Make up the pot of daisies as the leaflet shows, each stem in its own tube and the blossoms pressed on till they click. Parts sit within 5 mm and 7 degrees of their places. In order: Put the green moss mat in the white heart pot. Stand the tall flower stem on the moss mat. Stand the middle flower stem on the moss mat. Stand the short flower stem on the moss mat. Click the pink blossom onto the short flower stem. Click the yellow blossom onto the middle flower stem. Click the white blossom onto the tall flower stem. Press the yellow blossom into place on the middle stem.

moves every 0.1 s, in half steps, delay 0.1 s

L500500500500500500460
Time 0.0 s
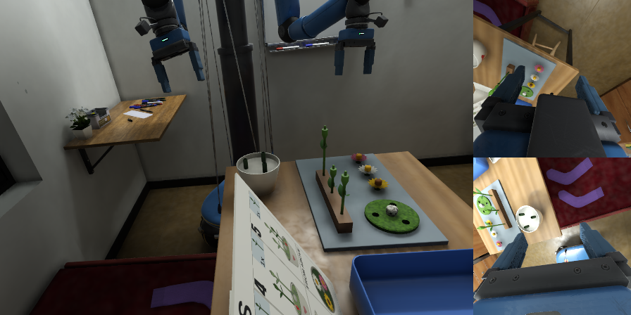C528 R460544436518593468405524518094e441519529 L588560481493598479596512525094e550528557

R498498500 L502500492498506498460
R494494498498502500500 L507500480496516494460
R488490494 L509502468494526490500
R486488491498502500500 L512502458492532488461
R484486491496504500500 L512502450493536486500
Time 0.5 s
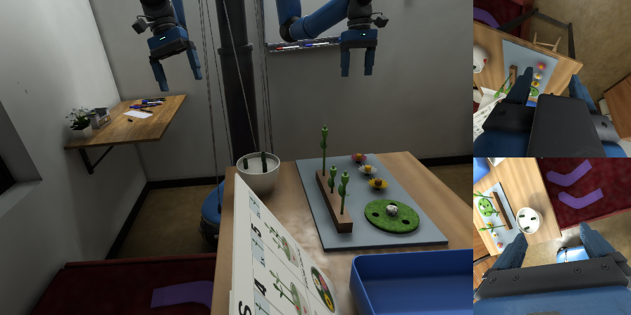C528 R458543435517593467405525519094e441519529 L589561476495597477599507510060e552528554

R482486491496504500500 L514502445491542482500
R480484491496504500500 L514500441491546480500
R478482491496504500500 L513498436491550478500
R476482489494506500500 L511496430491554476500
R476480489494506500500 L509494424491556474500
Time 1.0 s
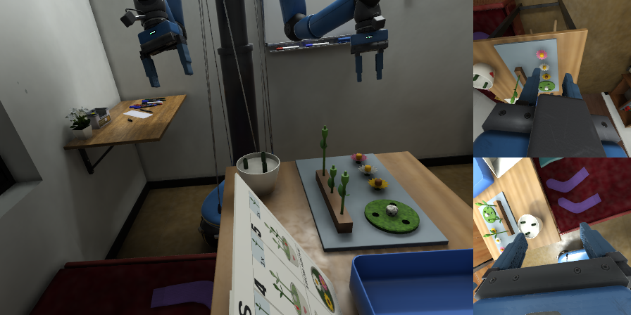C528 R453539433516591463406526521094e439518527 L593561459502595470594488468042e555526546

R474478489494506500500 L509492420489558472500
R474478489494506500500 L507490420489562470500
R472478489494506500500 L503488418491562466500
R470476489494506500500 L499486416493562464500
R470476491494506500500 L495482416493564464500
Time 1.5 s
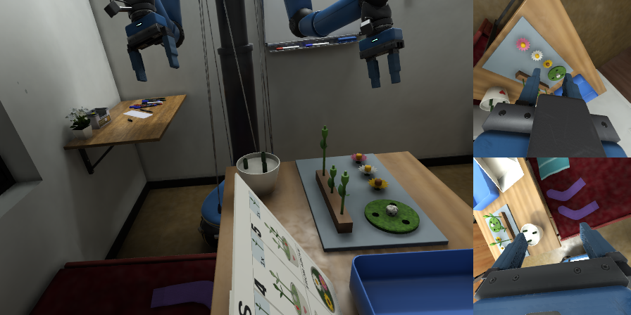C528 R446533430514589456407527525094e437518526 L595559437509591460554462425042e558522534

R470476491494506500500 L493480416494566462500
R470476491494506500500 L489478416494564460500
R470476493494506502500 L487476417494562458500
R470476493494506502500 L483474421494560458500
R472478493494504500500 L479472423496558458500
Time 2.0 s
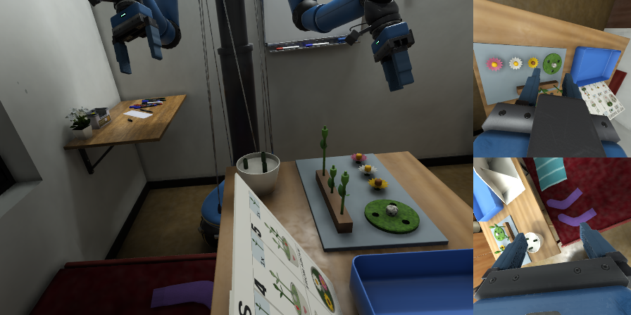C528 R438526427511586451409529529094e435517525 L592553414514584448486450415042e559516521

R472478495494504500500 L477470425496558458500
R472478495496506500500 L475468429496556458500
R474478495496506500500 L475468435496552458500
R474480497494506502500 L472470439496548460500
R476482497 L472470445498544462500
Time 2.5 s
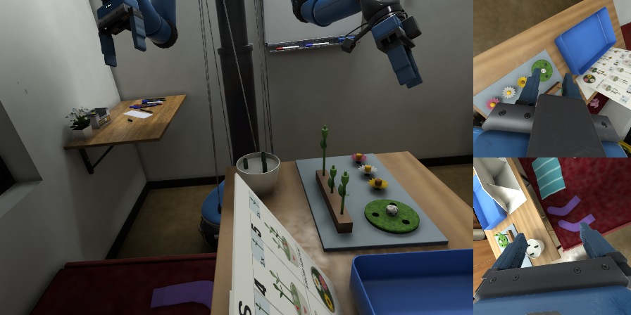C528 R430520426509584446410530532094e432516523 L585546394516576437428466440042e558508509

R478484497496504500500 L472472451497540464500
R480484499496504500500 L474474455497536468500
R482486499496504500500 L476476461497532470500
R484486499 L479478467497526474500
R488490500498502502500 L481482473497522478500
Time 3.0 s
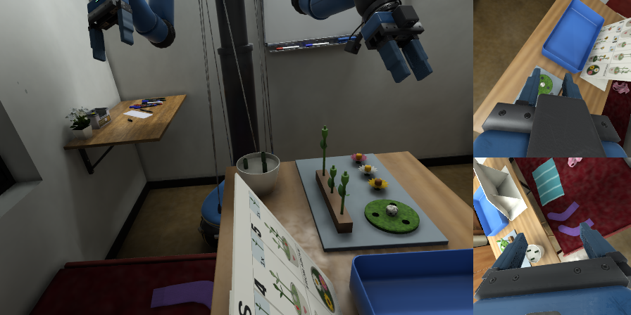C528 R425516425507582443411531534094e430515522 L578539381516569430405492470042e556501502

R492492500498502502500 L487486483499514486500
hold
L500498500
L500500500500500500500
hold
R500500500
R500502500 L500500502
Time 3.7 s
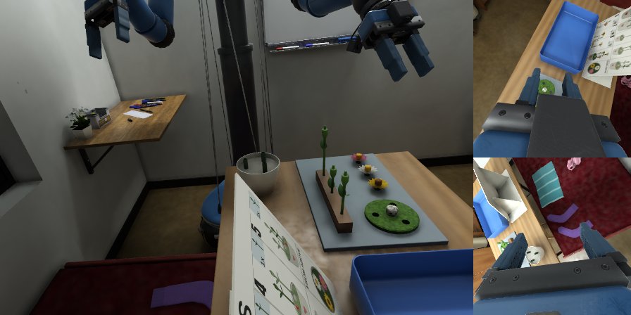C528 R423515425505581442411531535094e430515522 L576537378516567428402500478042e554499499

R500510500e500510500 L500508502e500512502
R500520502e500520500 L502518502e500522502
R500528502e500530500 L502528500e500532500
R500534500e500536498 L500536498e500538500
R500542500e500542500 L500544500e500544502
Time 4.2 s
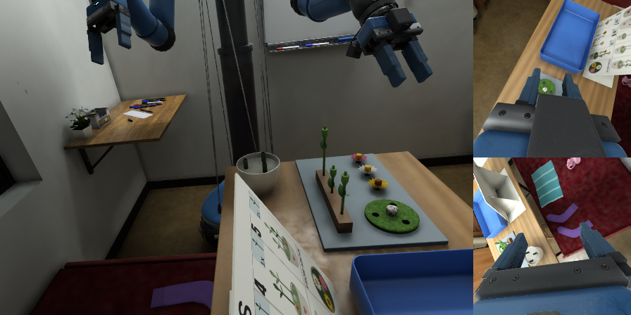C528 R423519425505581442411531535094e430519522 L576540378516567428402500478042e555503499

R500550500e500544504 L500550500e500544502
R500552500e500544506 L500552500e500542502
R500546500e500542502 L500544500e500542502
R500542500e500542502 L500542502e500544502
R500538502e500542500 L500540502e500544502
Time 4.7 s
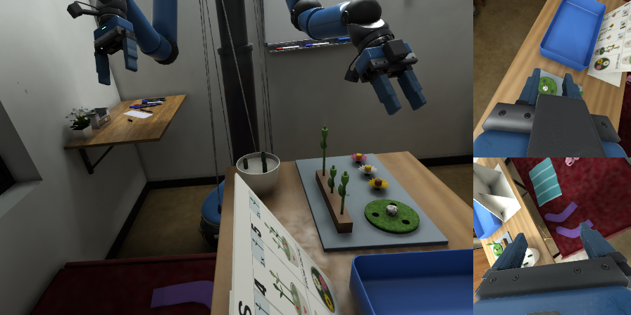C528 R423532425505581442411531535094e430531523 L576554378516567428402500478042e554515499

R500540502e500542500 L500540500e500542502
R500540500e500542500 L500540500e500542500
R500544500e500542500 L500542500e500542502
R500544500e500542502 L500544500e500544502
R500540500e500542500 L500540500e500544502
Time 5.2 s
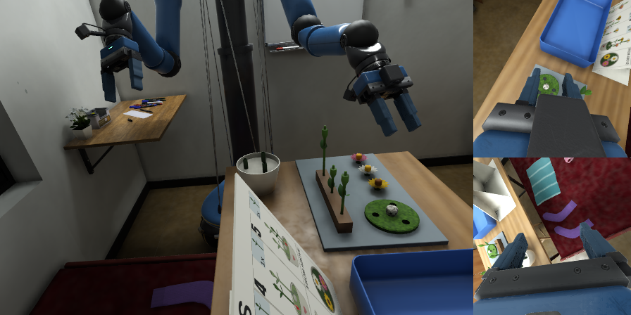C528 R423544425505581442411531535094e430543523 L576565378516567428402500478042e554527499

R500540500e500542500 L500540502e500544502
R500540502e500542500 L500542502e500542502
R500542502e500542502 L500542500e500542500
R500542500e500542500 L500540500e500542500
R500542500e500542500 L500540500e500542502
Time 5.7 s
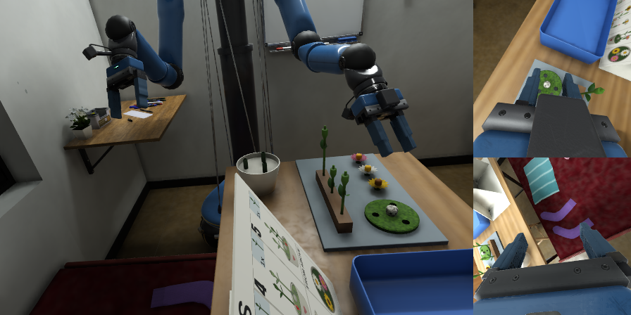C528 R423556425505581442411531535094e430555523 L576577378516567428402500478042e554538500

R500538500e500540500 L500540500e500542502
R500538500e500540500 L500540500e500542502
R500538500e500540500 L500538500e500542502
R500540502e500542500 L500540500e500542502
R500542502e500542502 L500542500e500544502
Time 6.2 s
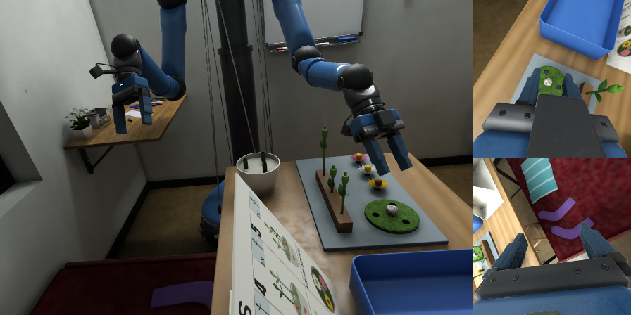C528 R423567425505581442411531535094e430566523 L576588378516567428402500478042e554550499

R500540500e500542500 L500540500e500544502
R500534500e500540496 L500532502e500544502
R500524500e498532494 L500522502e500536502
R500512500e500518496 L500514500e500520500
R500504502
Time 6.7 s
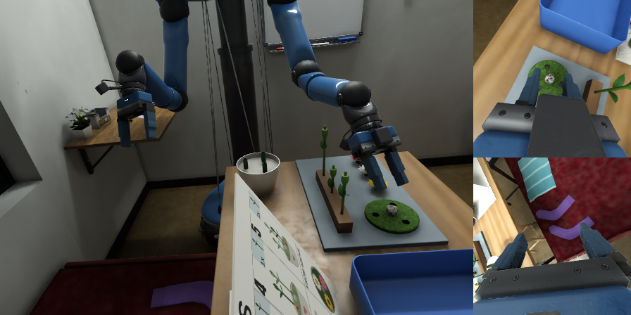C528 R423577425505581442411531535094e430577522 L576598378516567428402500478042e554561500

hold
hold
hold
L500502500
L500510496
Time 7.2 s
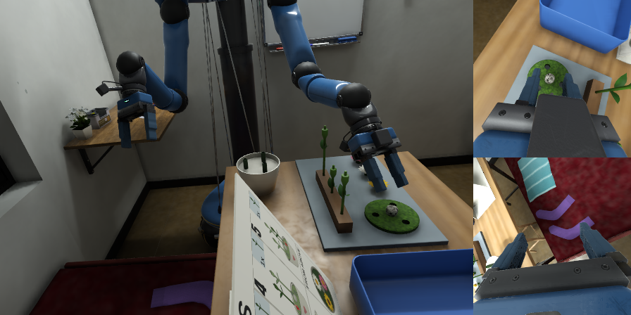C528 R423577425505581442411531535094e430578522 L576599378516567428402500478042e554562499

R500500500 L500520494498500500500
L502532488
L503540484
L503536484
L502530488
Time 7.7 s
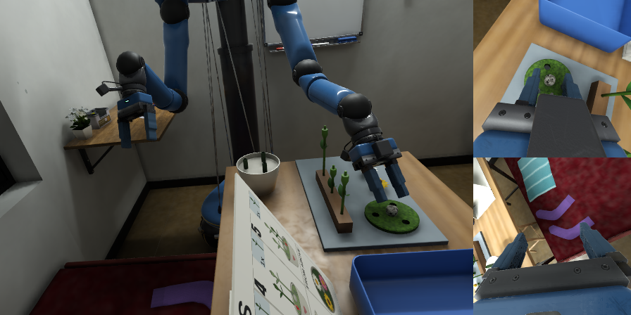C528 R423577425505581442411531535094e430578522 L576606375516567427402500478042e555559497

L502520492
L502512496
L500506498
hold
hold
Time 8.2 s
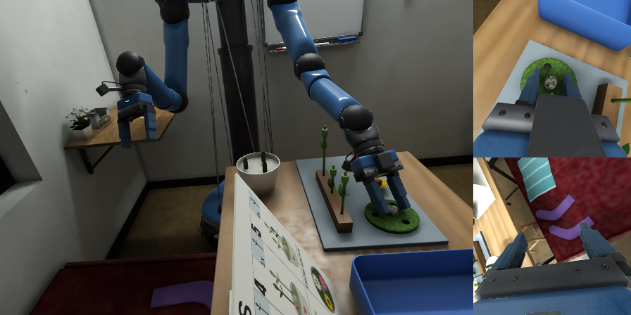C528 R423577425505581442411531535094e430578522 L577611373516567427402500478042e556554493

hold
L500500502500500500460
L500500502500500500460
L500500500500500500460
hold
L500498500500500500469
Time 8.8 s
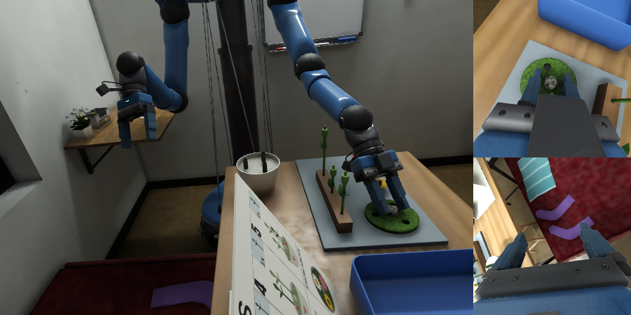C528 R423577425505581442411531535094e430578522 L577611373516567427402500478031e556554493

hold
L500492500
L500480500
L500460504
L498436512
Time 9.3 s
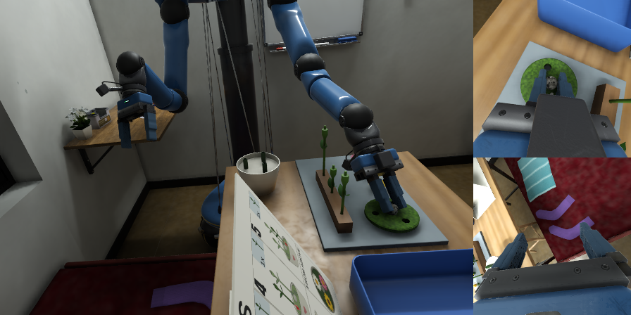C528 R423578425505581442411531535094e430578522 L577609373516567427402500478022e555554493

L491416520
L485406527
L477402533
L468404539
L460410540
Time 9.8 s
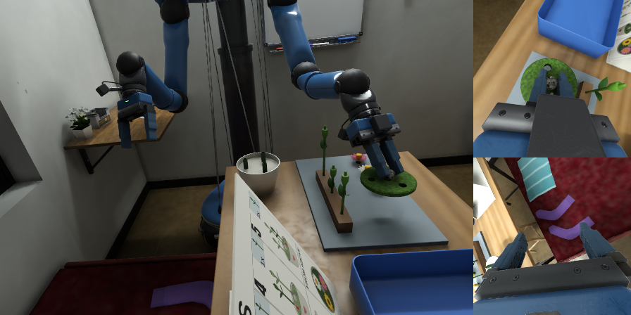C528 R423577425505581442411531535094e430578522 L573587379516566427402500478022e553562500

L452416542
L442426546
L430434547
L422448549
L414464551
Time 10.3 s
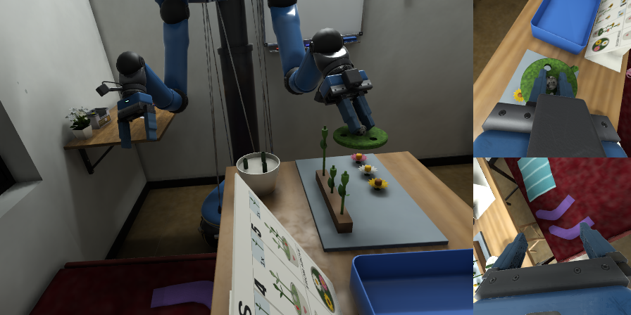C528 R423578425505581442411531535094e430578522 L559565391516566427402500478022e547566503

L408480550
L406496548
L406512546
L406526544
L410538540
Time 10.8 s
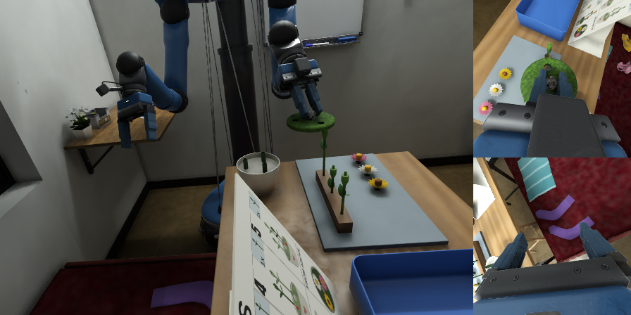C528 R423578425505581442411531535094e430578522 L535561405516567427402500478022e535572510

L414548539
L420556537500498500500
L427562533
L441562528
L457556520
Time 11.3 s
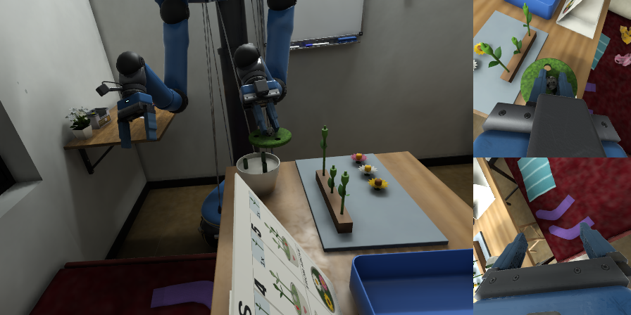C528 R423578425505581442411531535094e430578522 L512575415517566427403500477022e527578521

L471546515
L484534509
L494522504
hold
hold
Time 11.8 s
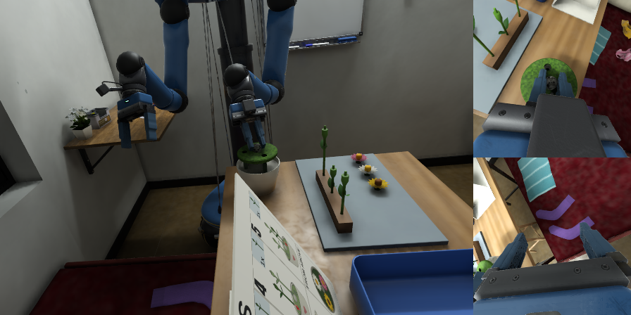C528 R423578425505581442411531535094e430578522 L505587419517566427403500477022e526581527

hold
hold
hold
L500498500
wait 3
L500502500500502500500
L498506500
L500510500
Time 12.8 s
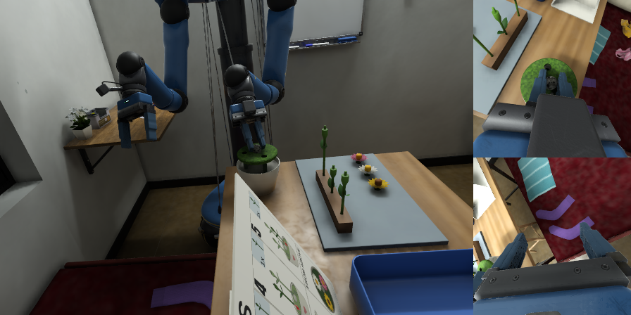C528 R423578425505581442411531535094e430578522 L505587418517567427402500478022e526581527

L500510502
L500510502
L500510500
L500510500
L500508500
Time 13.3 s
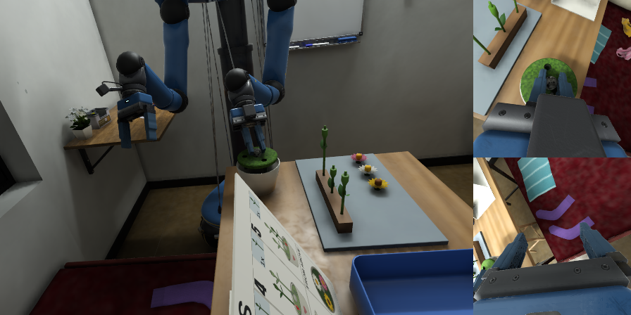C528 R423578425505581442411531535094e430578522 L505590418517567427402500478022e527581528

L500508500
L500508502
L500510502
L500510500
L500508500
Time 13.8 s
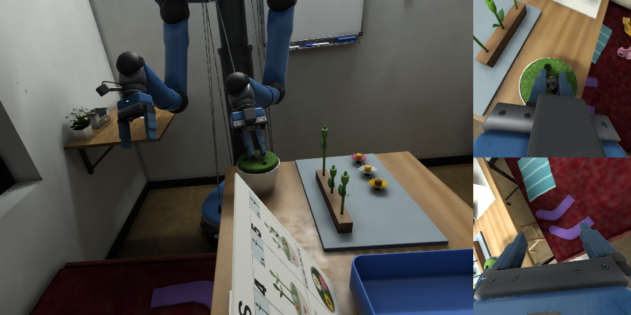C528 R423578425505581442411531535094e430578522 L505593419517567427402500478022e527582529

L500508500
L500510500
L500510500
L500508502
L500508502
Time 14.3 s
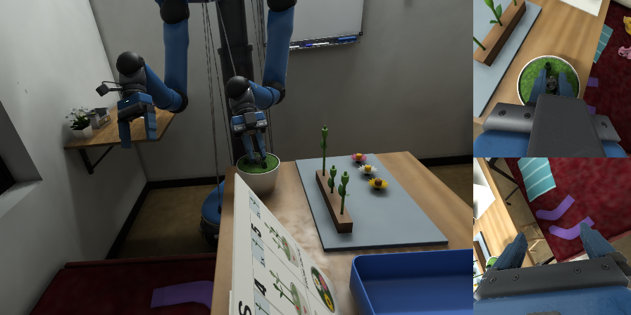C528 R423578425505581442411531535094e430578522 L505596418517567427402500478022e527582530

hold
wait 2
L500500500500500500510
L500500500500500500509
hold
hold
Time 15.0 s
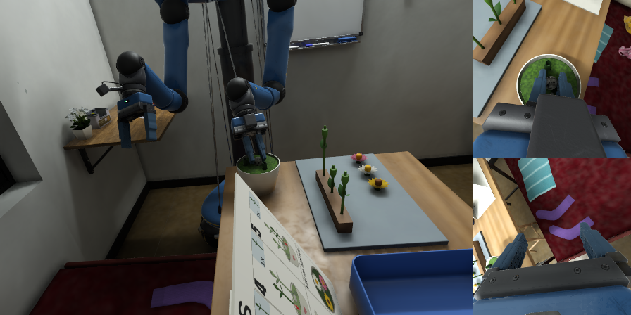C528 R423578425505581442411531535094e430578522 L505597418516567427402500478028e527582530

hold
hold
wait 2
L500486504
L500472508500500500505
L499454514500502500500
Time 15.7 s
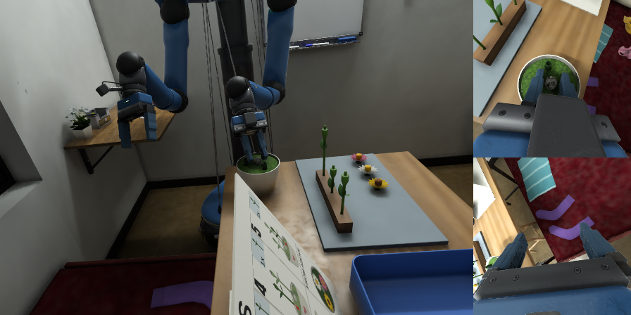C528 R423578425505581442411531535094e430578522 L505595419516567427402500478031e527582530

L505442518502504500500
L529440521506508500500
L557446522510512500500
L579458521510516500500
L591466518510520500500
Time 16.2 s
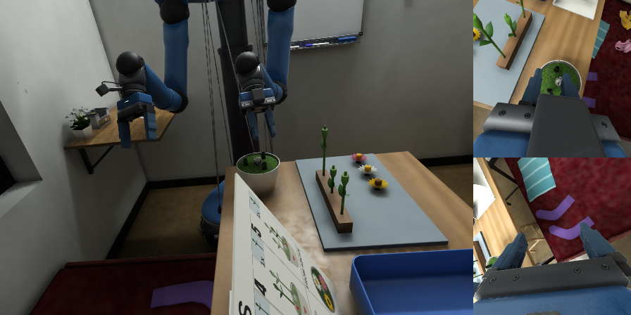C528 R423578425506581442411531535094e430578522 L513580424511570429401501486036e529582529

L598474514508522498500
L598480510502522498500
L596486504498522498500
L590488494498518500500
L573496481498514500500
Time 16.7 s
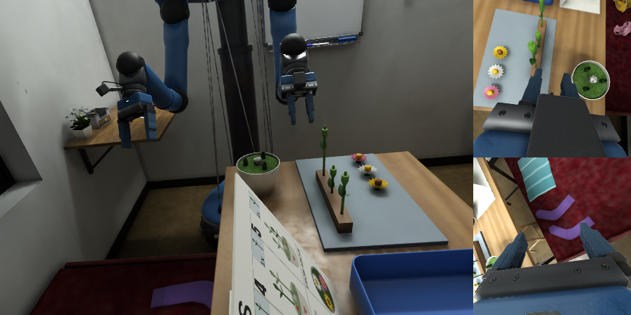C528 R423577425506581442411531535094e430578522 L539574427497572431400502506036e542583529

L551504472498510500500
L527506471
L509506476500502498500
L500502488
L500500498500500500500
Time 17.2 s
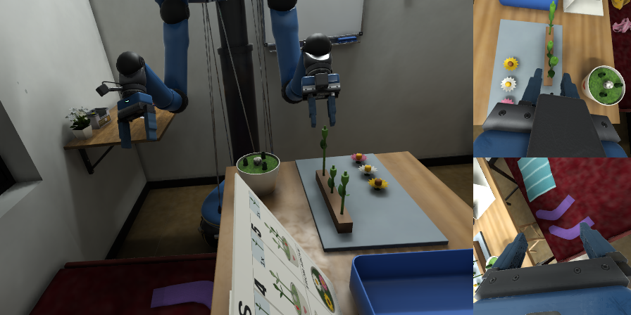C528 R423578425505581442411531535094e430578522 L549575420492572431401502513036e548581525

hold
hold
L498502492
L497504482
L495508472
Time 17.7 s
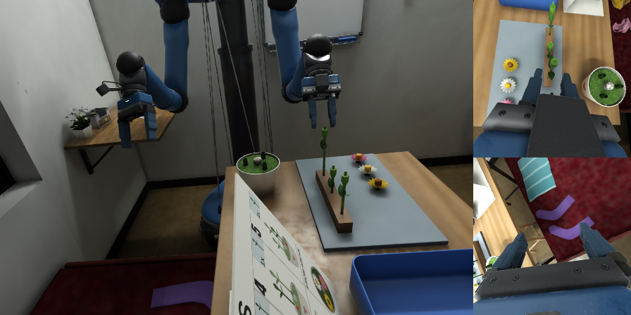C528 R423577425505581442411531535094e430578522 L548576419492572431401502513036e548581524

L495510468
L495508470
L497508476
L497504482
L498502488
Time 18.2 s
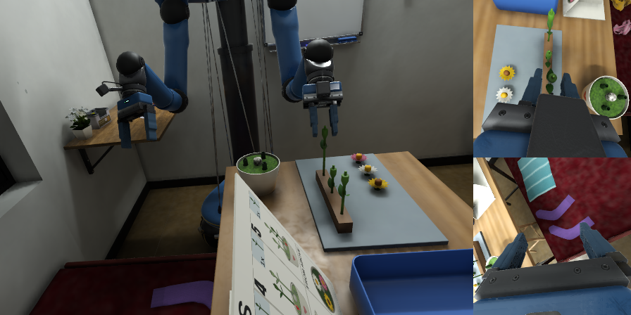C528 R423578425505581442411531535094e430578522 L547578411492572431401502513036e548579520

hold
hold
hold
L500500500500498500464
hold
hold
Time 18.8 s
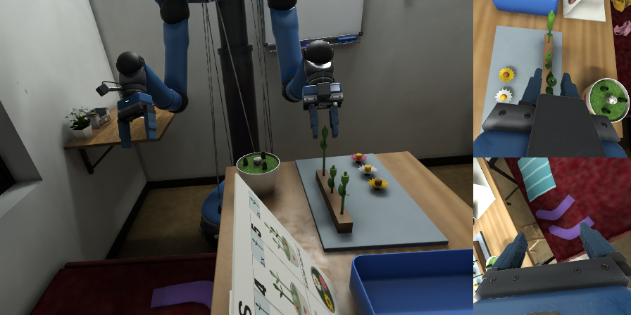C528 R423577425505581442411531535094e430578522 L547579410493572431401502512036e547578519

hold
hold
hold
L500492500
L498478500
L498464500
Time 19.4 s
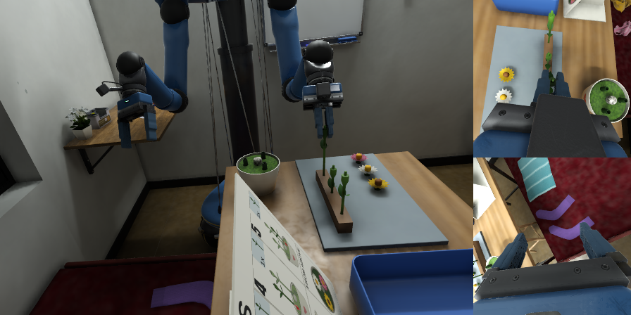C528 R423578425505581442411531535094e430578522 L547578410493572431401502512014e547578518

L498452500
L492444502
L482436503
L462434504500502502500
L434438509
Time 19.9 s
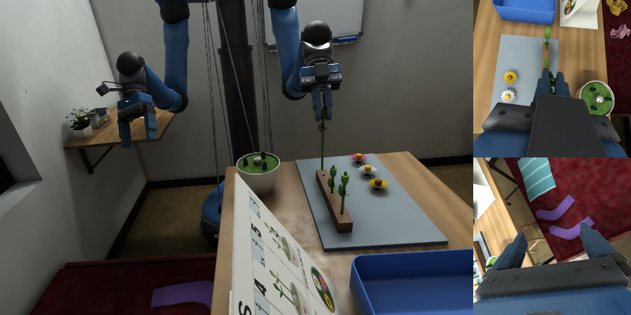C528 R423578425505581442411531535094e430578522 L545565410493572431401502512014e547574512

L413448514
L405458516498500500500
L401466516
L401474518498500502500
L401482518
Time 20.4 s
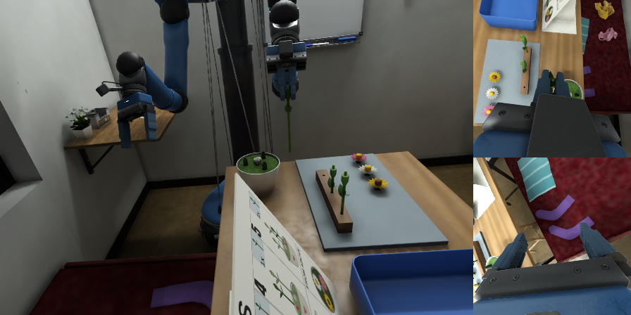C528 R423578425505581442411531535094e430578522 L522552414492571430401501513014e535570507

L403490518
L415502515500500502500
L431514511
L456522508
L478524505
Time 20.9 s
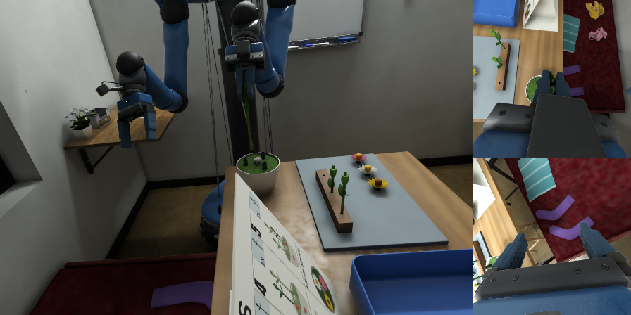C528 R423578425505581442411531535094e430578522 L498550418491570430401500513014e523568509

L492516504
L500506502
hold
L500500500
hold
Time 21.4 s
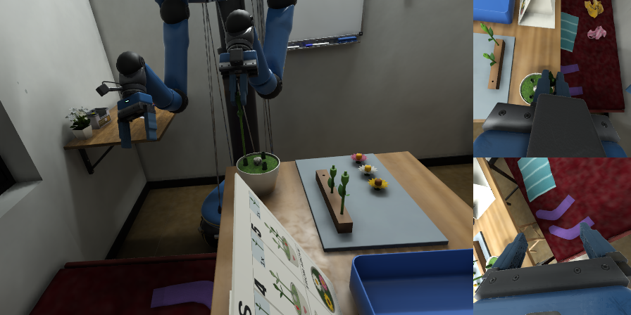C528 R423578425505581442411531535094e430578522 L495554419491570430401500513014e522570512

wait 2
L500504500498500500500
L500508500
L500510500
L500508500
L500508500
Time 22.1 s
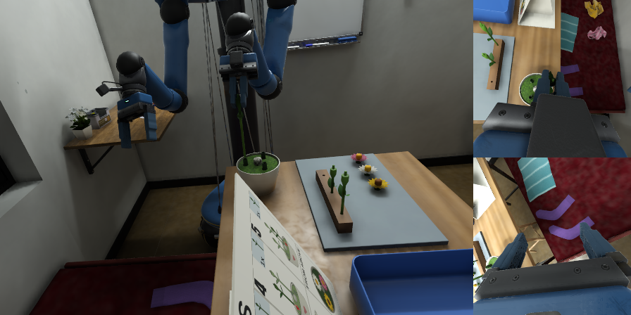C528 R423578425505581442411531535094e430578522 L495556419491570429401500513014e522571513

L500510500
L500510500
L500510500
L502510500
L502510502
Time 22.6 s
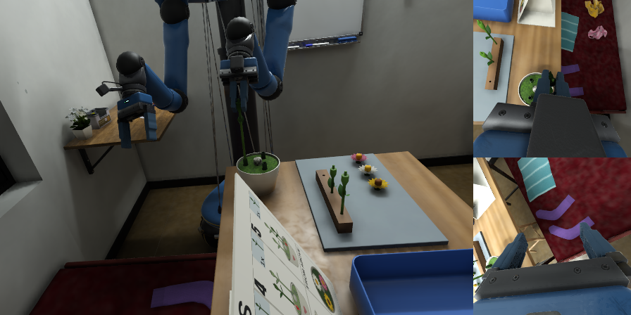C528 R423578425505581442411531535094e430578522 L495559418491570429401500513014e523572514

L500508502
L500508500
L500510500
L500510500
L500510500
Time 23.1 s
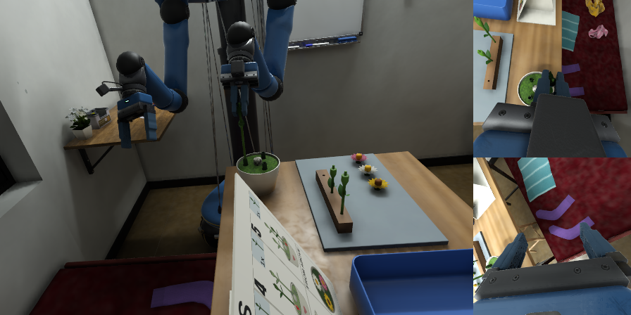C528 R423578425505581442411531535094e430578522 L495561418491570429401500513014e524573515

L500510500
L500508502
L500508502
hold
hold
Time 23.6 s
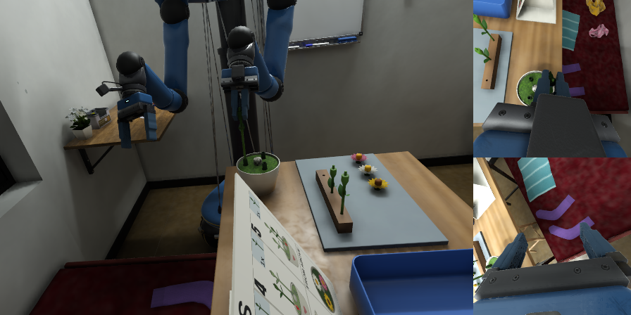C528 R423578425505581442411531535094e430578522 L495564419491570429401500513014e524574517

hold
hold
L500502500
hold
hold
L500502500500500500515
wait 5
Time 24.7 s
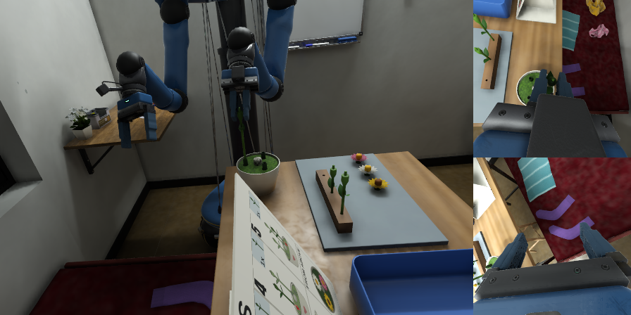C528 R423578425505581442411531535094e430578522 L495564419491570429401500513028e524575517

hold
hold
hold
hold
hold
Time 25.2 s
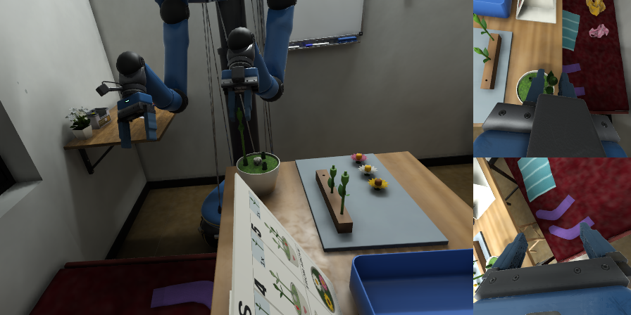C528 R423577425505581442411531535094e430578522 L495564419491570429401500513029e524575517

hold
hold
L502490508
L503480520500500500508
L505470532
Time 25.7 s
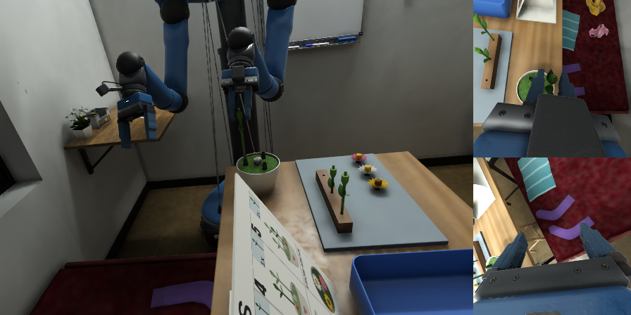C528 R423578425505581442411531535094e430578522 L495564419491570429401500513029e524575517

L511464536
L527468527
L546480512
L566496493502500500500
L581510475504500498500
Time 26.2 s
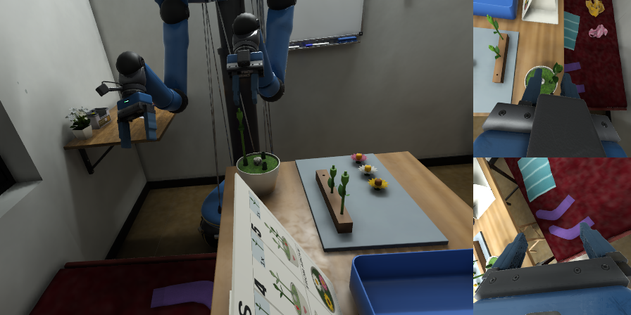C528 R423577425506581442411531535094e430578522 L501556426491569429401500513037e526575517

L586524461
L584530451
L580534447
L574536443498502500500
L569540439496502500500
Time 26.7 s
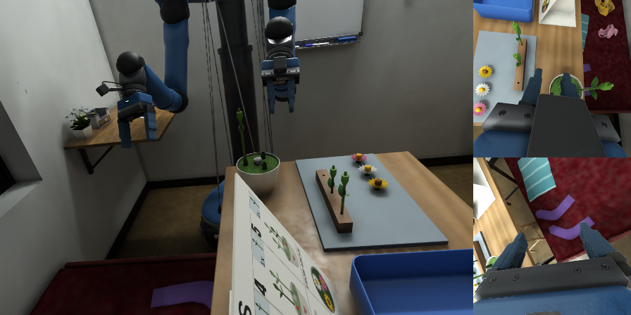C528 R423577425505581442411531535094e430578522 L524562415491571430401501513037e537575514

L567542435496500502500
L563544432494500502500
L557546430
L549544430496500500500
L541540432
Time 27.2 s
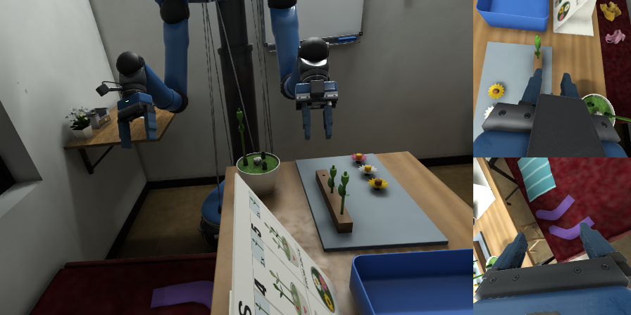C528 R423577425505581442411531535094e430578522 L541575397490569428401500514037e546572510

L528534441
L518526451
L506516462
L499508474
L496502488
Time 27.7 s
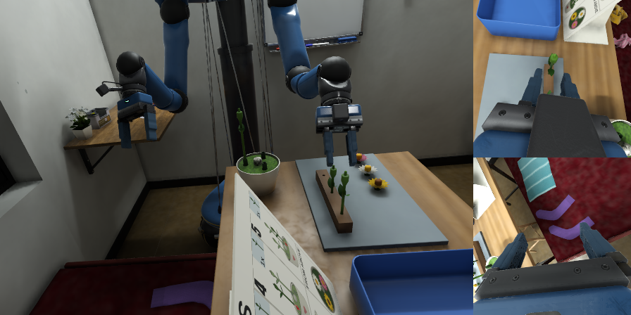C528 R423578425505581442411531535094e430578522 L549584382490568428401500514037e549565501

hold
hold
hold
L500500500
L500500498
L498502492
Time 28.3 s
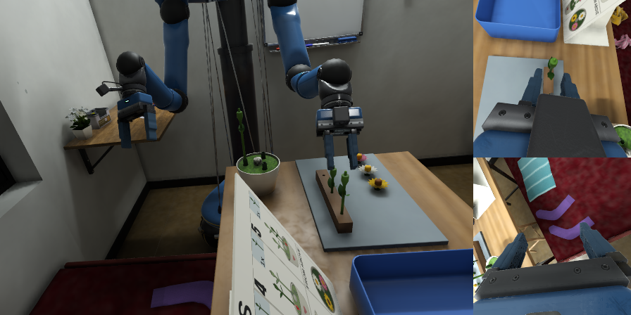C528 R423578425505581442411531535094e430578522 L548584380490568427401500514037e549564500

L497504484
L495508474
L495510468
L495508470
L497506476
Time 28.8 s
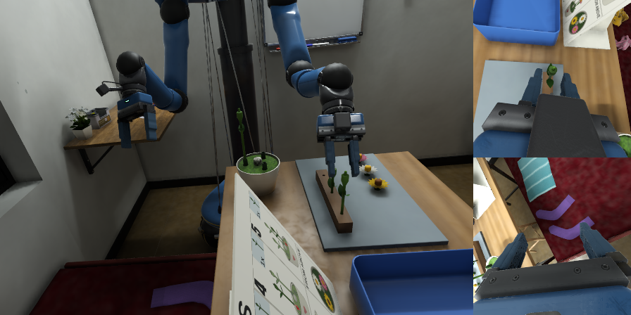C528 R423577425505581442411531535094e430578522 L548586375490568427401500514037e549559496

L499504482
L498502488
hold
hold
hold
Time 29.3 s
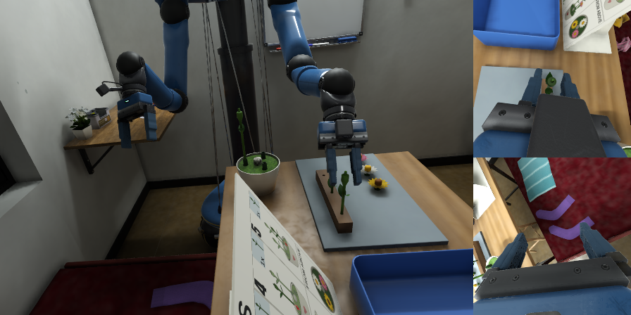C528 R423578425505581442411531535094e430578522 L547587370490568427401500514037e549554492

L500500500500500500464
hold
hold
hold
hold
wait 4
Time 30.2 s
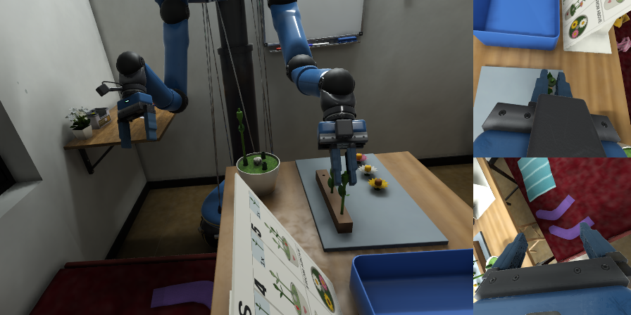C528 R423578425505581442411531535094e430578522 L547587370490568427401500514014e549554492

hold
L500496502
L500484500
L500472500
L500454500
L498444502
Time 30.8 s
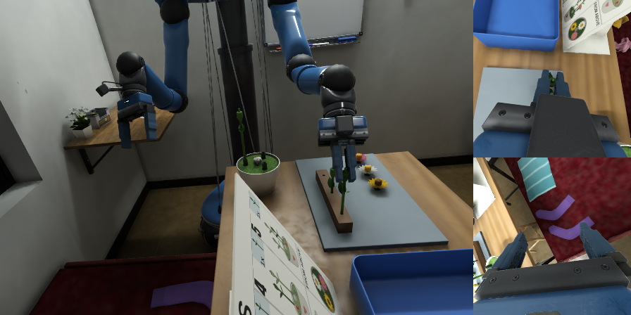C528 R423578425505581442411531535094e430578522 L547584370490568427401500514014e549554492

L490436512
L475434523
L456438542
L441446562498500500500
L431456571
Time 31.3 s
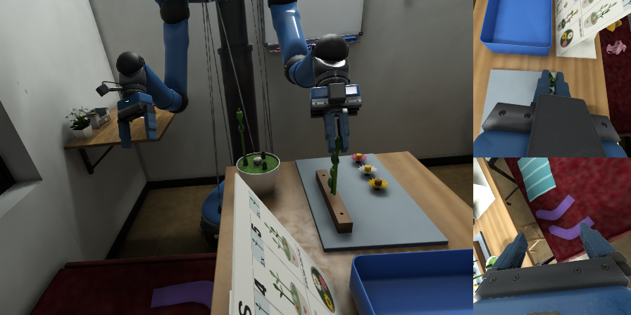C528 R423578425505581442411531535094e430578522 L542568375490568427401500514014e546555493

L427464575
L427472577
L427480577
L427490575500500502500
L429498573
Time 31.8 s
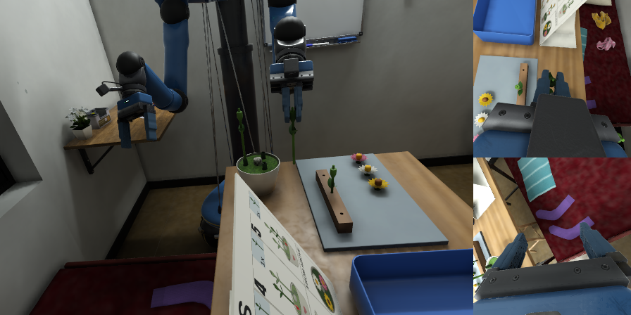C528 R423578425505581442411531535094e430578522 L523558396490567426401500514014e537566503

L439508562500500500500
L454518546
L473526529
L487526514
L496514504
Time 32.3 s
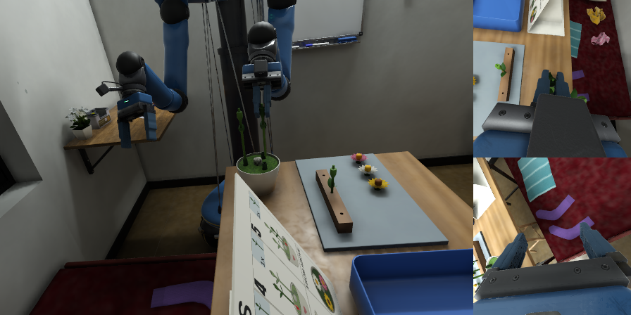C528 R423577425505581442411531535094e430578522 L509561410490567426401500514014e530573513

hold
hold
L500500500
L500504500
L500506500
L500508500
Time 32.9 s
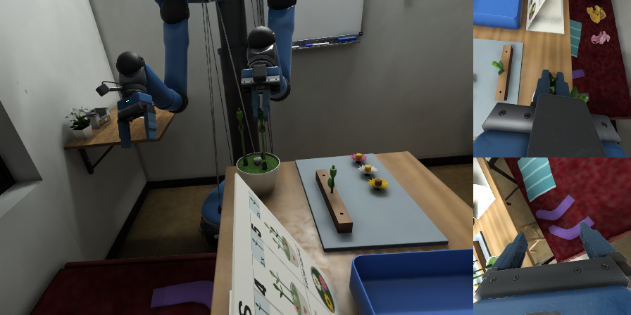C528 R423578425505581442411531535094e430578522 L508563411490567426401500514014e531574514

L500510500498500500500
L500510500
L500508500
L500510502
L500510502
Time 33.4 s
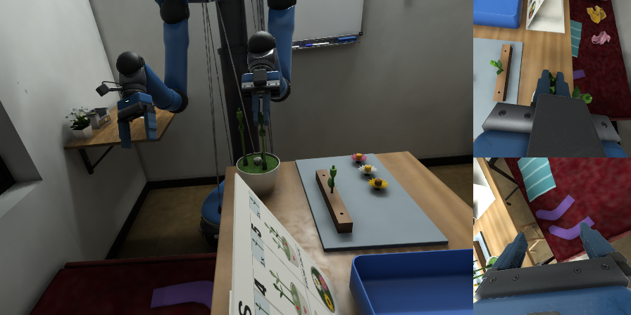C528 R423578425505581442411531535094e430578522 L508566411490566426401500514014e531575516

L500510500
L500510500
L500510500
L500508500
L500508502
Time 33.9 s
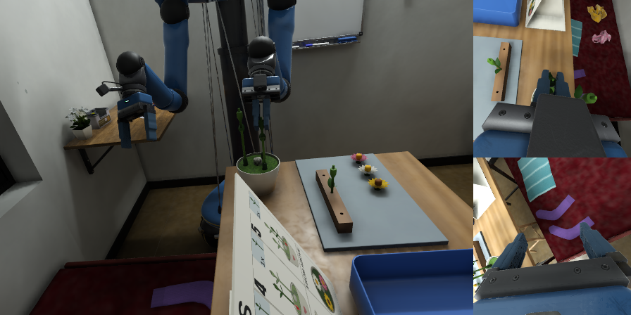C528 R423578425505581442411531535094e430578522 L508569411490566426401500514014e531576517

L500510502
L500510500
L500510500
L500510500
L500510502
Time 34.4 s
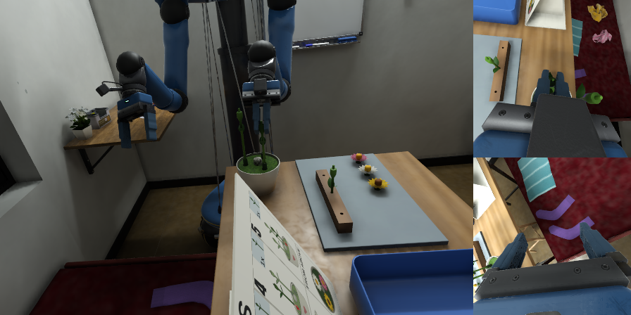C528 R423578425505581442411531535094e430578522 L508572411490566426401500514014e532577519

hold
hold
hold
L500502500502500500515
hold
hold
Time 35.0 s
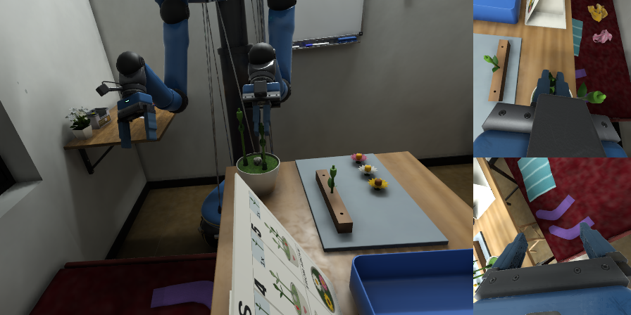C528 R423577425505581442411531535094e430578522 L508573411490566425401500514014e532578519

hold
hold
hold
hold
hold
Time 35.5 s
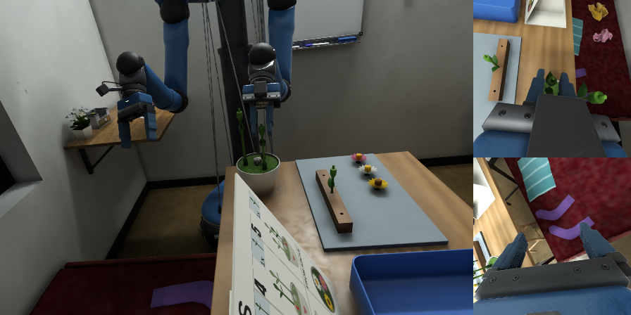C528 R423578425505581442411531535094e430578522 L508573411490566426401500514029e532578519

hold
hold
hold
hold
hold
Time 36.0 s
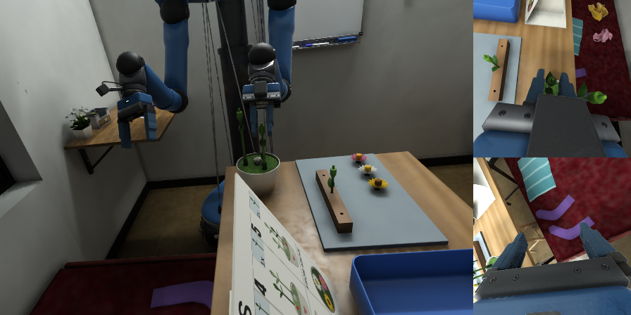C528 R423578425505581442411531535094e430578522 L508573411490566426401500514029e532578519

L502498502
L502490508
L503482518500500500508
L505472532
L510466540
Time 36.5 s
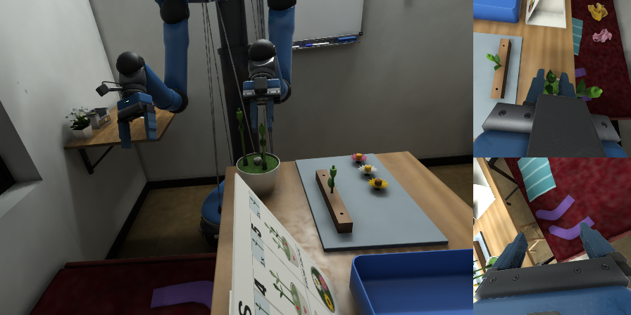C528 R423578425505581442411531535094e430578522 L509570413490566426401500514029e532578520

L523476537502500500500
L537494526504498500500
L558516510506498500500
L572536499510498498500
L581548487510498498500
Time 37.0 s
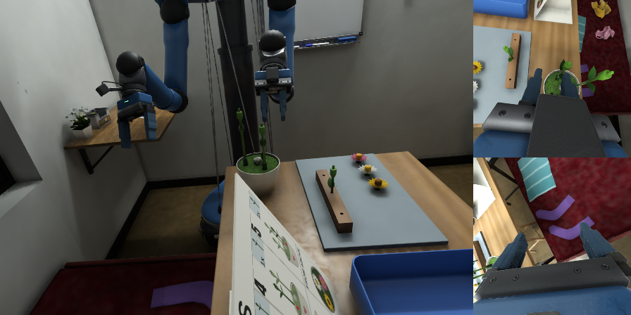C528 R423577425506581442411531535094e430578522 L519569420490569428401500513037e535580522

L581554479506496498500
L579556471500496500500
L575554465496496500500
L568554461496496500500
L558550456496498500500
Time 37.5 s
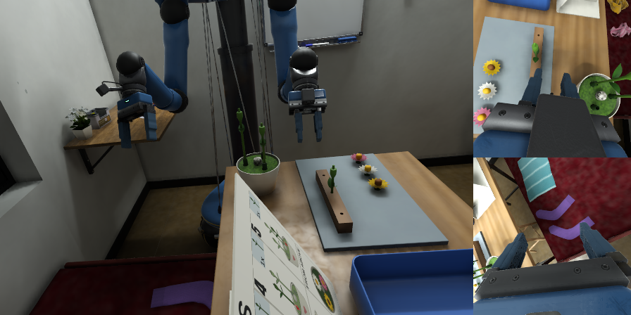C528 R423577425505581442411531535094e430578522 L540584413493571429400500510037e544581524

L542540456496498500500
L526530459
L513518467
L503510476
hold
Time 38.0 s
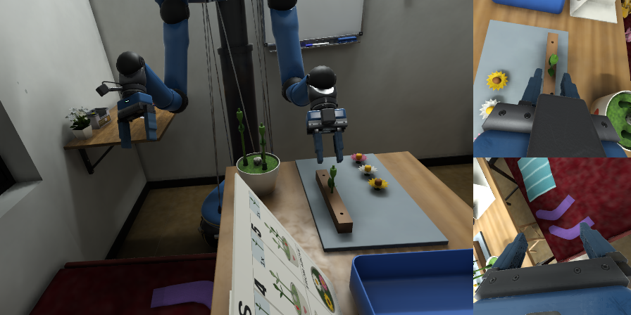C528 R423578425505581442411531535094e430578522 L549593402494569428400500509037e547579520

hold
L500498500
hold
hold
L498502492
L499504482
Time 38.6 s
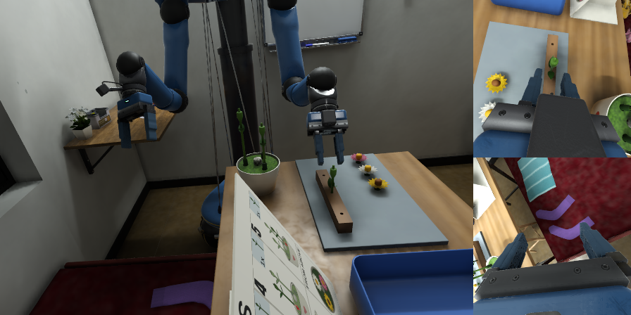C528 R423578425505581442411531535094e430578522 L549593401494569428400500509037e548578519

L497506474
L497508468
L497508470
L497506476
L499504482
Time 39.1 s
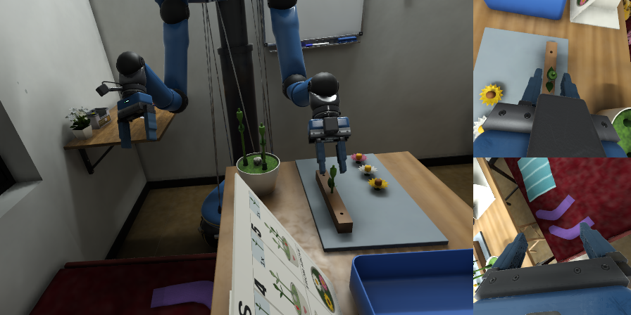C528 R423578425505581442411531535094e430578522 L548595393494569428400500509037e547575513

L500502488
L500500494
hold
hold
L500500502
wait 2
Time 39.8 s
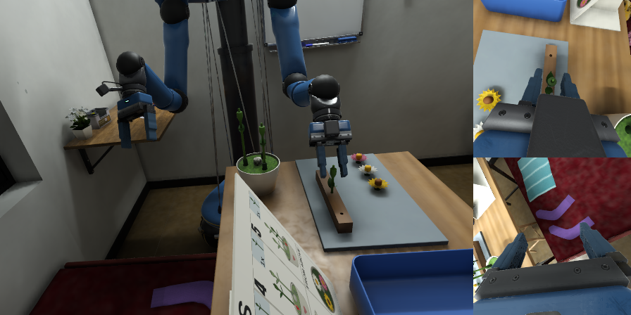C528 R423578425505581442411531535094e430578522 L548596391494569428400500509037e547573511

L500498500500500500464
hold
L500500500
hold
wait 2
L500492500
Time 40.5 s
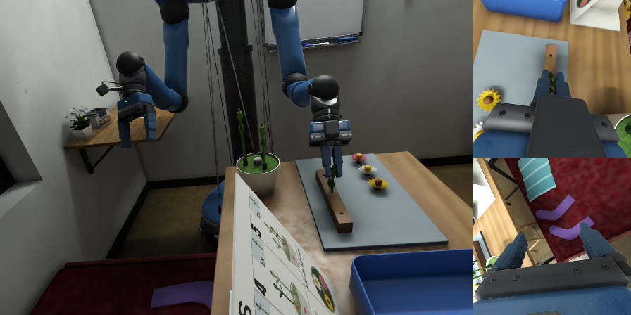C528 R423578425505581442411531535094e430578522 L548596391494569428400500509014e547573511

L500480500
L500464500
L500452502
L496442506
L487436514
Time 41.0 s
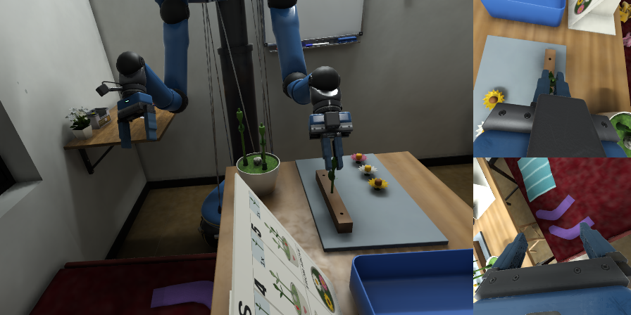C528 R423578425505581442411531535094e430578522 L548589391494569428400500509014e547572510

L469434527
L448438544
L434448557
L427460563
L425468567
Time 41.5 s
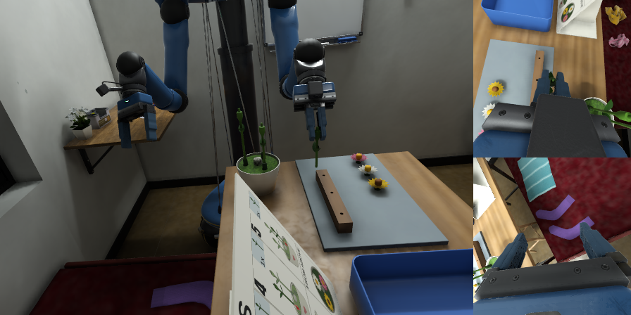C528 R423578425505581442411531535094e430578522 L538573400494569428400500508014e543573511

L423478569
L421486567
L423492565
L434502557
L446516548
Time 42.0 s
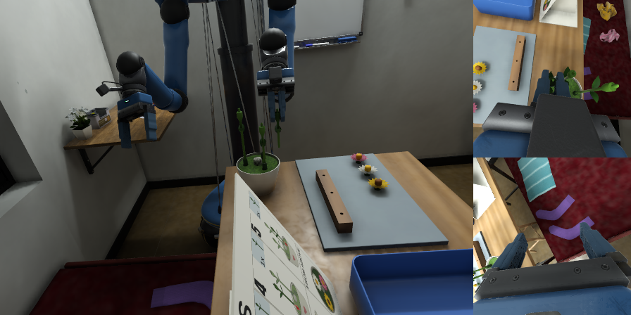C528 R423578425505581442411531535094e430578522 L517567418494569428400500508014e534578520

L465524533
L483524515
L494518506
hold
hold
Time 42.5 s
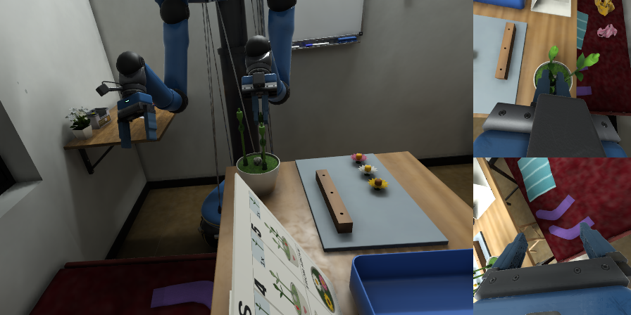C528 R423577425505581442411531535094e430578522 L509572426494569428400500508014e532582527

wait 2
L500500500
L498502498
L498506498
L500508498
L500510500
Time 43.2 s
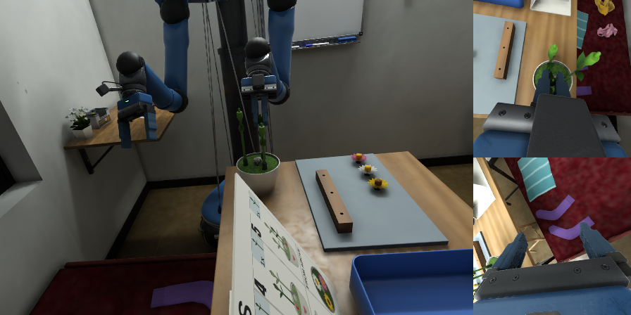C528 R423578425505581442411531535094e430578522 L508573426494569428400500509014e532582527

L500510502
L500510502
L500510500
L500510500
L500508500
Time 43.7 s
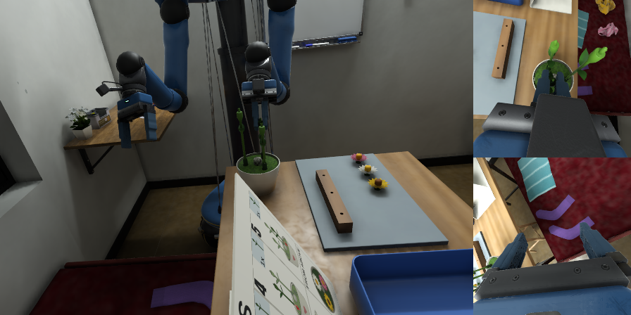C528 R423577425505581442411531535094e430578522 L508576426494569428400500509014e532583529

L500508500
L500510500
L500510500
L500508500
L500510500
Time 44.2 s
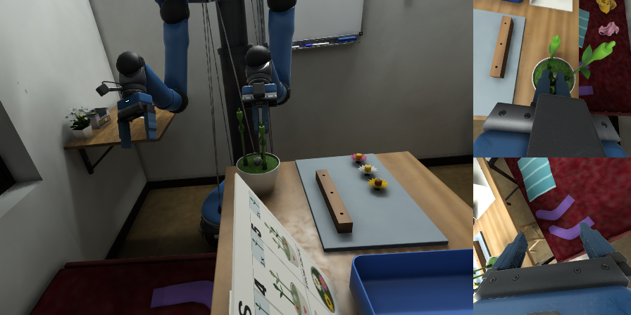C528 R423577425505581442411531535094e430578522 L508578426494569428400500509014e533583530

L500510500
L500510500
L500510500
L500508500
L500504500
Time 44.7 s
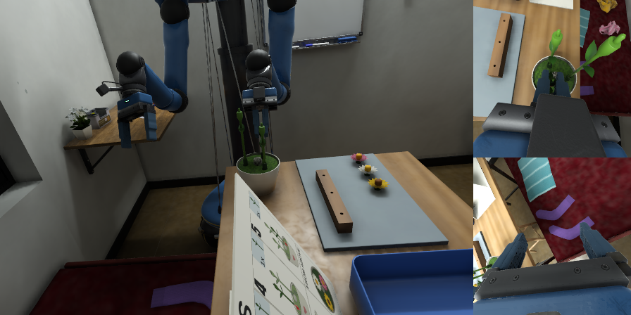C528 R423577425505581442411531535094e430578522 L508581426494569428400500509014e533584531

hold
hold
L500500500500500500515
hold
hold
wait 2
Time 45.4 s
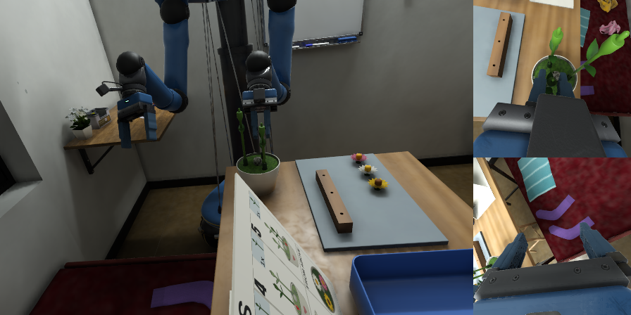C528 R423578425505581442411531535094e430578522 L508582426494569428400500509029e533584532

hold
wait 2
L502490510
L503478522
L505468534
L512464543502498500500
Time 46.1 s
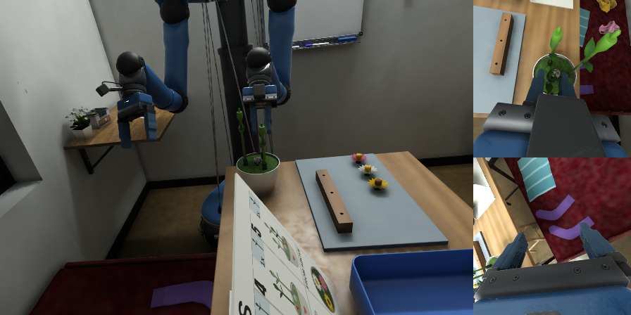C528 R423578425505581442411531535094e430578522 L509579429494569428400500509029e533584532

L536472544502496500500
L564486539504494500500
L589502532508492498500
L603516526510488498500
L607524520510486500500
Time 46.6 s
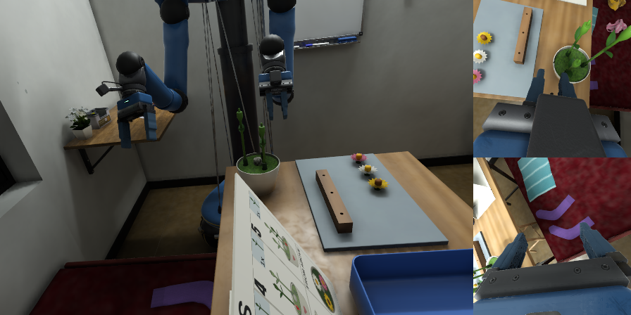C528 R423577425506581442411531535094e430578522 L525575439498572431400500503029e537586537

L607526516508486500500
L606528512504484500500
L606532510502484500500
L606536506498484498500
L604538504496484498500
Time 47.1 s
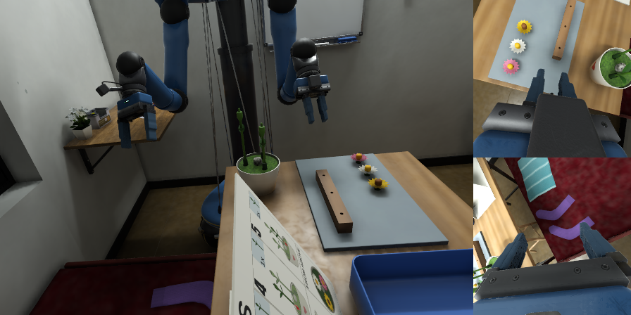C528 R423577425506581442411531535094e430578522 L554583443507575435401499489029e545588542

L598540500494486498500
L590544498494488498500
L572544493496492498500
L552542490498494500500
L530534489500496500500
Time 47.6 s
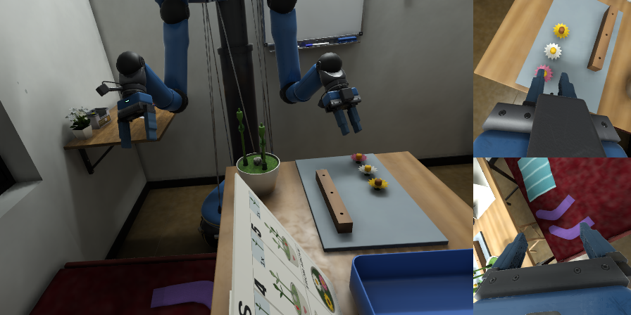C528 R423577425505581442411531535094e430578522 L578595442514573433402500479029e549590549

L514524491
L504512494
hold
hold
hold
L500508496500498500500
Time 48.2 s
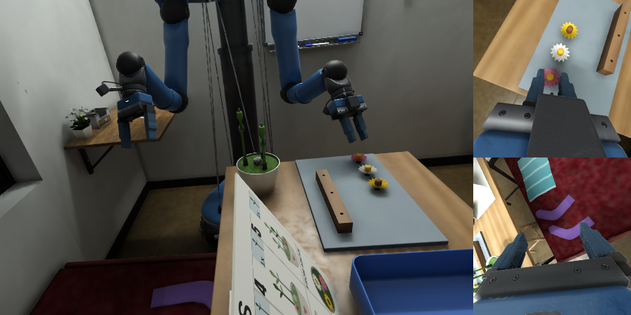C528 R423577425505581442411531535094e430578522 L581599440515573433402500478029e550590549

L502518492
L503526486
L505530484
L505528486
L502524488
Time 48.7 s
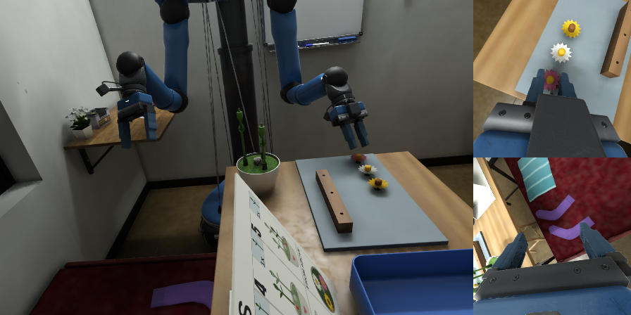C528 R423578425505581442411531535094e430578522 L581605437516573433403500477029e550590548

L500518492
L502510494
L502504498
hold
hold
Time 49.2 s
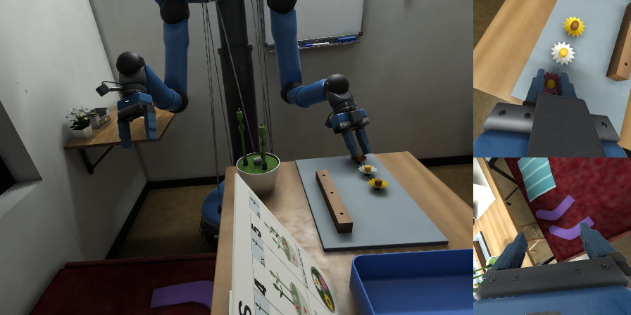C528 R423578425505581442411531535094e430578522 L582609435516573433403500477029e550589547

hold
L500500500500500500472
hold
hold
hold
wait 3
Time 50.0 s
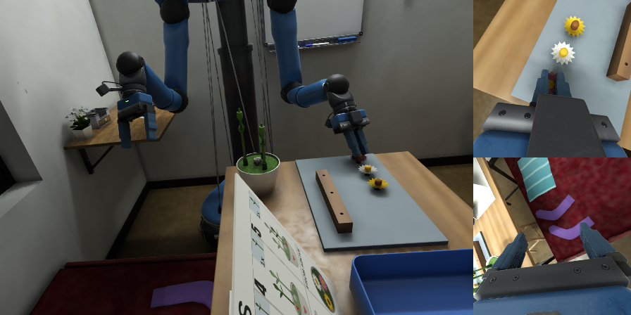C528 R423578425505581442411531535094e430578522 L582609435516573433403500477015e550589547

hold
L500492500
L500478500
L494460500
L482442499500504500500
L462432496500508500500
L438428491500510500500
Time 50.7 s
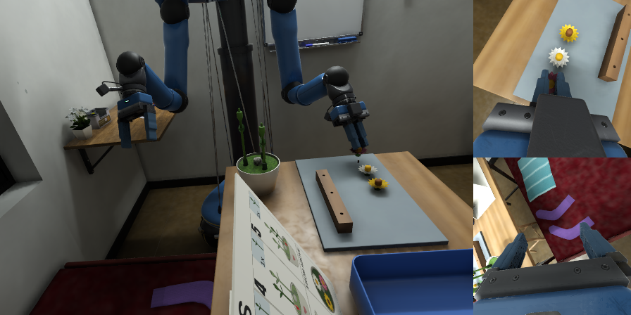C528 R423578425505581442411531535094e430578522 L580601435515573433402500478015e551589545

L420428489500514500500
L412434488500518500500
L408438486500518500500
L404442486500520500500
L402446488502520500500
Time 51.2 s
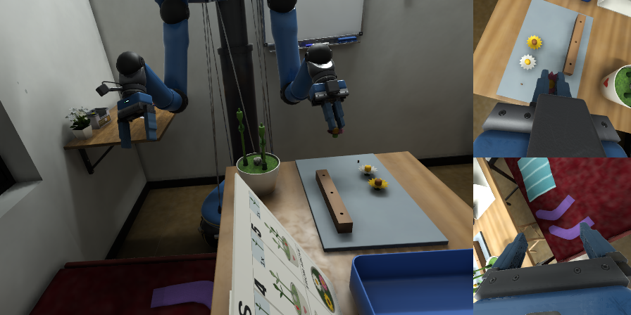C528 R423578425505581442411531535094e430578522 L559582432506572431400500491015e548587537

L402450488502520502500
L400450486500520502500
L400452486500520500500
L400458488500518500500
L402464488500516502500
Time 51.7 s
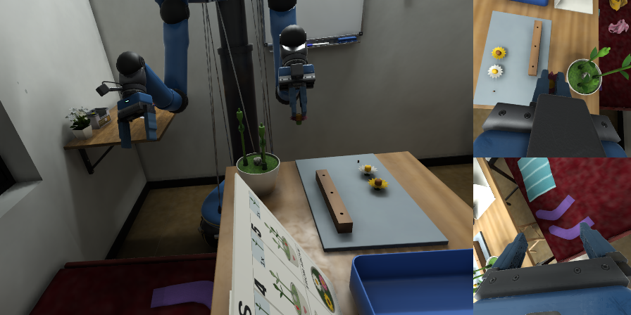C528 R423578425505581442411531535094e430578522 L532568429494573432400500510015e541582525

L410474488500514502500
L424486491500510500500
L446500494500506500500
L468512497
L486514499500502500500
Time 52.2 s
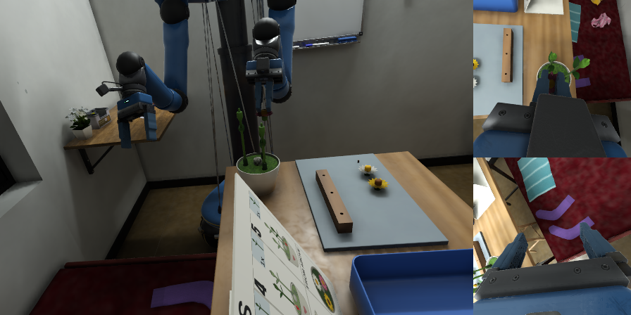C528 R423578425505581442411531535094e430578522 L510563426486573433402500520015e532577519

L498508500
hold
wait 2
L500500500
L500504500
L500506500498500500500
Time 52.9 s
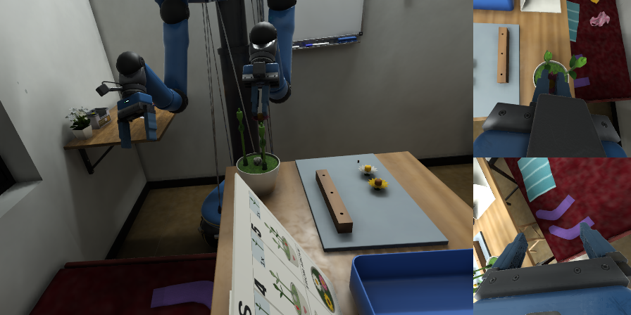C528 R423578425505581442411531535094e430578522 L508565426486573433402500521015e532578520

L500508500
L500508500
L500508500
L500508502
L500508502
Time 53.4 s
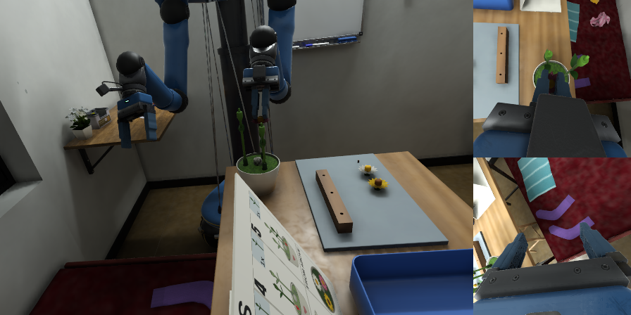C528 R423578425505581442411531535094e430578522 L508567425486573433402500521015e532579521

L500506500
hold
hold
hold
L500502500
L500504500
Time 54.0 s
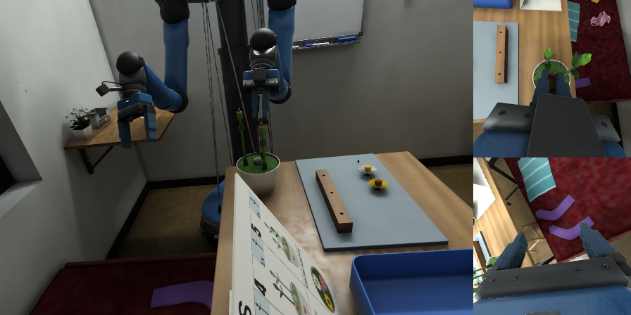C528 R423578425505581442411531535094e430578522 L508569425486573433402500521015e532579522

L500510500
L500516500
L500522500
L500528498
L500528496504500500500
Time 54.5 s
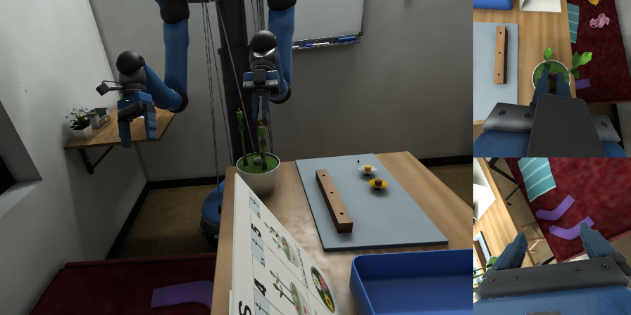C528 R423577425505581442411531535094e430578522 L508570426485571431402500521015e533580524

hold
L502518498
L502508500
L502504500
L502502500
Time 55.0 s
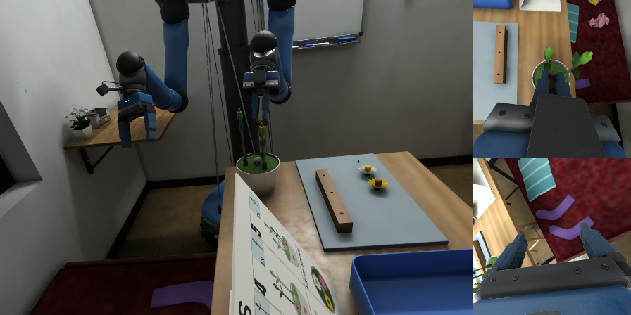C528 R423578425505581442411531535094e430578522 L508570426485572432402500521015e533580524

hold
hold
L500502502502500498511
L500502500
hold
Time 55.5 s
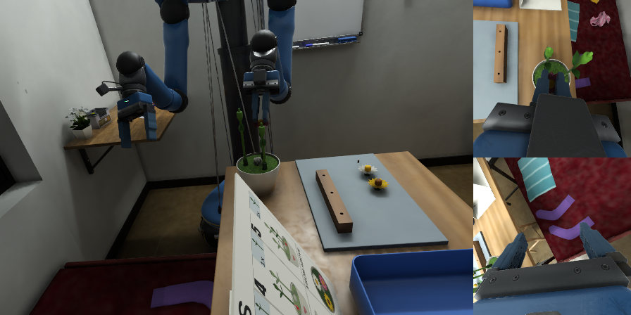C528 R423577425505581442411531535094e430578522 L508570426485572433402500521017e533580523

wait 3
L500500500
L500498500
L500496500
L500492500
L500482504
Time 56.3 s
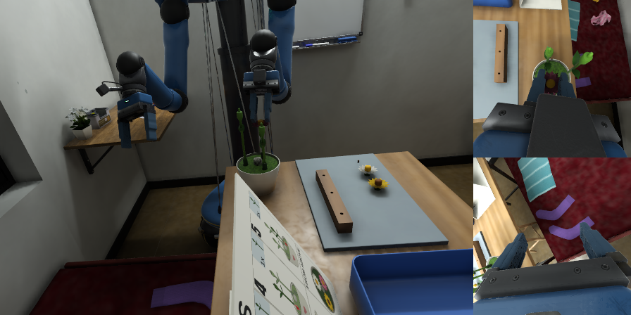C528 R423578425505581442411531535094e430578522 L508570426486573433402500521026e532580523

L504472508500500502503
L516466507500498500500
L532468501498496500500
L558486492498494500500
L583508485500490500500
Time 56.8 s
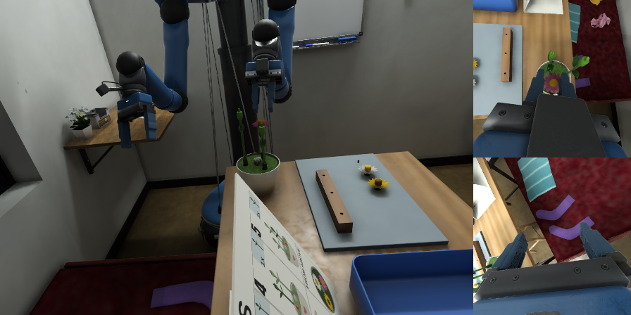C528 R423577425505581442411531535094e430578522 L512563427486572432402500520029e533578520

L597526480500486500500
L603536476500484500500
L603540476500482500500
L601544476498480500500
L599548474498480498500
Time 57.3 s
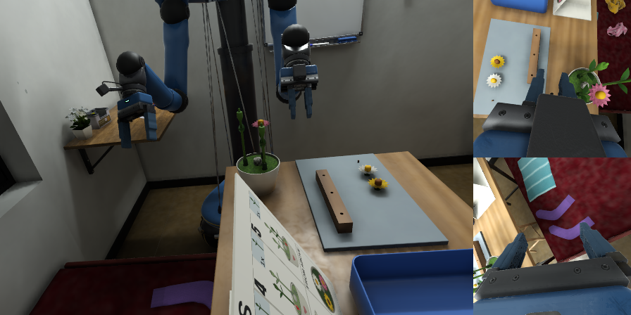C528 R423577425505581442411531535094e430578522 L538570421495572431400500507029e543580521

L597548474498480498500
L595550472496480500500
L595554472494480500500
L589556472494482500500
L581558471496484498500
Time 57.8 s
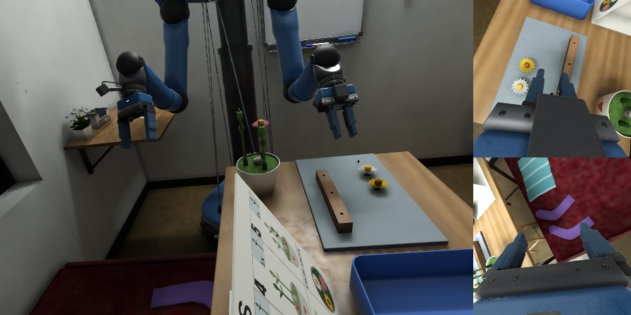C528 R423577425505581442411531535094e430578522 L564584413508570430401500488029e550581524

L563554473496488498500
L545546476498492500500
L527536481498496500500
L513524486
L502512494500498500500
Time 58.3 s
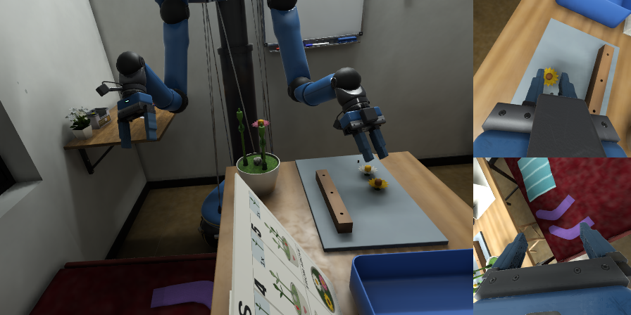C528 R423578425505581442411531535094e430578522 L580597406515569429402500479029e554580523

hold
hold
hold
hold
L500508496
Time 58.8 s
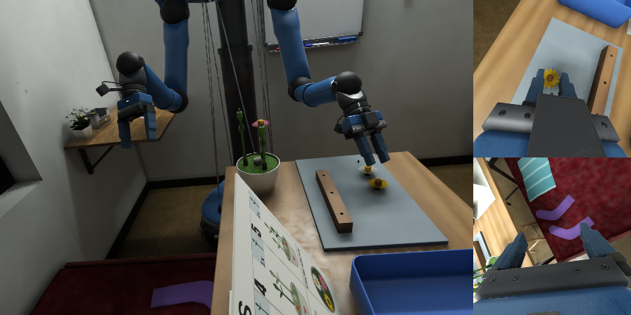C528 R423578425505581442411531535094e430578522 L580599405516569429402500478029e554580522

L500518490
L503526486
L503532484
L503530486
L502524488
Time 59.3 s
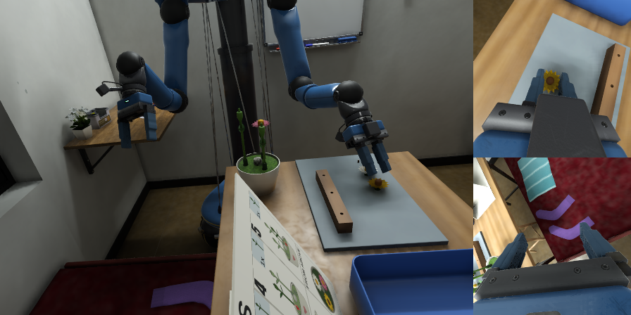C528 R423578425505581442411531535094e430578522 L581606402516569429402500478029e554579521

L502516492
L502512494
hold
hold
hold
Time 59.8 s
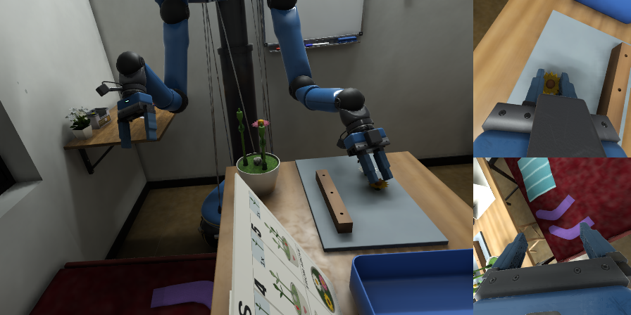C528 R423578425505581442411531535094e430578522 L581609400516569429402500478029e555578519

hold
L500500500498500500471
hold
hold
hold
hold
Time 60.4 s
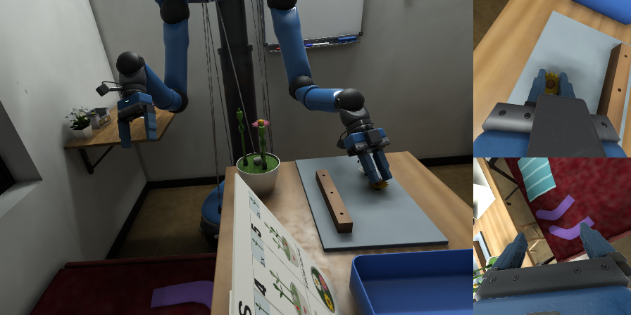C528 R423578425505581442411531535094e430578522 L581609400516568429402500478018e555578520

hold
L500496502
L500486502
L498474500
L492456502502502498500
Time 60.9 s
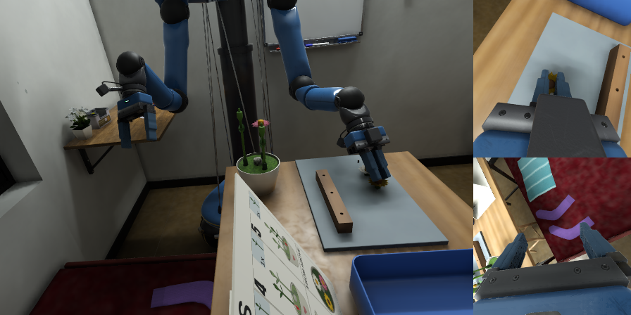C528 R423578425505581442411531535094e430578522 L581607400516568428402500478015e555578520

L482438503502504498500
L462428504500508500500
L442426508500510500500
L428428509500512500500
L422430509500514500500
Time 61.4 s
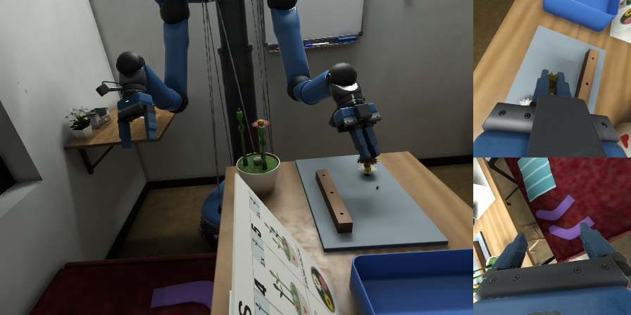C528 R423578425505581442411531535094e430578522 L571590402512568428401501484015e553578518

L418434509500518502500
L416438511500518502500
L415442513502518500500
L413442512502518500500
L412444510500518500500
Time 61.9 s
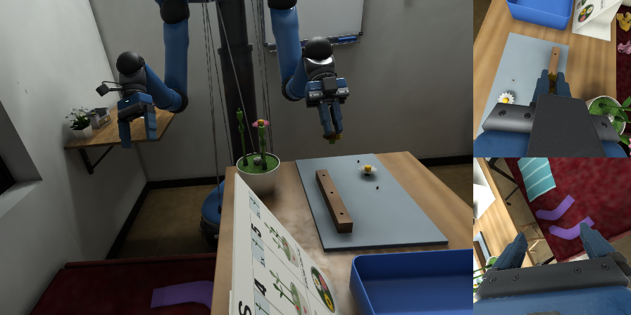C528 R423578425505581442411531535094e430578522 L548572405500569427400500500015e547576515

L410446510500518500500
L409448512500518500500
L409450512500518500500
L411456512500514502500
L417464513500512502500
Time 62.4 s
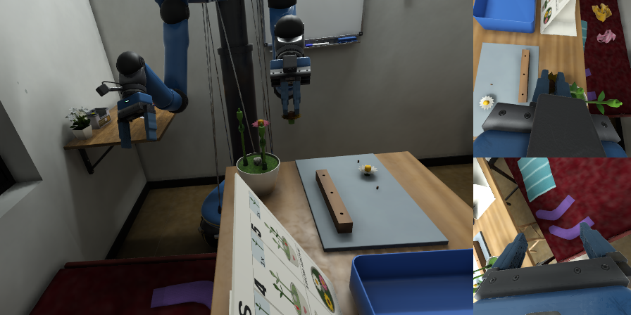C528 R423578425505581442411531535094e430578522 L523558408488569428401500517015e539572510

L429478511500508500500
L444490508500506500500
L466504505
L484512503500502500500
L494512502
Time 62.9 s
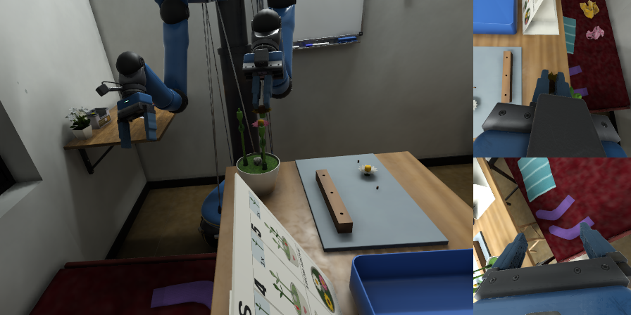C528 R423578425505581442411531535094e430578522 L508555410484569429402500522015e531570508

hold
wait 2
L500500500
L500504500
L500508502
L500510502
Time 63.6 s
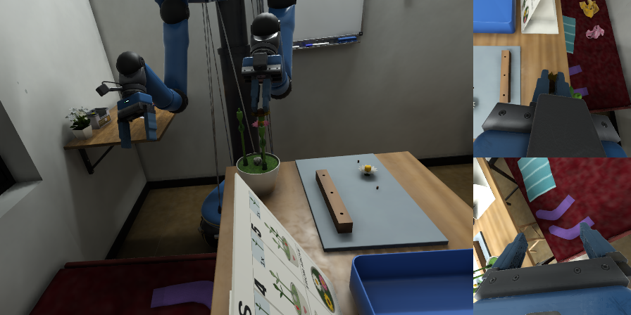C528 R423578425505581442411531535094e430578522 L508557410484569429403500523015e531570509

L500508500
L500506500
L500506500
L500508500
L500506502
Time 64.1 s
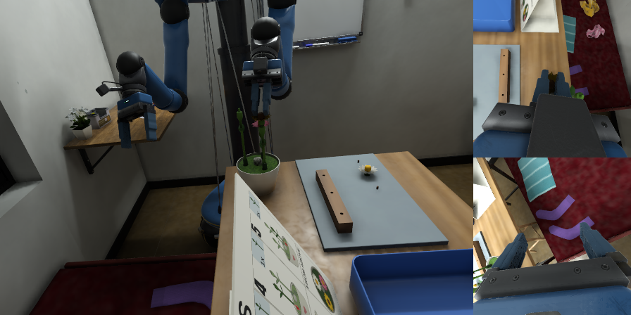C528 R423578425505581442411531535094e430578522 L508559410484569429403500523015e531571510

L500502502
hold
L500500500
hold
L500500500
L500502502
L500508500
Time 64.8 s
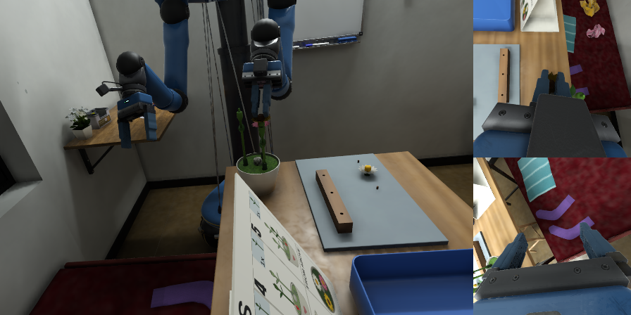C528 R423578425505581442411531535094e430578522 L508560410484569429403500523015e531572511

L500514500
L500520500
L502528498502500500500
L500530496
L500530494
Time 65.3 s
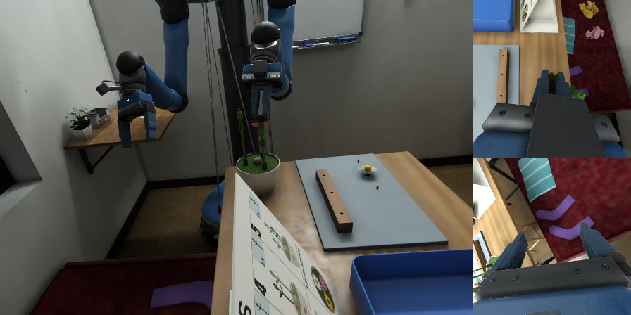C528 R423577425505581442411531535094e430578522 L508561411483567428403500523015e532573512

L500524496
L502514498
L502508500
L502504500
L500502500
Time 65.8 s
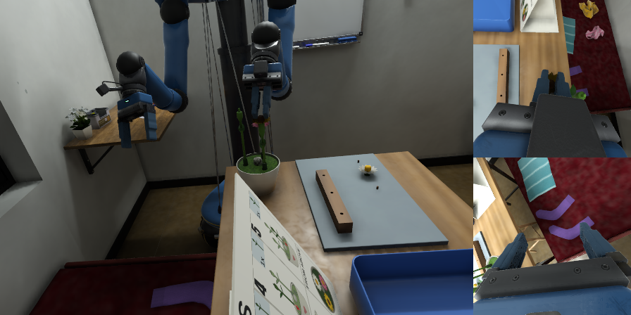C528 R423578425505581442411531535094e430578522 L508561411483568428403500523015e532573512

L500502500
hold
hold
L500502500502500500511
hold
hold
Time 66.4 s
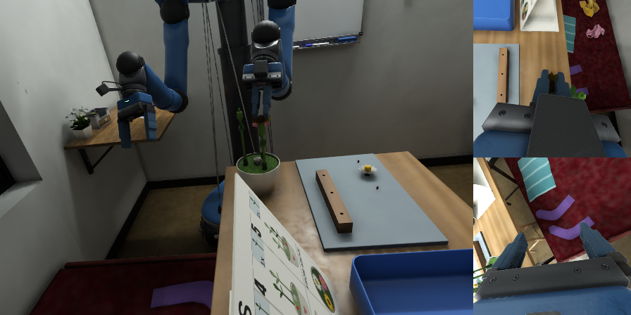C528 R423577425505581442411531535094e430578522 L508561411483568429403500523015e532572512

hold
hold
hold
hold
hold
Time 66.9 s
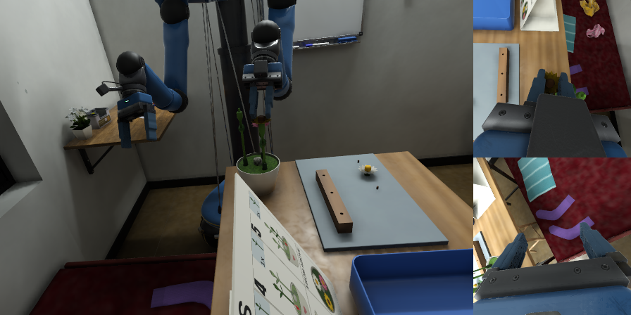C528 R423577425505581442411531535094e430578522 L508561411483569429403500523026e532572511

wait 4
L500500500
hold
L500496500
L500492500
L502484504
L504476508500500500503
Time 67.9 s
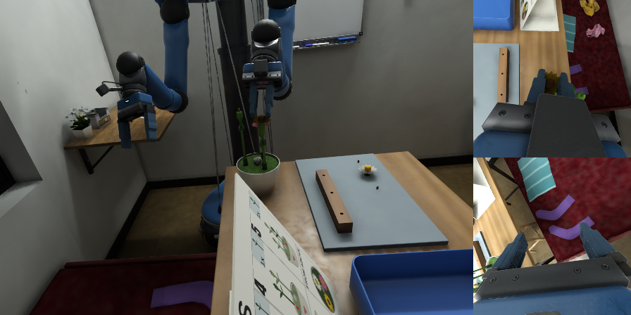C528 R423578425505581442411531535094e430578522 L508560411483569429403500523026e532572511

L512468510
L523470513500498500500
L545486518500494500500
L567508521502492500500
L585526521504490498500
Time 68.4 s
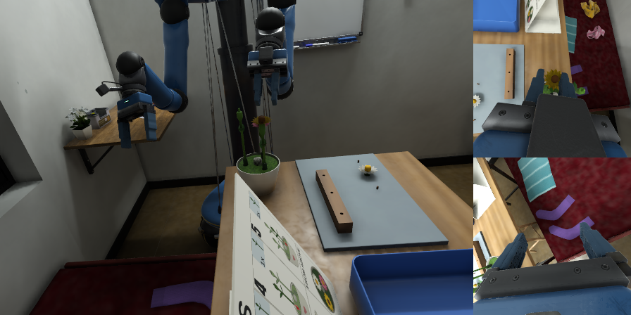C528 R423578425505581442411531535094e430578522 L513554414485569429402500521029e533571510

L593538522504486498500
L593546520504484500500
L591550520504484500500
L589552518504484498500
L589554518502482498500
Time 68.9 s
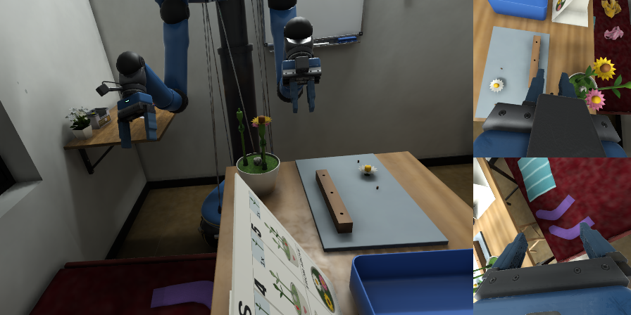C528 R423577425505581442411531535094e430578522 L538565419494571430400499508029e543578518

L589554516500480500500
L587556516500482500500
L586558513498484500500
L584560509496484498500
L578562507496484498500
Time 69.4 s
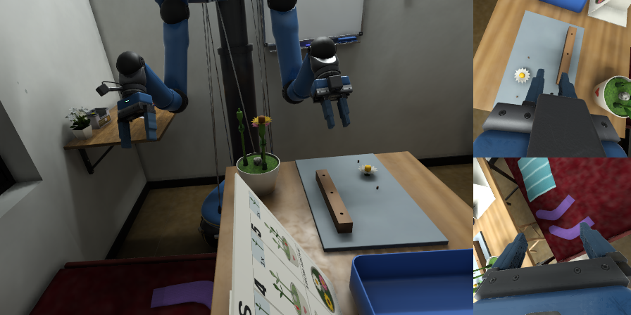C528 R423577425505581442411531535094e430578522 L562580423505572431400499492029e550584529

L570560505498488500500
L554554500500492500500
L538546496500494498500
L522536493498496498500
L510524494
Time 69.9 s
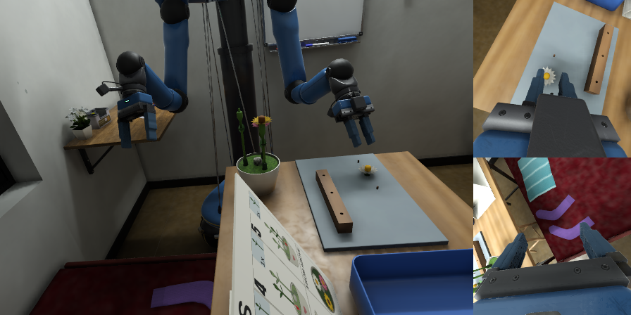C528 R423577425505581442411531535094e430578522 L579596424513571430402500482029e553586535

L504510496500498500500
hold
hold
hold
L500508496
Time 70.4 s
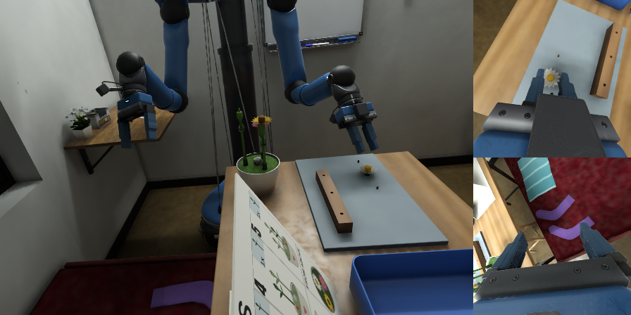C528 R423578425505581442411531535094e430578522 L581599423514570430402500481029e553586536

L500518492
L501526486
L503532484
L503530486
L502524488
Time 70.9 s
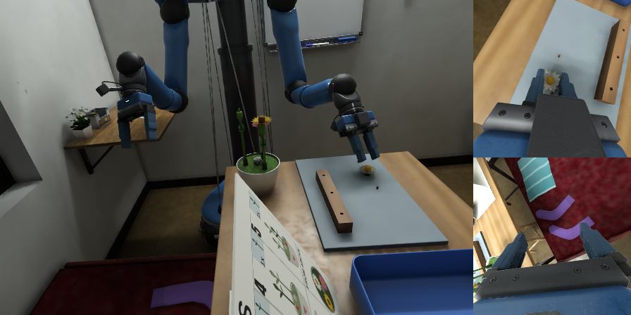C528 R423578425505581442411531535094e430578522 L581605420514570430402500481029e553586535

L500518492
L500512494
hold
hold
hold
hold
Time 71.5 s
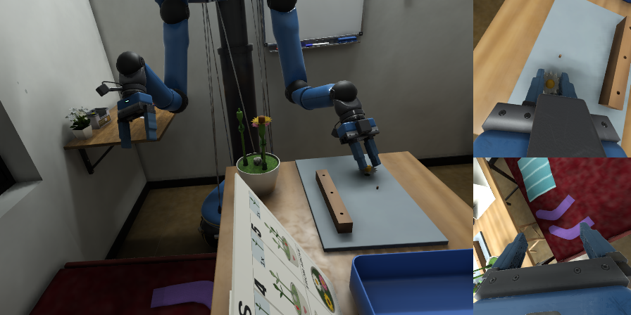C528 R423578425505581442411531535094e430578522 L581609418514570430402500481029e553585534

L500500502500500500471
hold
hold
hold
hold
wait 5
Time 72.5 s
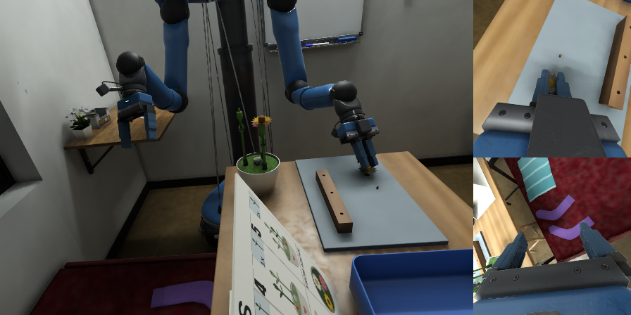C528 R423578425505581442411531535094e430578522 L581609418514570430402500481015e553585534

L500496500
L500486500
L498472500
L490454500500502500500
L480438499500504500500
L458428500500506500500
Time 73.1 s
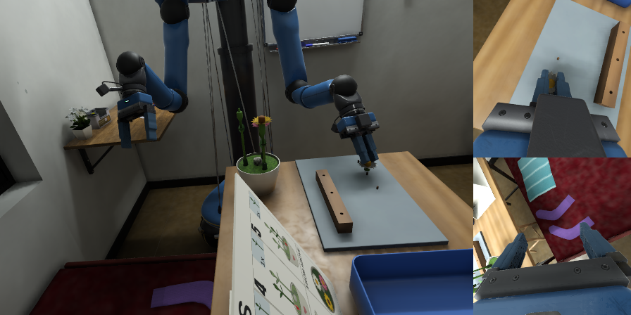C528 R423578425505581442411531535094e430578522 L581603418514570430402500481015e553585533

L438422499500508500500
L428424499500512500500
L422428499500514500500
L418432499500514500500
L414434499500514502500
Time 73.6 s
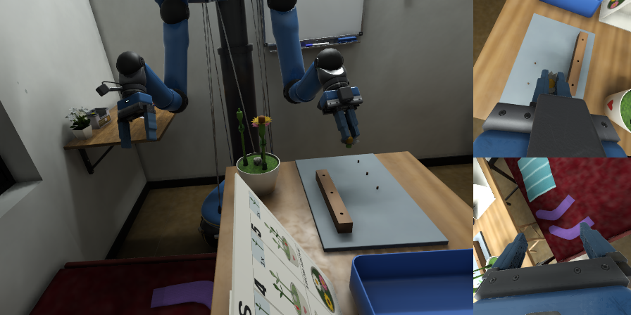C528 R423578425505581442411531535094e430578522 L564583418508570429401501490015e550583527

L412436500502516502500
L412438498502516500500
L412440498500516500500
L410442500500516500500
L408444500500516500500
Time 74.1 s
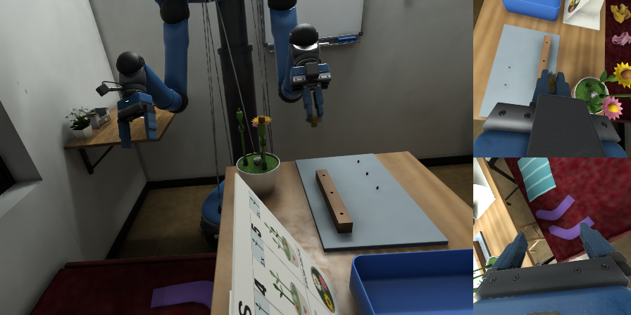C528 R423578425505581442411531535094e430578522 L540566418497570429400500504015e543578518

L408444500500516500500
L406446500500516500500
L406450498500514500500
L408456498500512502500
L412464500500510502500
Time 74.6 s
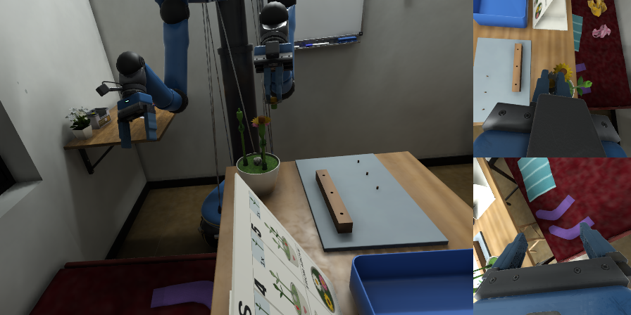C528 R423578425505581442411531535094e430578522 L514551417488571430402501518015e532570509

L424476501500508500500
L438490499500506500500
L460502500
L480512501
L494510502
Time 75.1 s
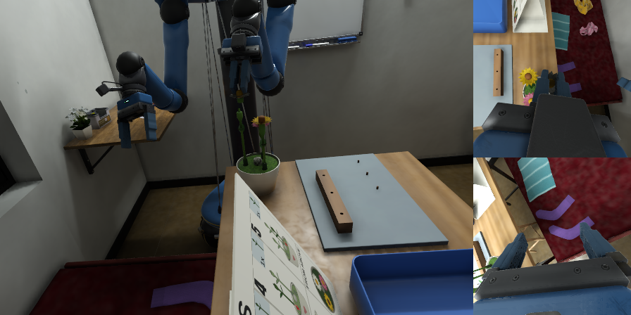C528 R423578425505581442411531535094e430578522 L496546417483571431403500524015e523566506

hold
L500500500
hold
L500500500
L500502500
L500506500
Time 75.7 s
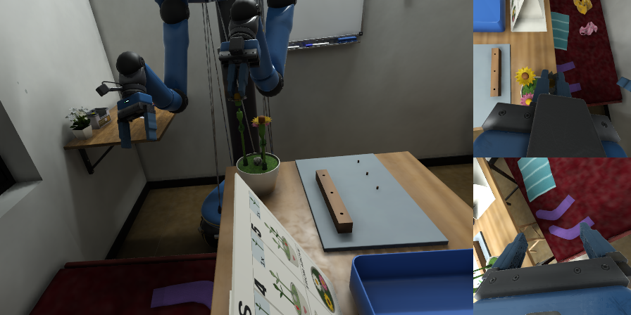C528 R423578425505581442411531535094e430578522 L495548417483571431403500525015e523566507

L500508500
L500508500498502498500
L500508500
L500508502500500500500
L500508502
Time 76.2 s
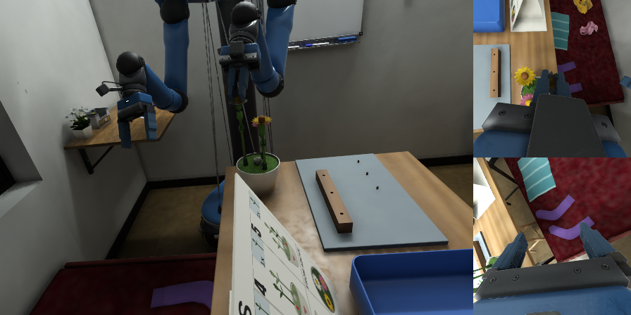C528 R423578425505581442411531535094e430578522 L495550417483570431403501525015e523568508

L500508500
hold
hold
hold
L502502504
L504506508
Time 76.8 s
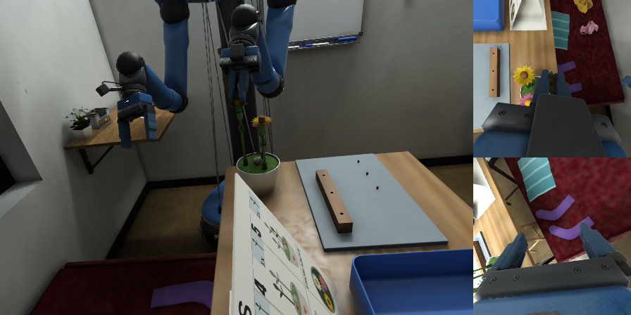C528 R423578425505581442411531535094e430578522 L495551417483570431403501525015e524568509

L502512506
L500518500
L500524498
L500530496
L500532496
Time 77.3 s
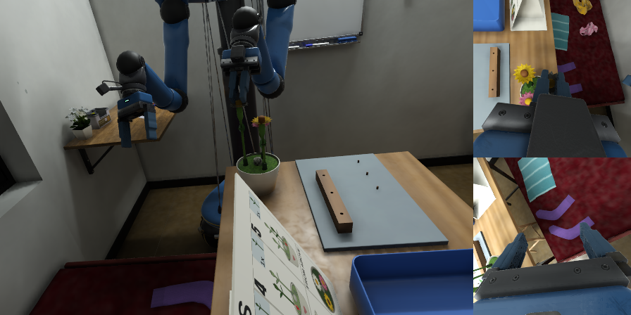C528 R423577425505581442411531535094e430578522 L495552419482569430403501525015e524570511

L500528496
L500520496
L500510498
L500506498
L500504500
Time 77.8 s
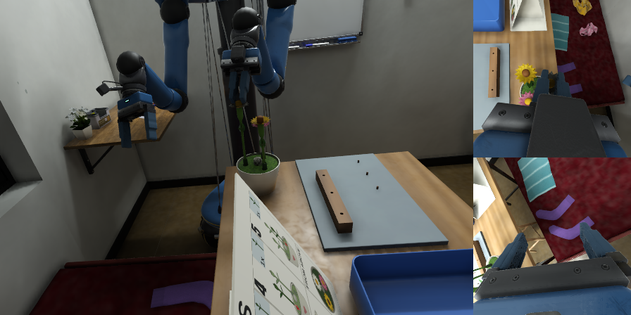C528 R423577425505581442411531535094e430578522 L495552419482569430403501525015e524570511

hold
L502502502
hold
hold
L500502498502500500511
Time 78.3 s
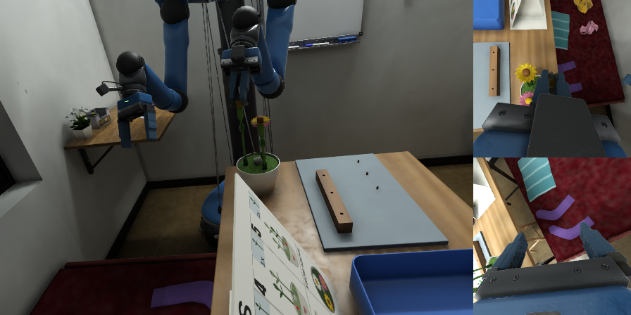C528 R423577425505581442411531535094e430578522 L495552419482570431403501525015e524570510

hold
hold
hold
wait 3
L498500500
L498498500
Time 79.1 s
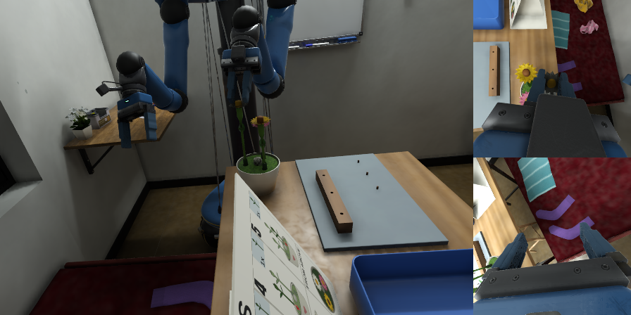C528 R423577425505581442411531535094e430578522 L495552418482570431403500525026e524569510

L500494500
L502482504
L504472508498500500534
L515468513
L531470515
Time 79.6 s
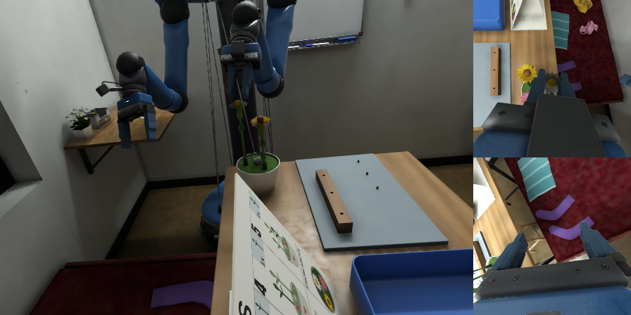C528 R423578425505581442411531535094e430578522 L495549419482570431403500525026e524568509

L555478520
L573486523
L573492521
L563494519
L545494514
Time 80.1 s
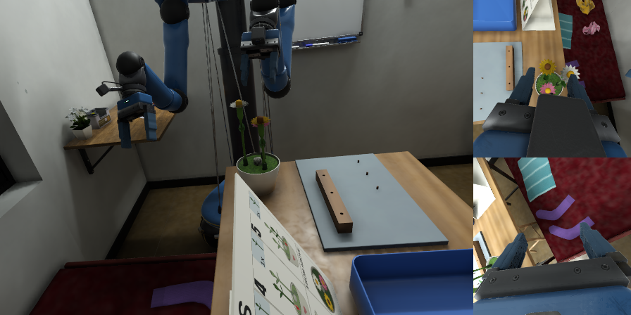C528 R423577425505581442411531535094e430578522 L510544424482570431403501525060e531569508

L530496509
L514498505
hold
hold
L494500492502504500468
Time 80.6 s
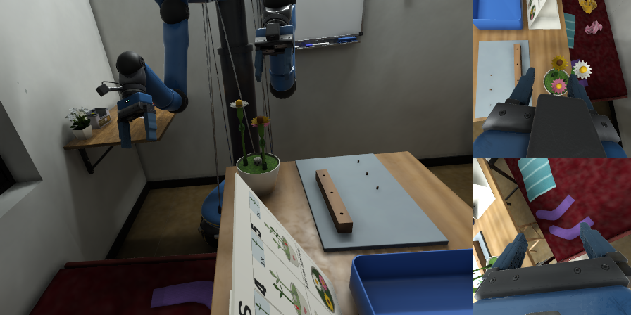C528 R423578425505581442411531535094e430578522 L518543427482570431403501525060e535570508

L491500482502510500500
L485506473502516500500
L481516469502522500500
L479522469500528500500
L481522471498530500500
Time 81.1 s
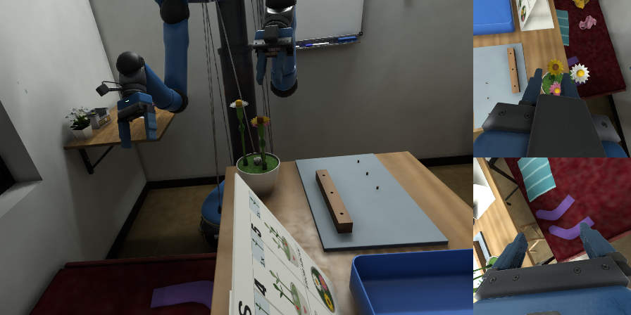C528 R423577425505581442411531535094e430578522 L514545421475571435407500536029e536568505

L481522473498528502500
L481524475498528502500
L483526479498526502500
L485526481498522502500
L489524486498514502500
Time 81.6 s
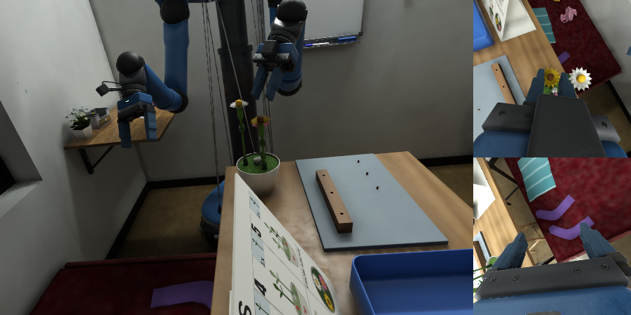C528 R423577425505581442411531535094e430578522 L509552414457570443420500560028e539567504

L494520492498508502500
L498512498
L498502500500502500500
hold
hold
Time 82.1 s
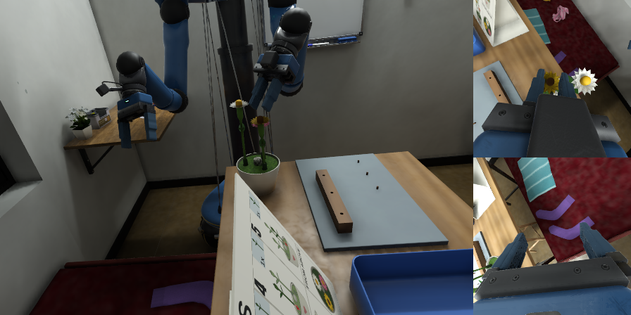C528 R423577425505581442411531535094e430578522 L507556411452569446425500566028e540567504

L500506500
L498512498
L496516496
L496518496
L496514498
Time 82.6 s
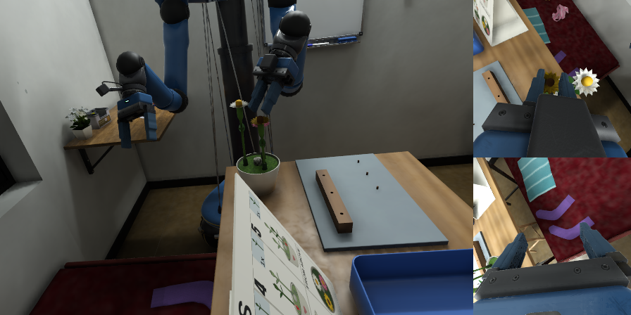C528 R423577425505581442411531535094e430578522 L507558411452569446425500566028e540568505

L496510500
hold
L500502500
L500500500500500500472
hold
hold
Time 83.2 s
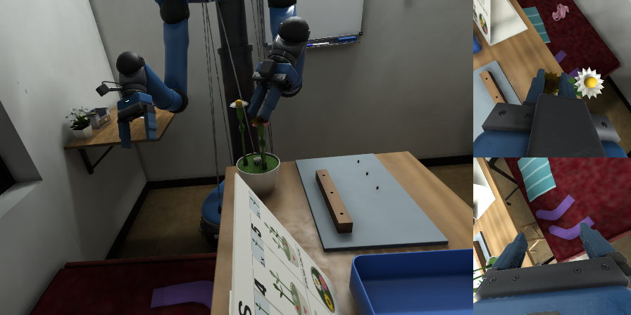C528 R423578425505581442411531535094e430578522 L506561410452569446425500566028e539568505

hold
hold
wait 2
L502498502
L502498504
L504500504
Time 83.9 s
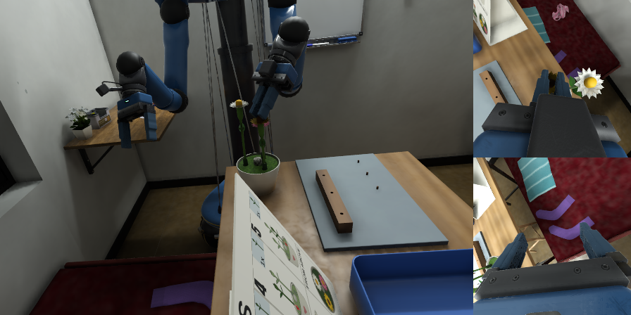C528 R423578425505581442411531535094e430578522 L506561411452569446425500566015e539568505

L504500504
L502500504
L500502502
hold
hold
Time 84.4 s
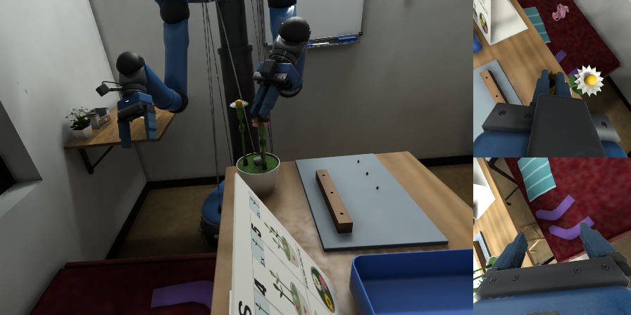C528 R423577425505581442411531535094e430578522 L507561411452569446425500566015e540569506

L500502500500500500511
hold
hold
hold
hold
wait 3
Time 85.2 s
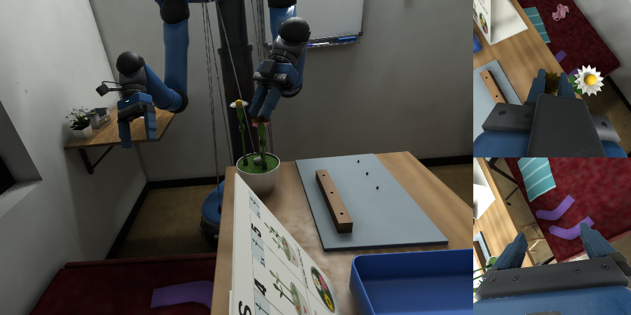C528 R423577425505581442411531535094e430578522 L507561411452569446425500566026e540569506

L500498500
hold
L500496500
L500492500
L502484504
L506476506500500500534
L512472512
L517474521
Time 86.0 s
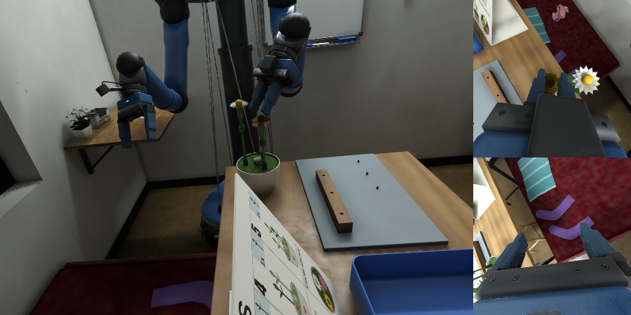C528 R423578425505581442411531535094e430578522 L507558412452569446425500566026e540568505

L531480535
L542490550
L550498556
L550500556
L544502552
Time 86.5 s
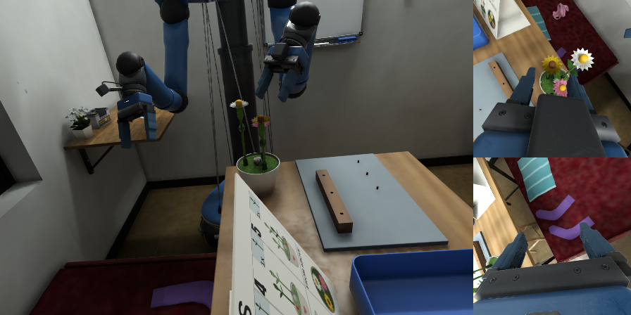C528 R423578425505581442411531535094e430578522 L516554422452569446425500566060e544571509

L534502541
L525502529
L517500521
hold
hold
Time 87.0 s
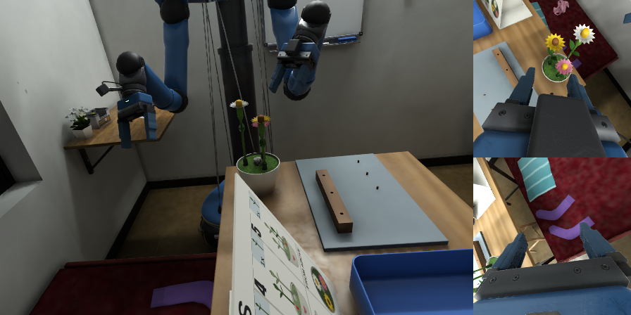C528 R423577425505581442411531535094e430578522 L525554432452569446425500566060e549575514

hold
hold
hold
hold
hold
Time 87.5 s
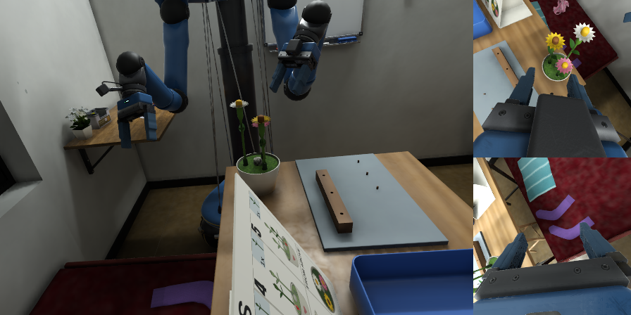C528 R423578425505581442411531535094e430578522 L525554433452569446425500566060e549575514

hold
hold
hold
hold
hold
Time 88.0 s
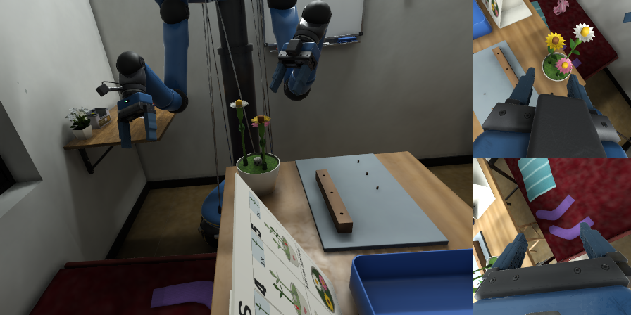C528 R423578425505581442411531535094e430578522 L525554433452569446425500566060e549575514

done
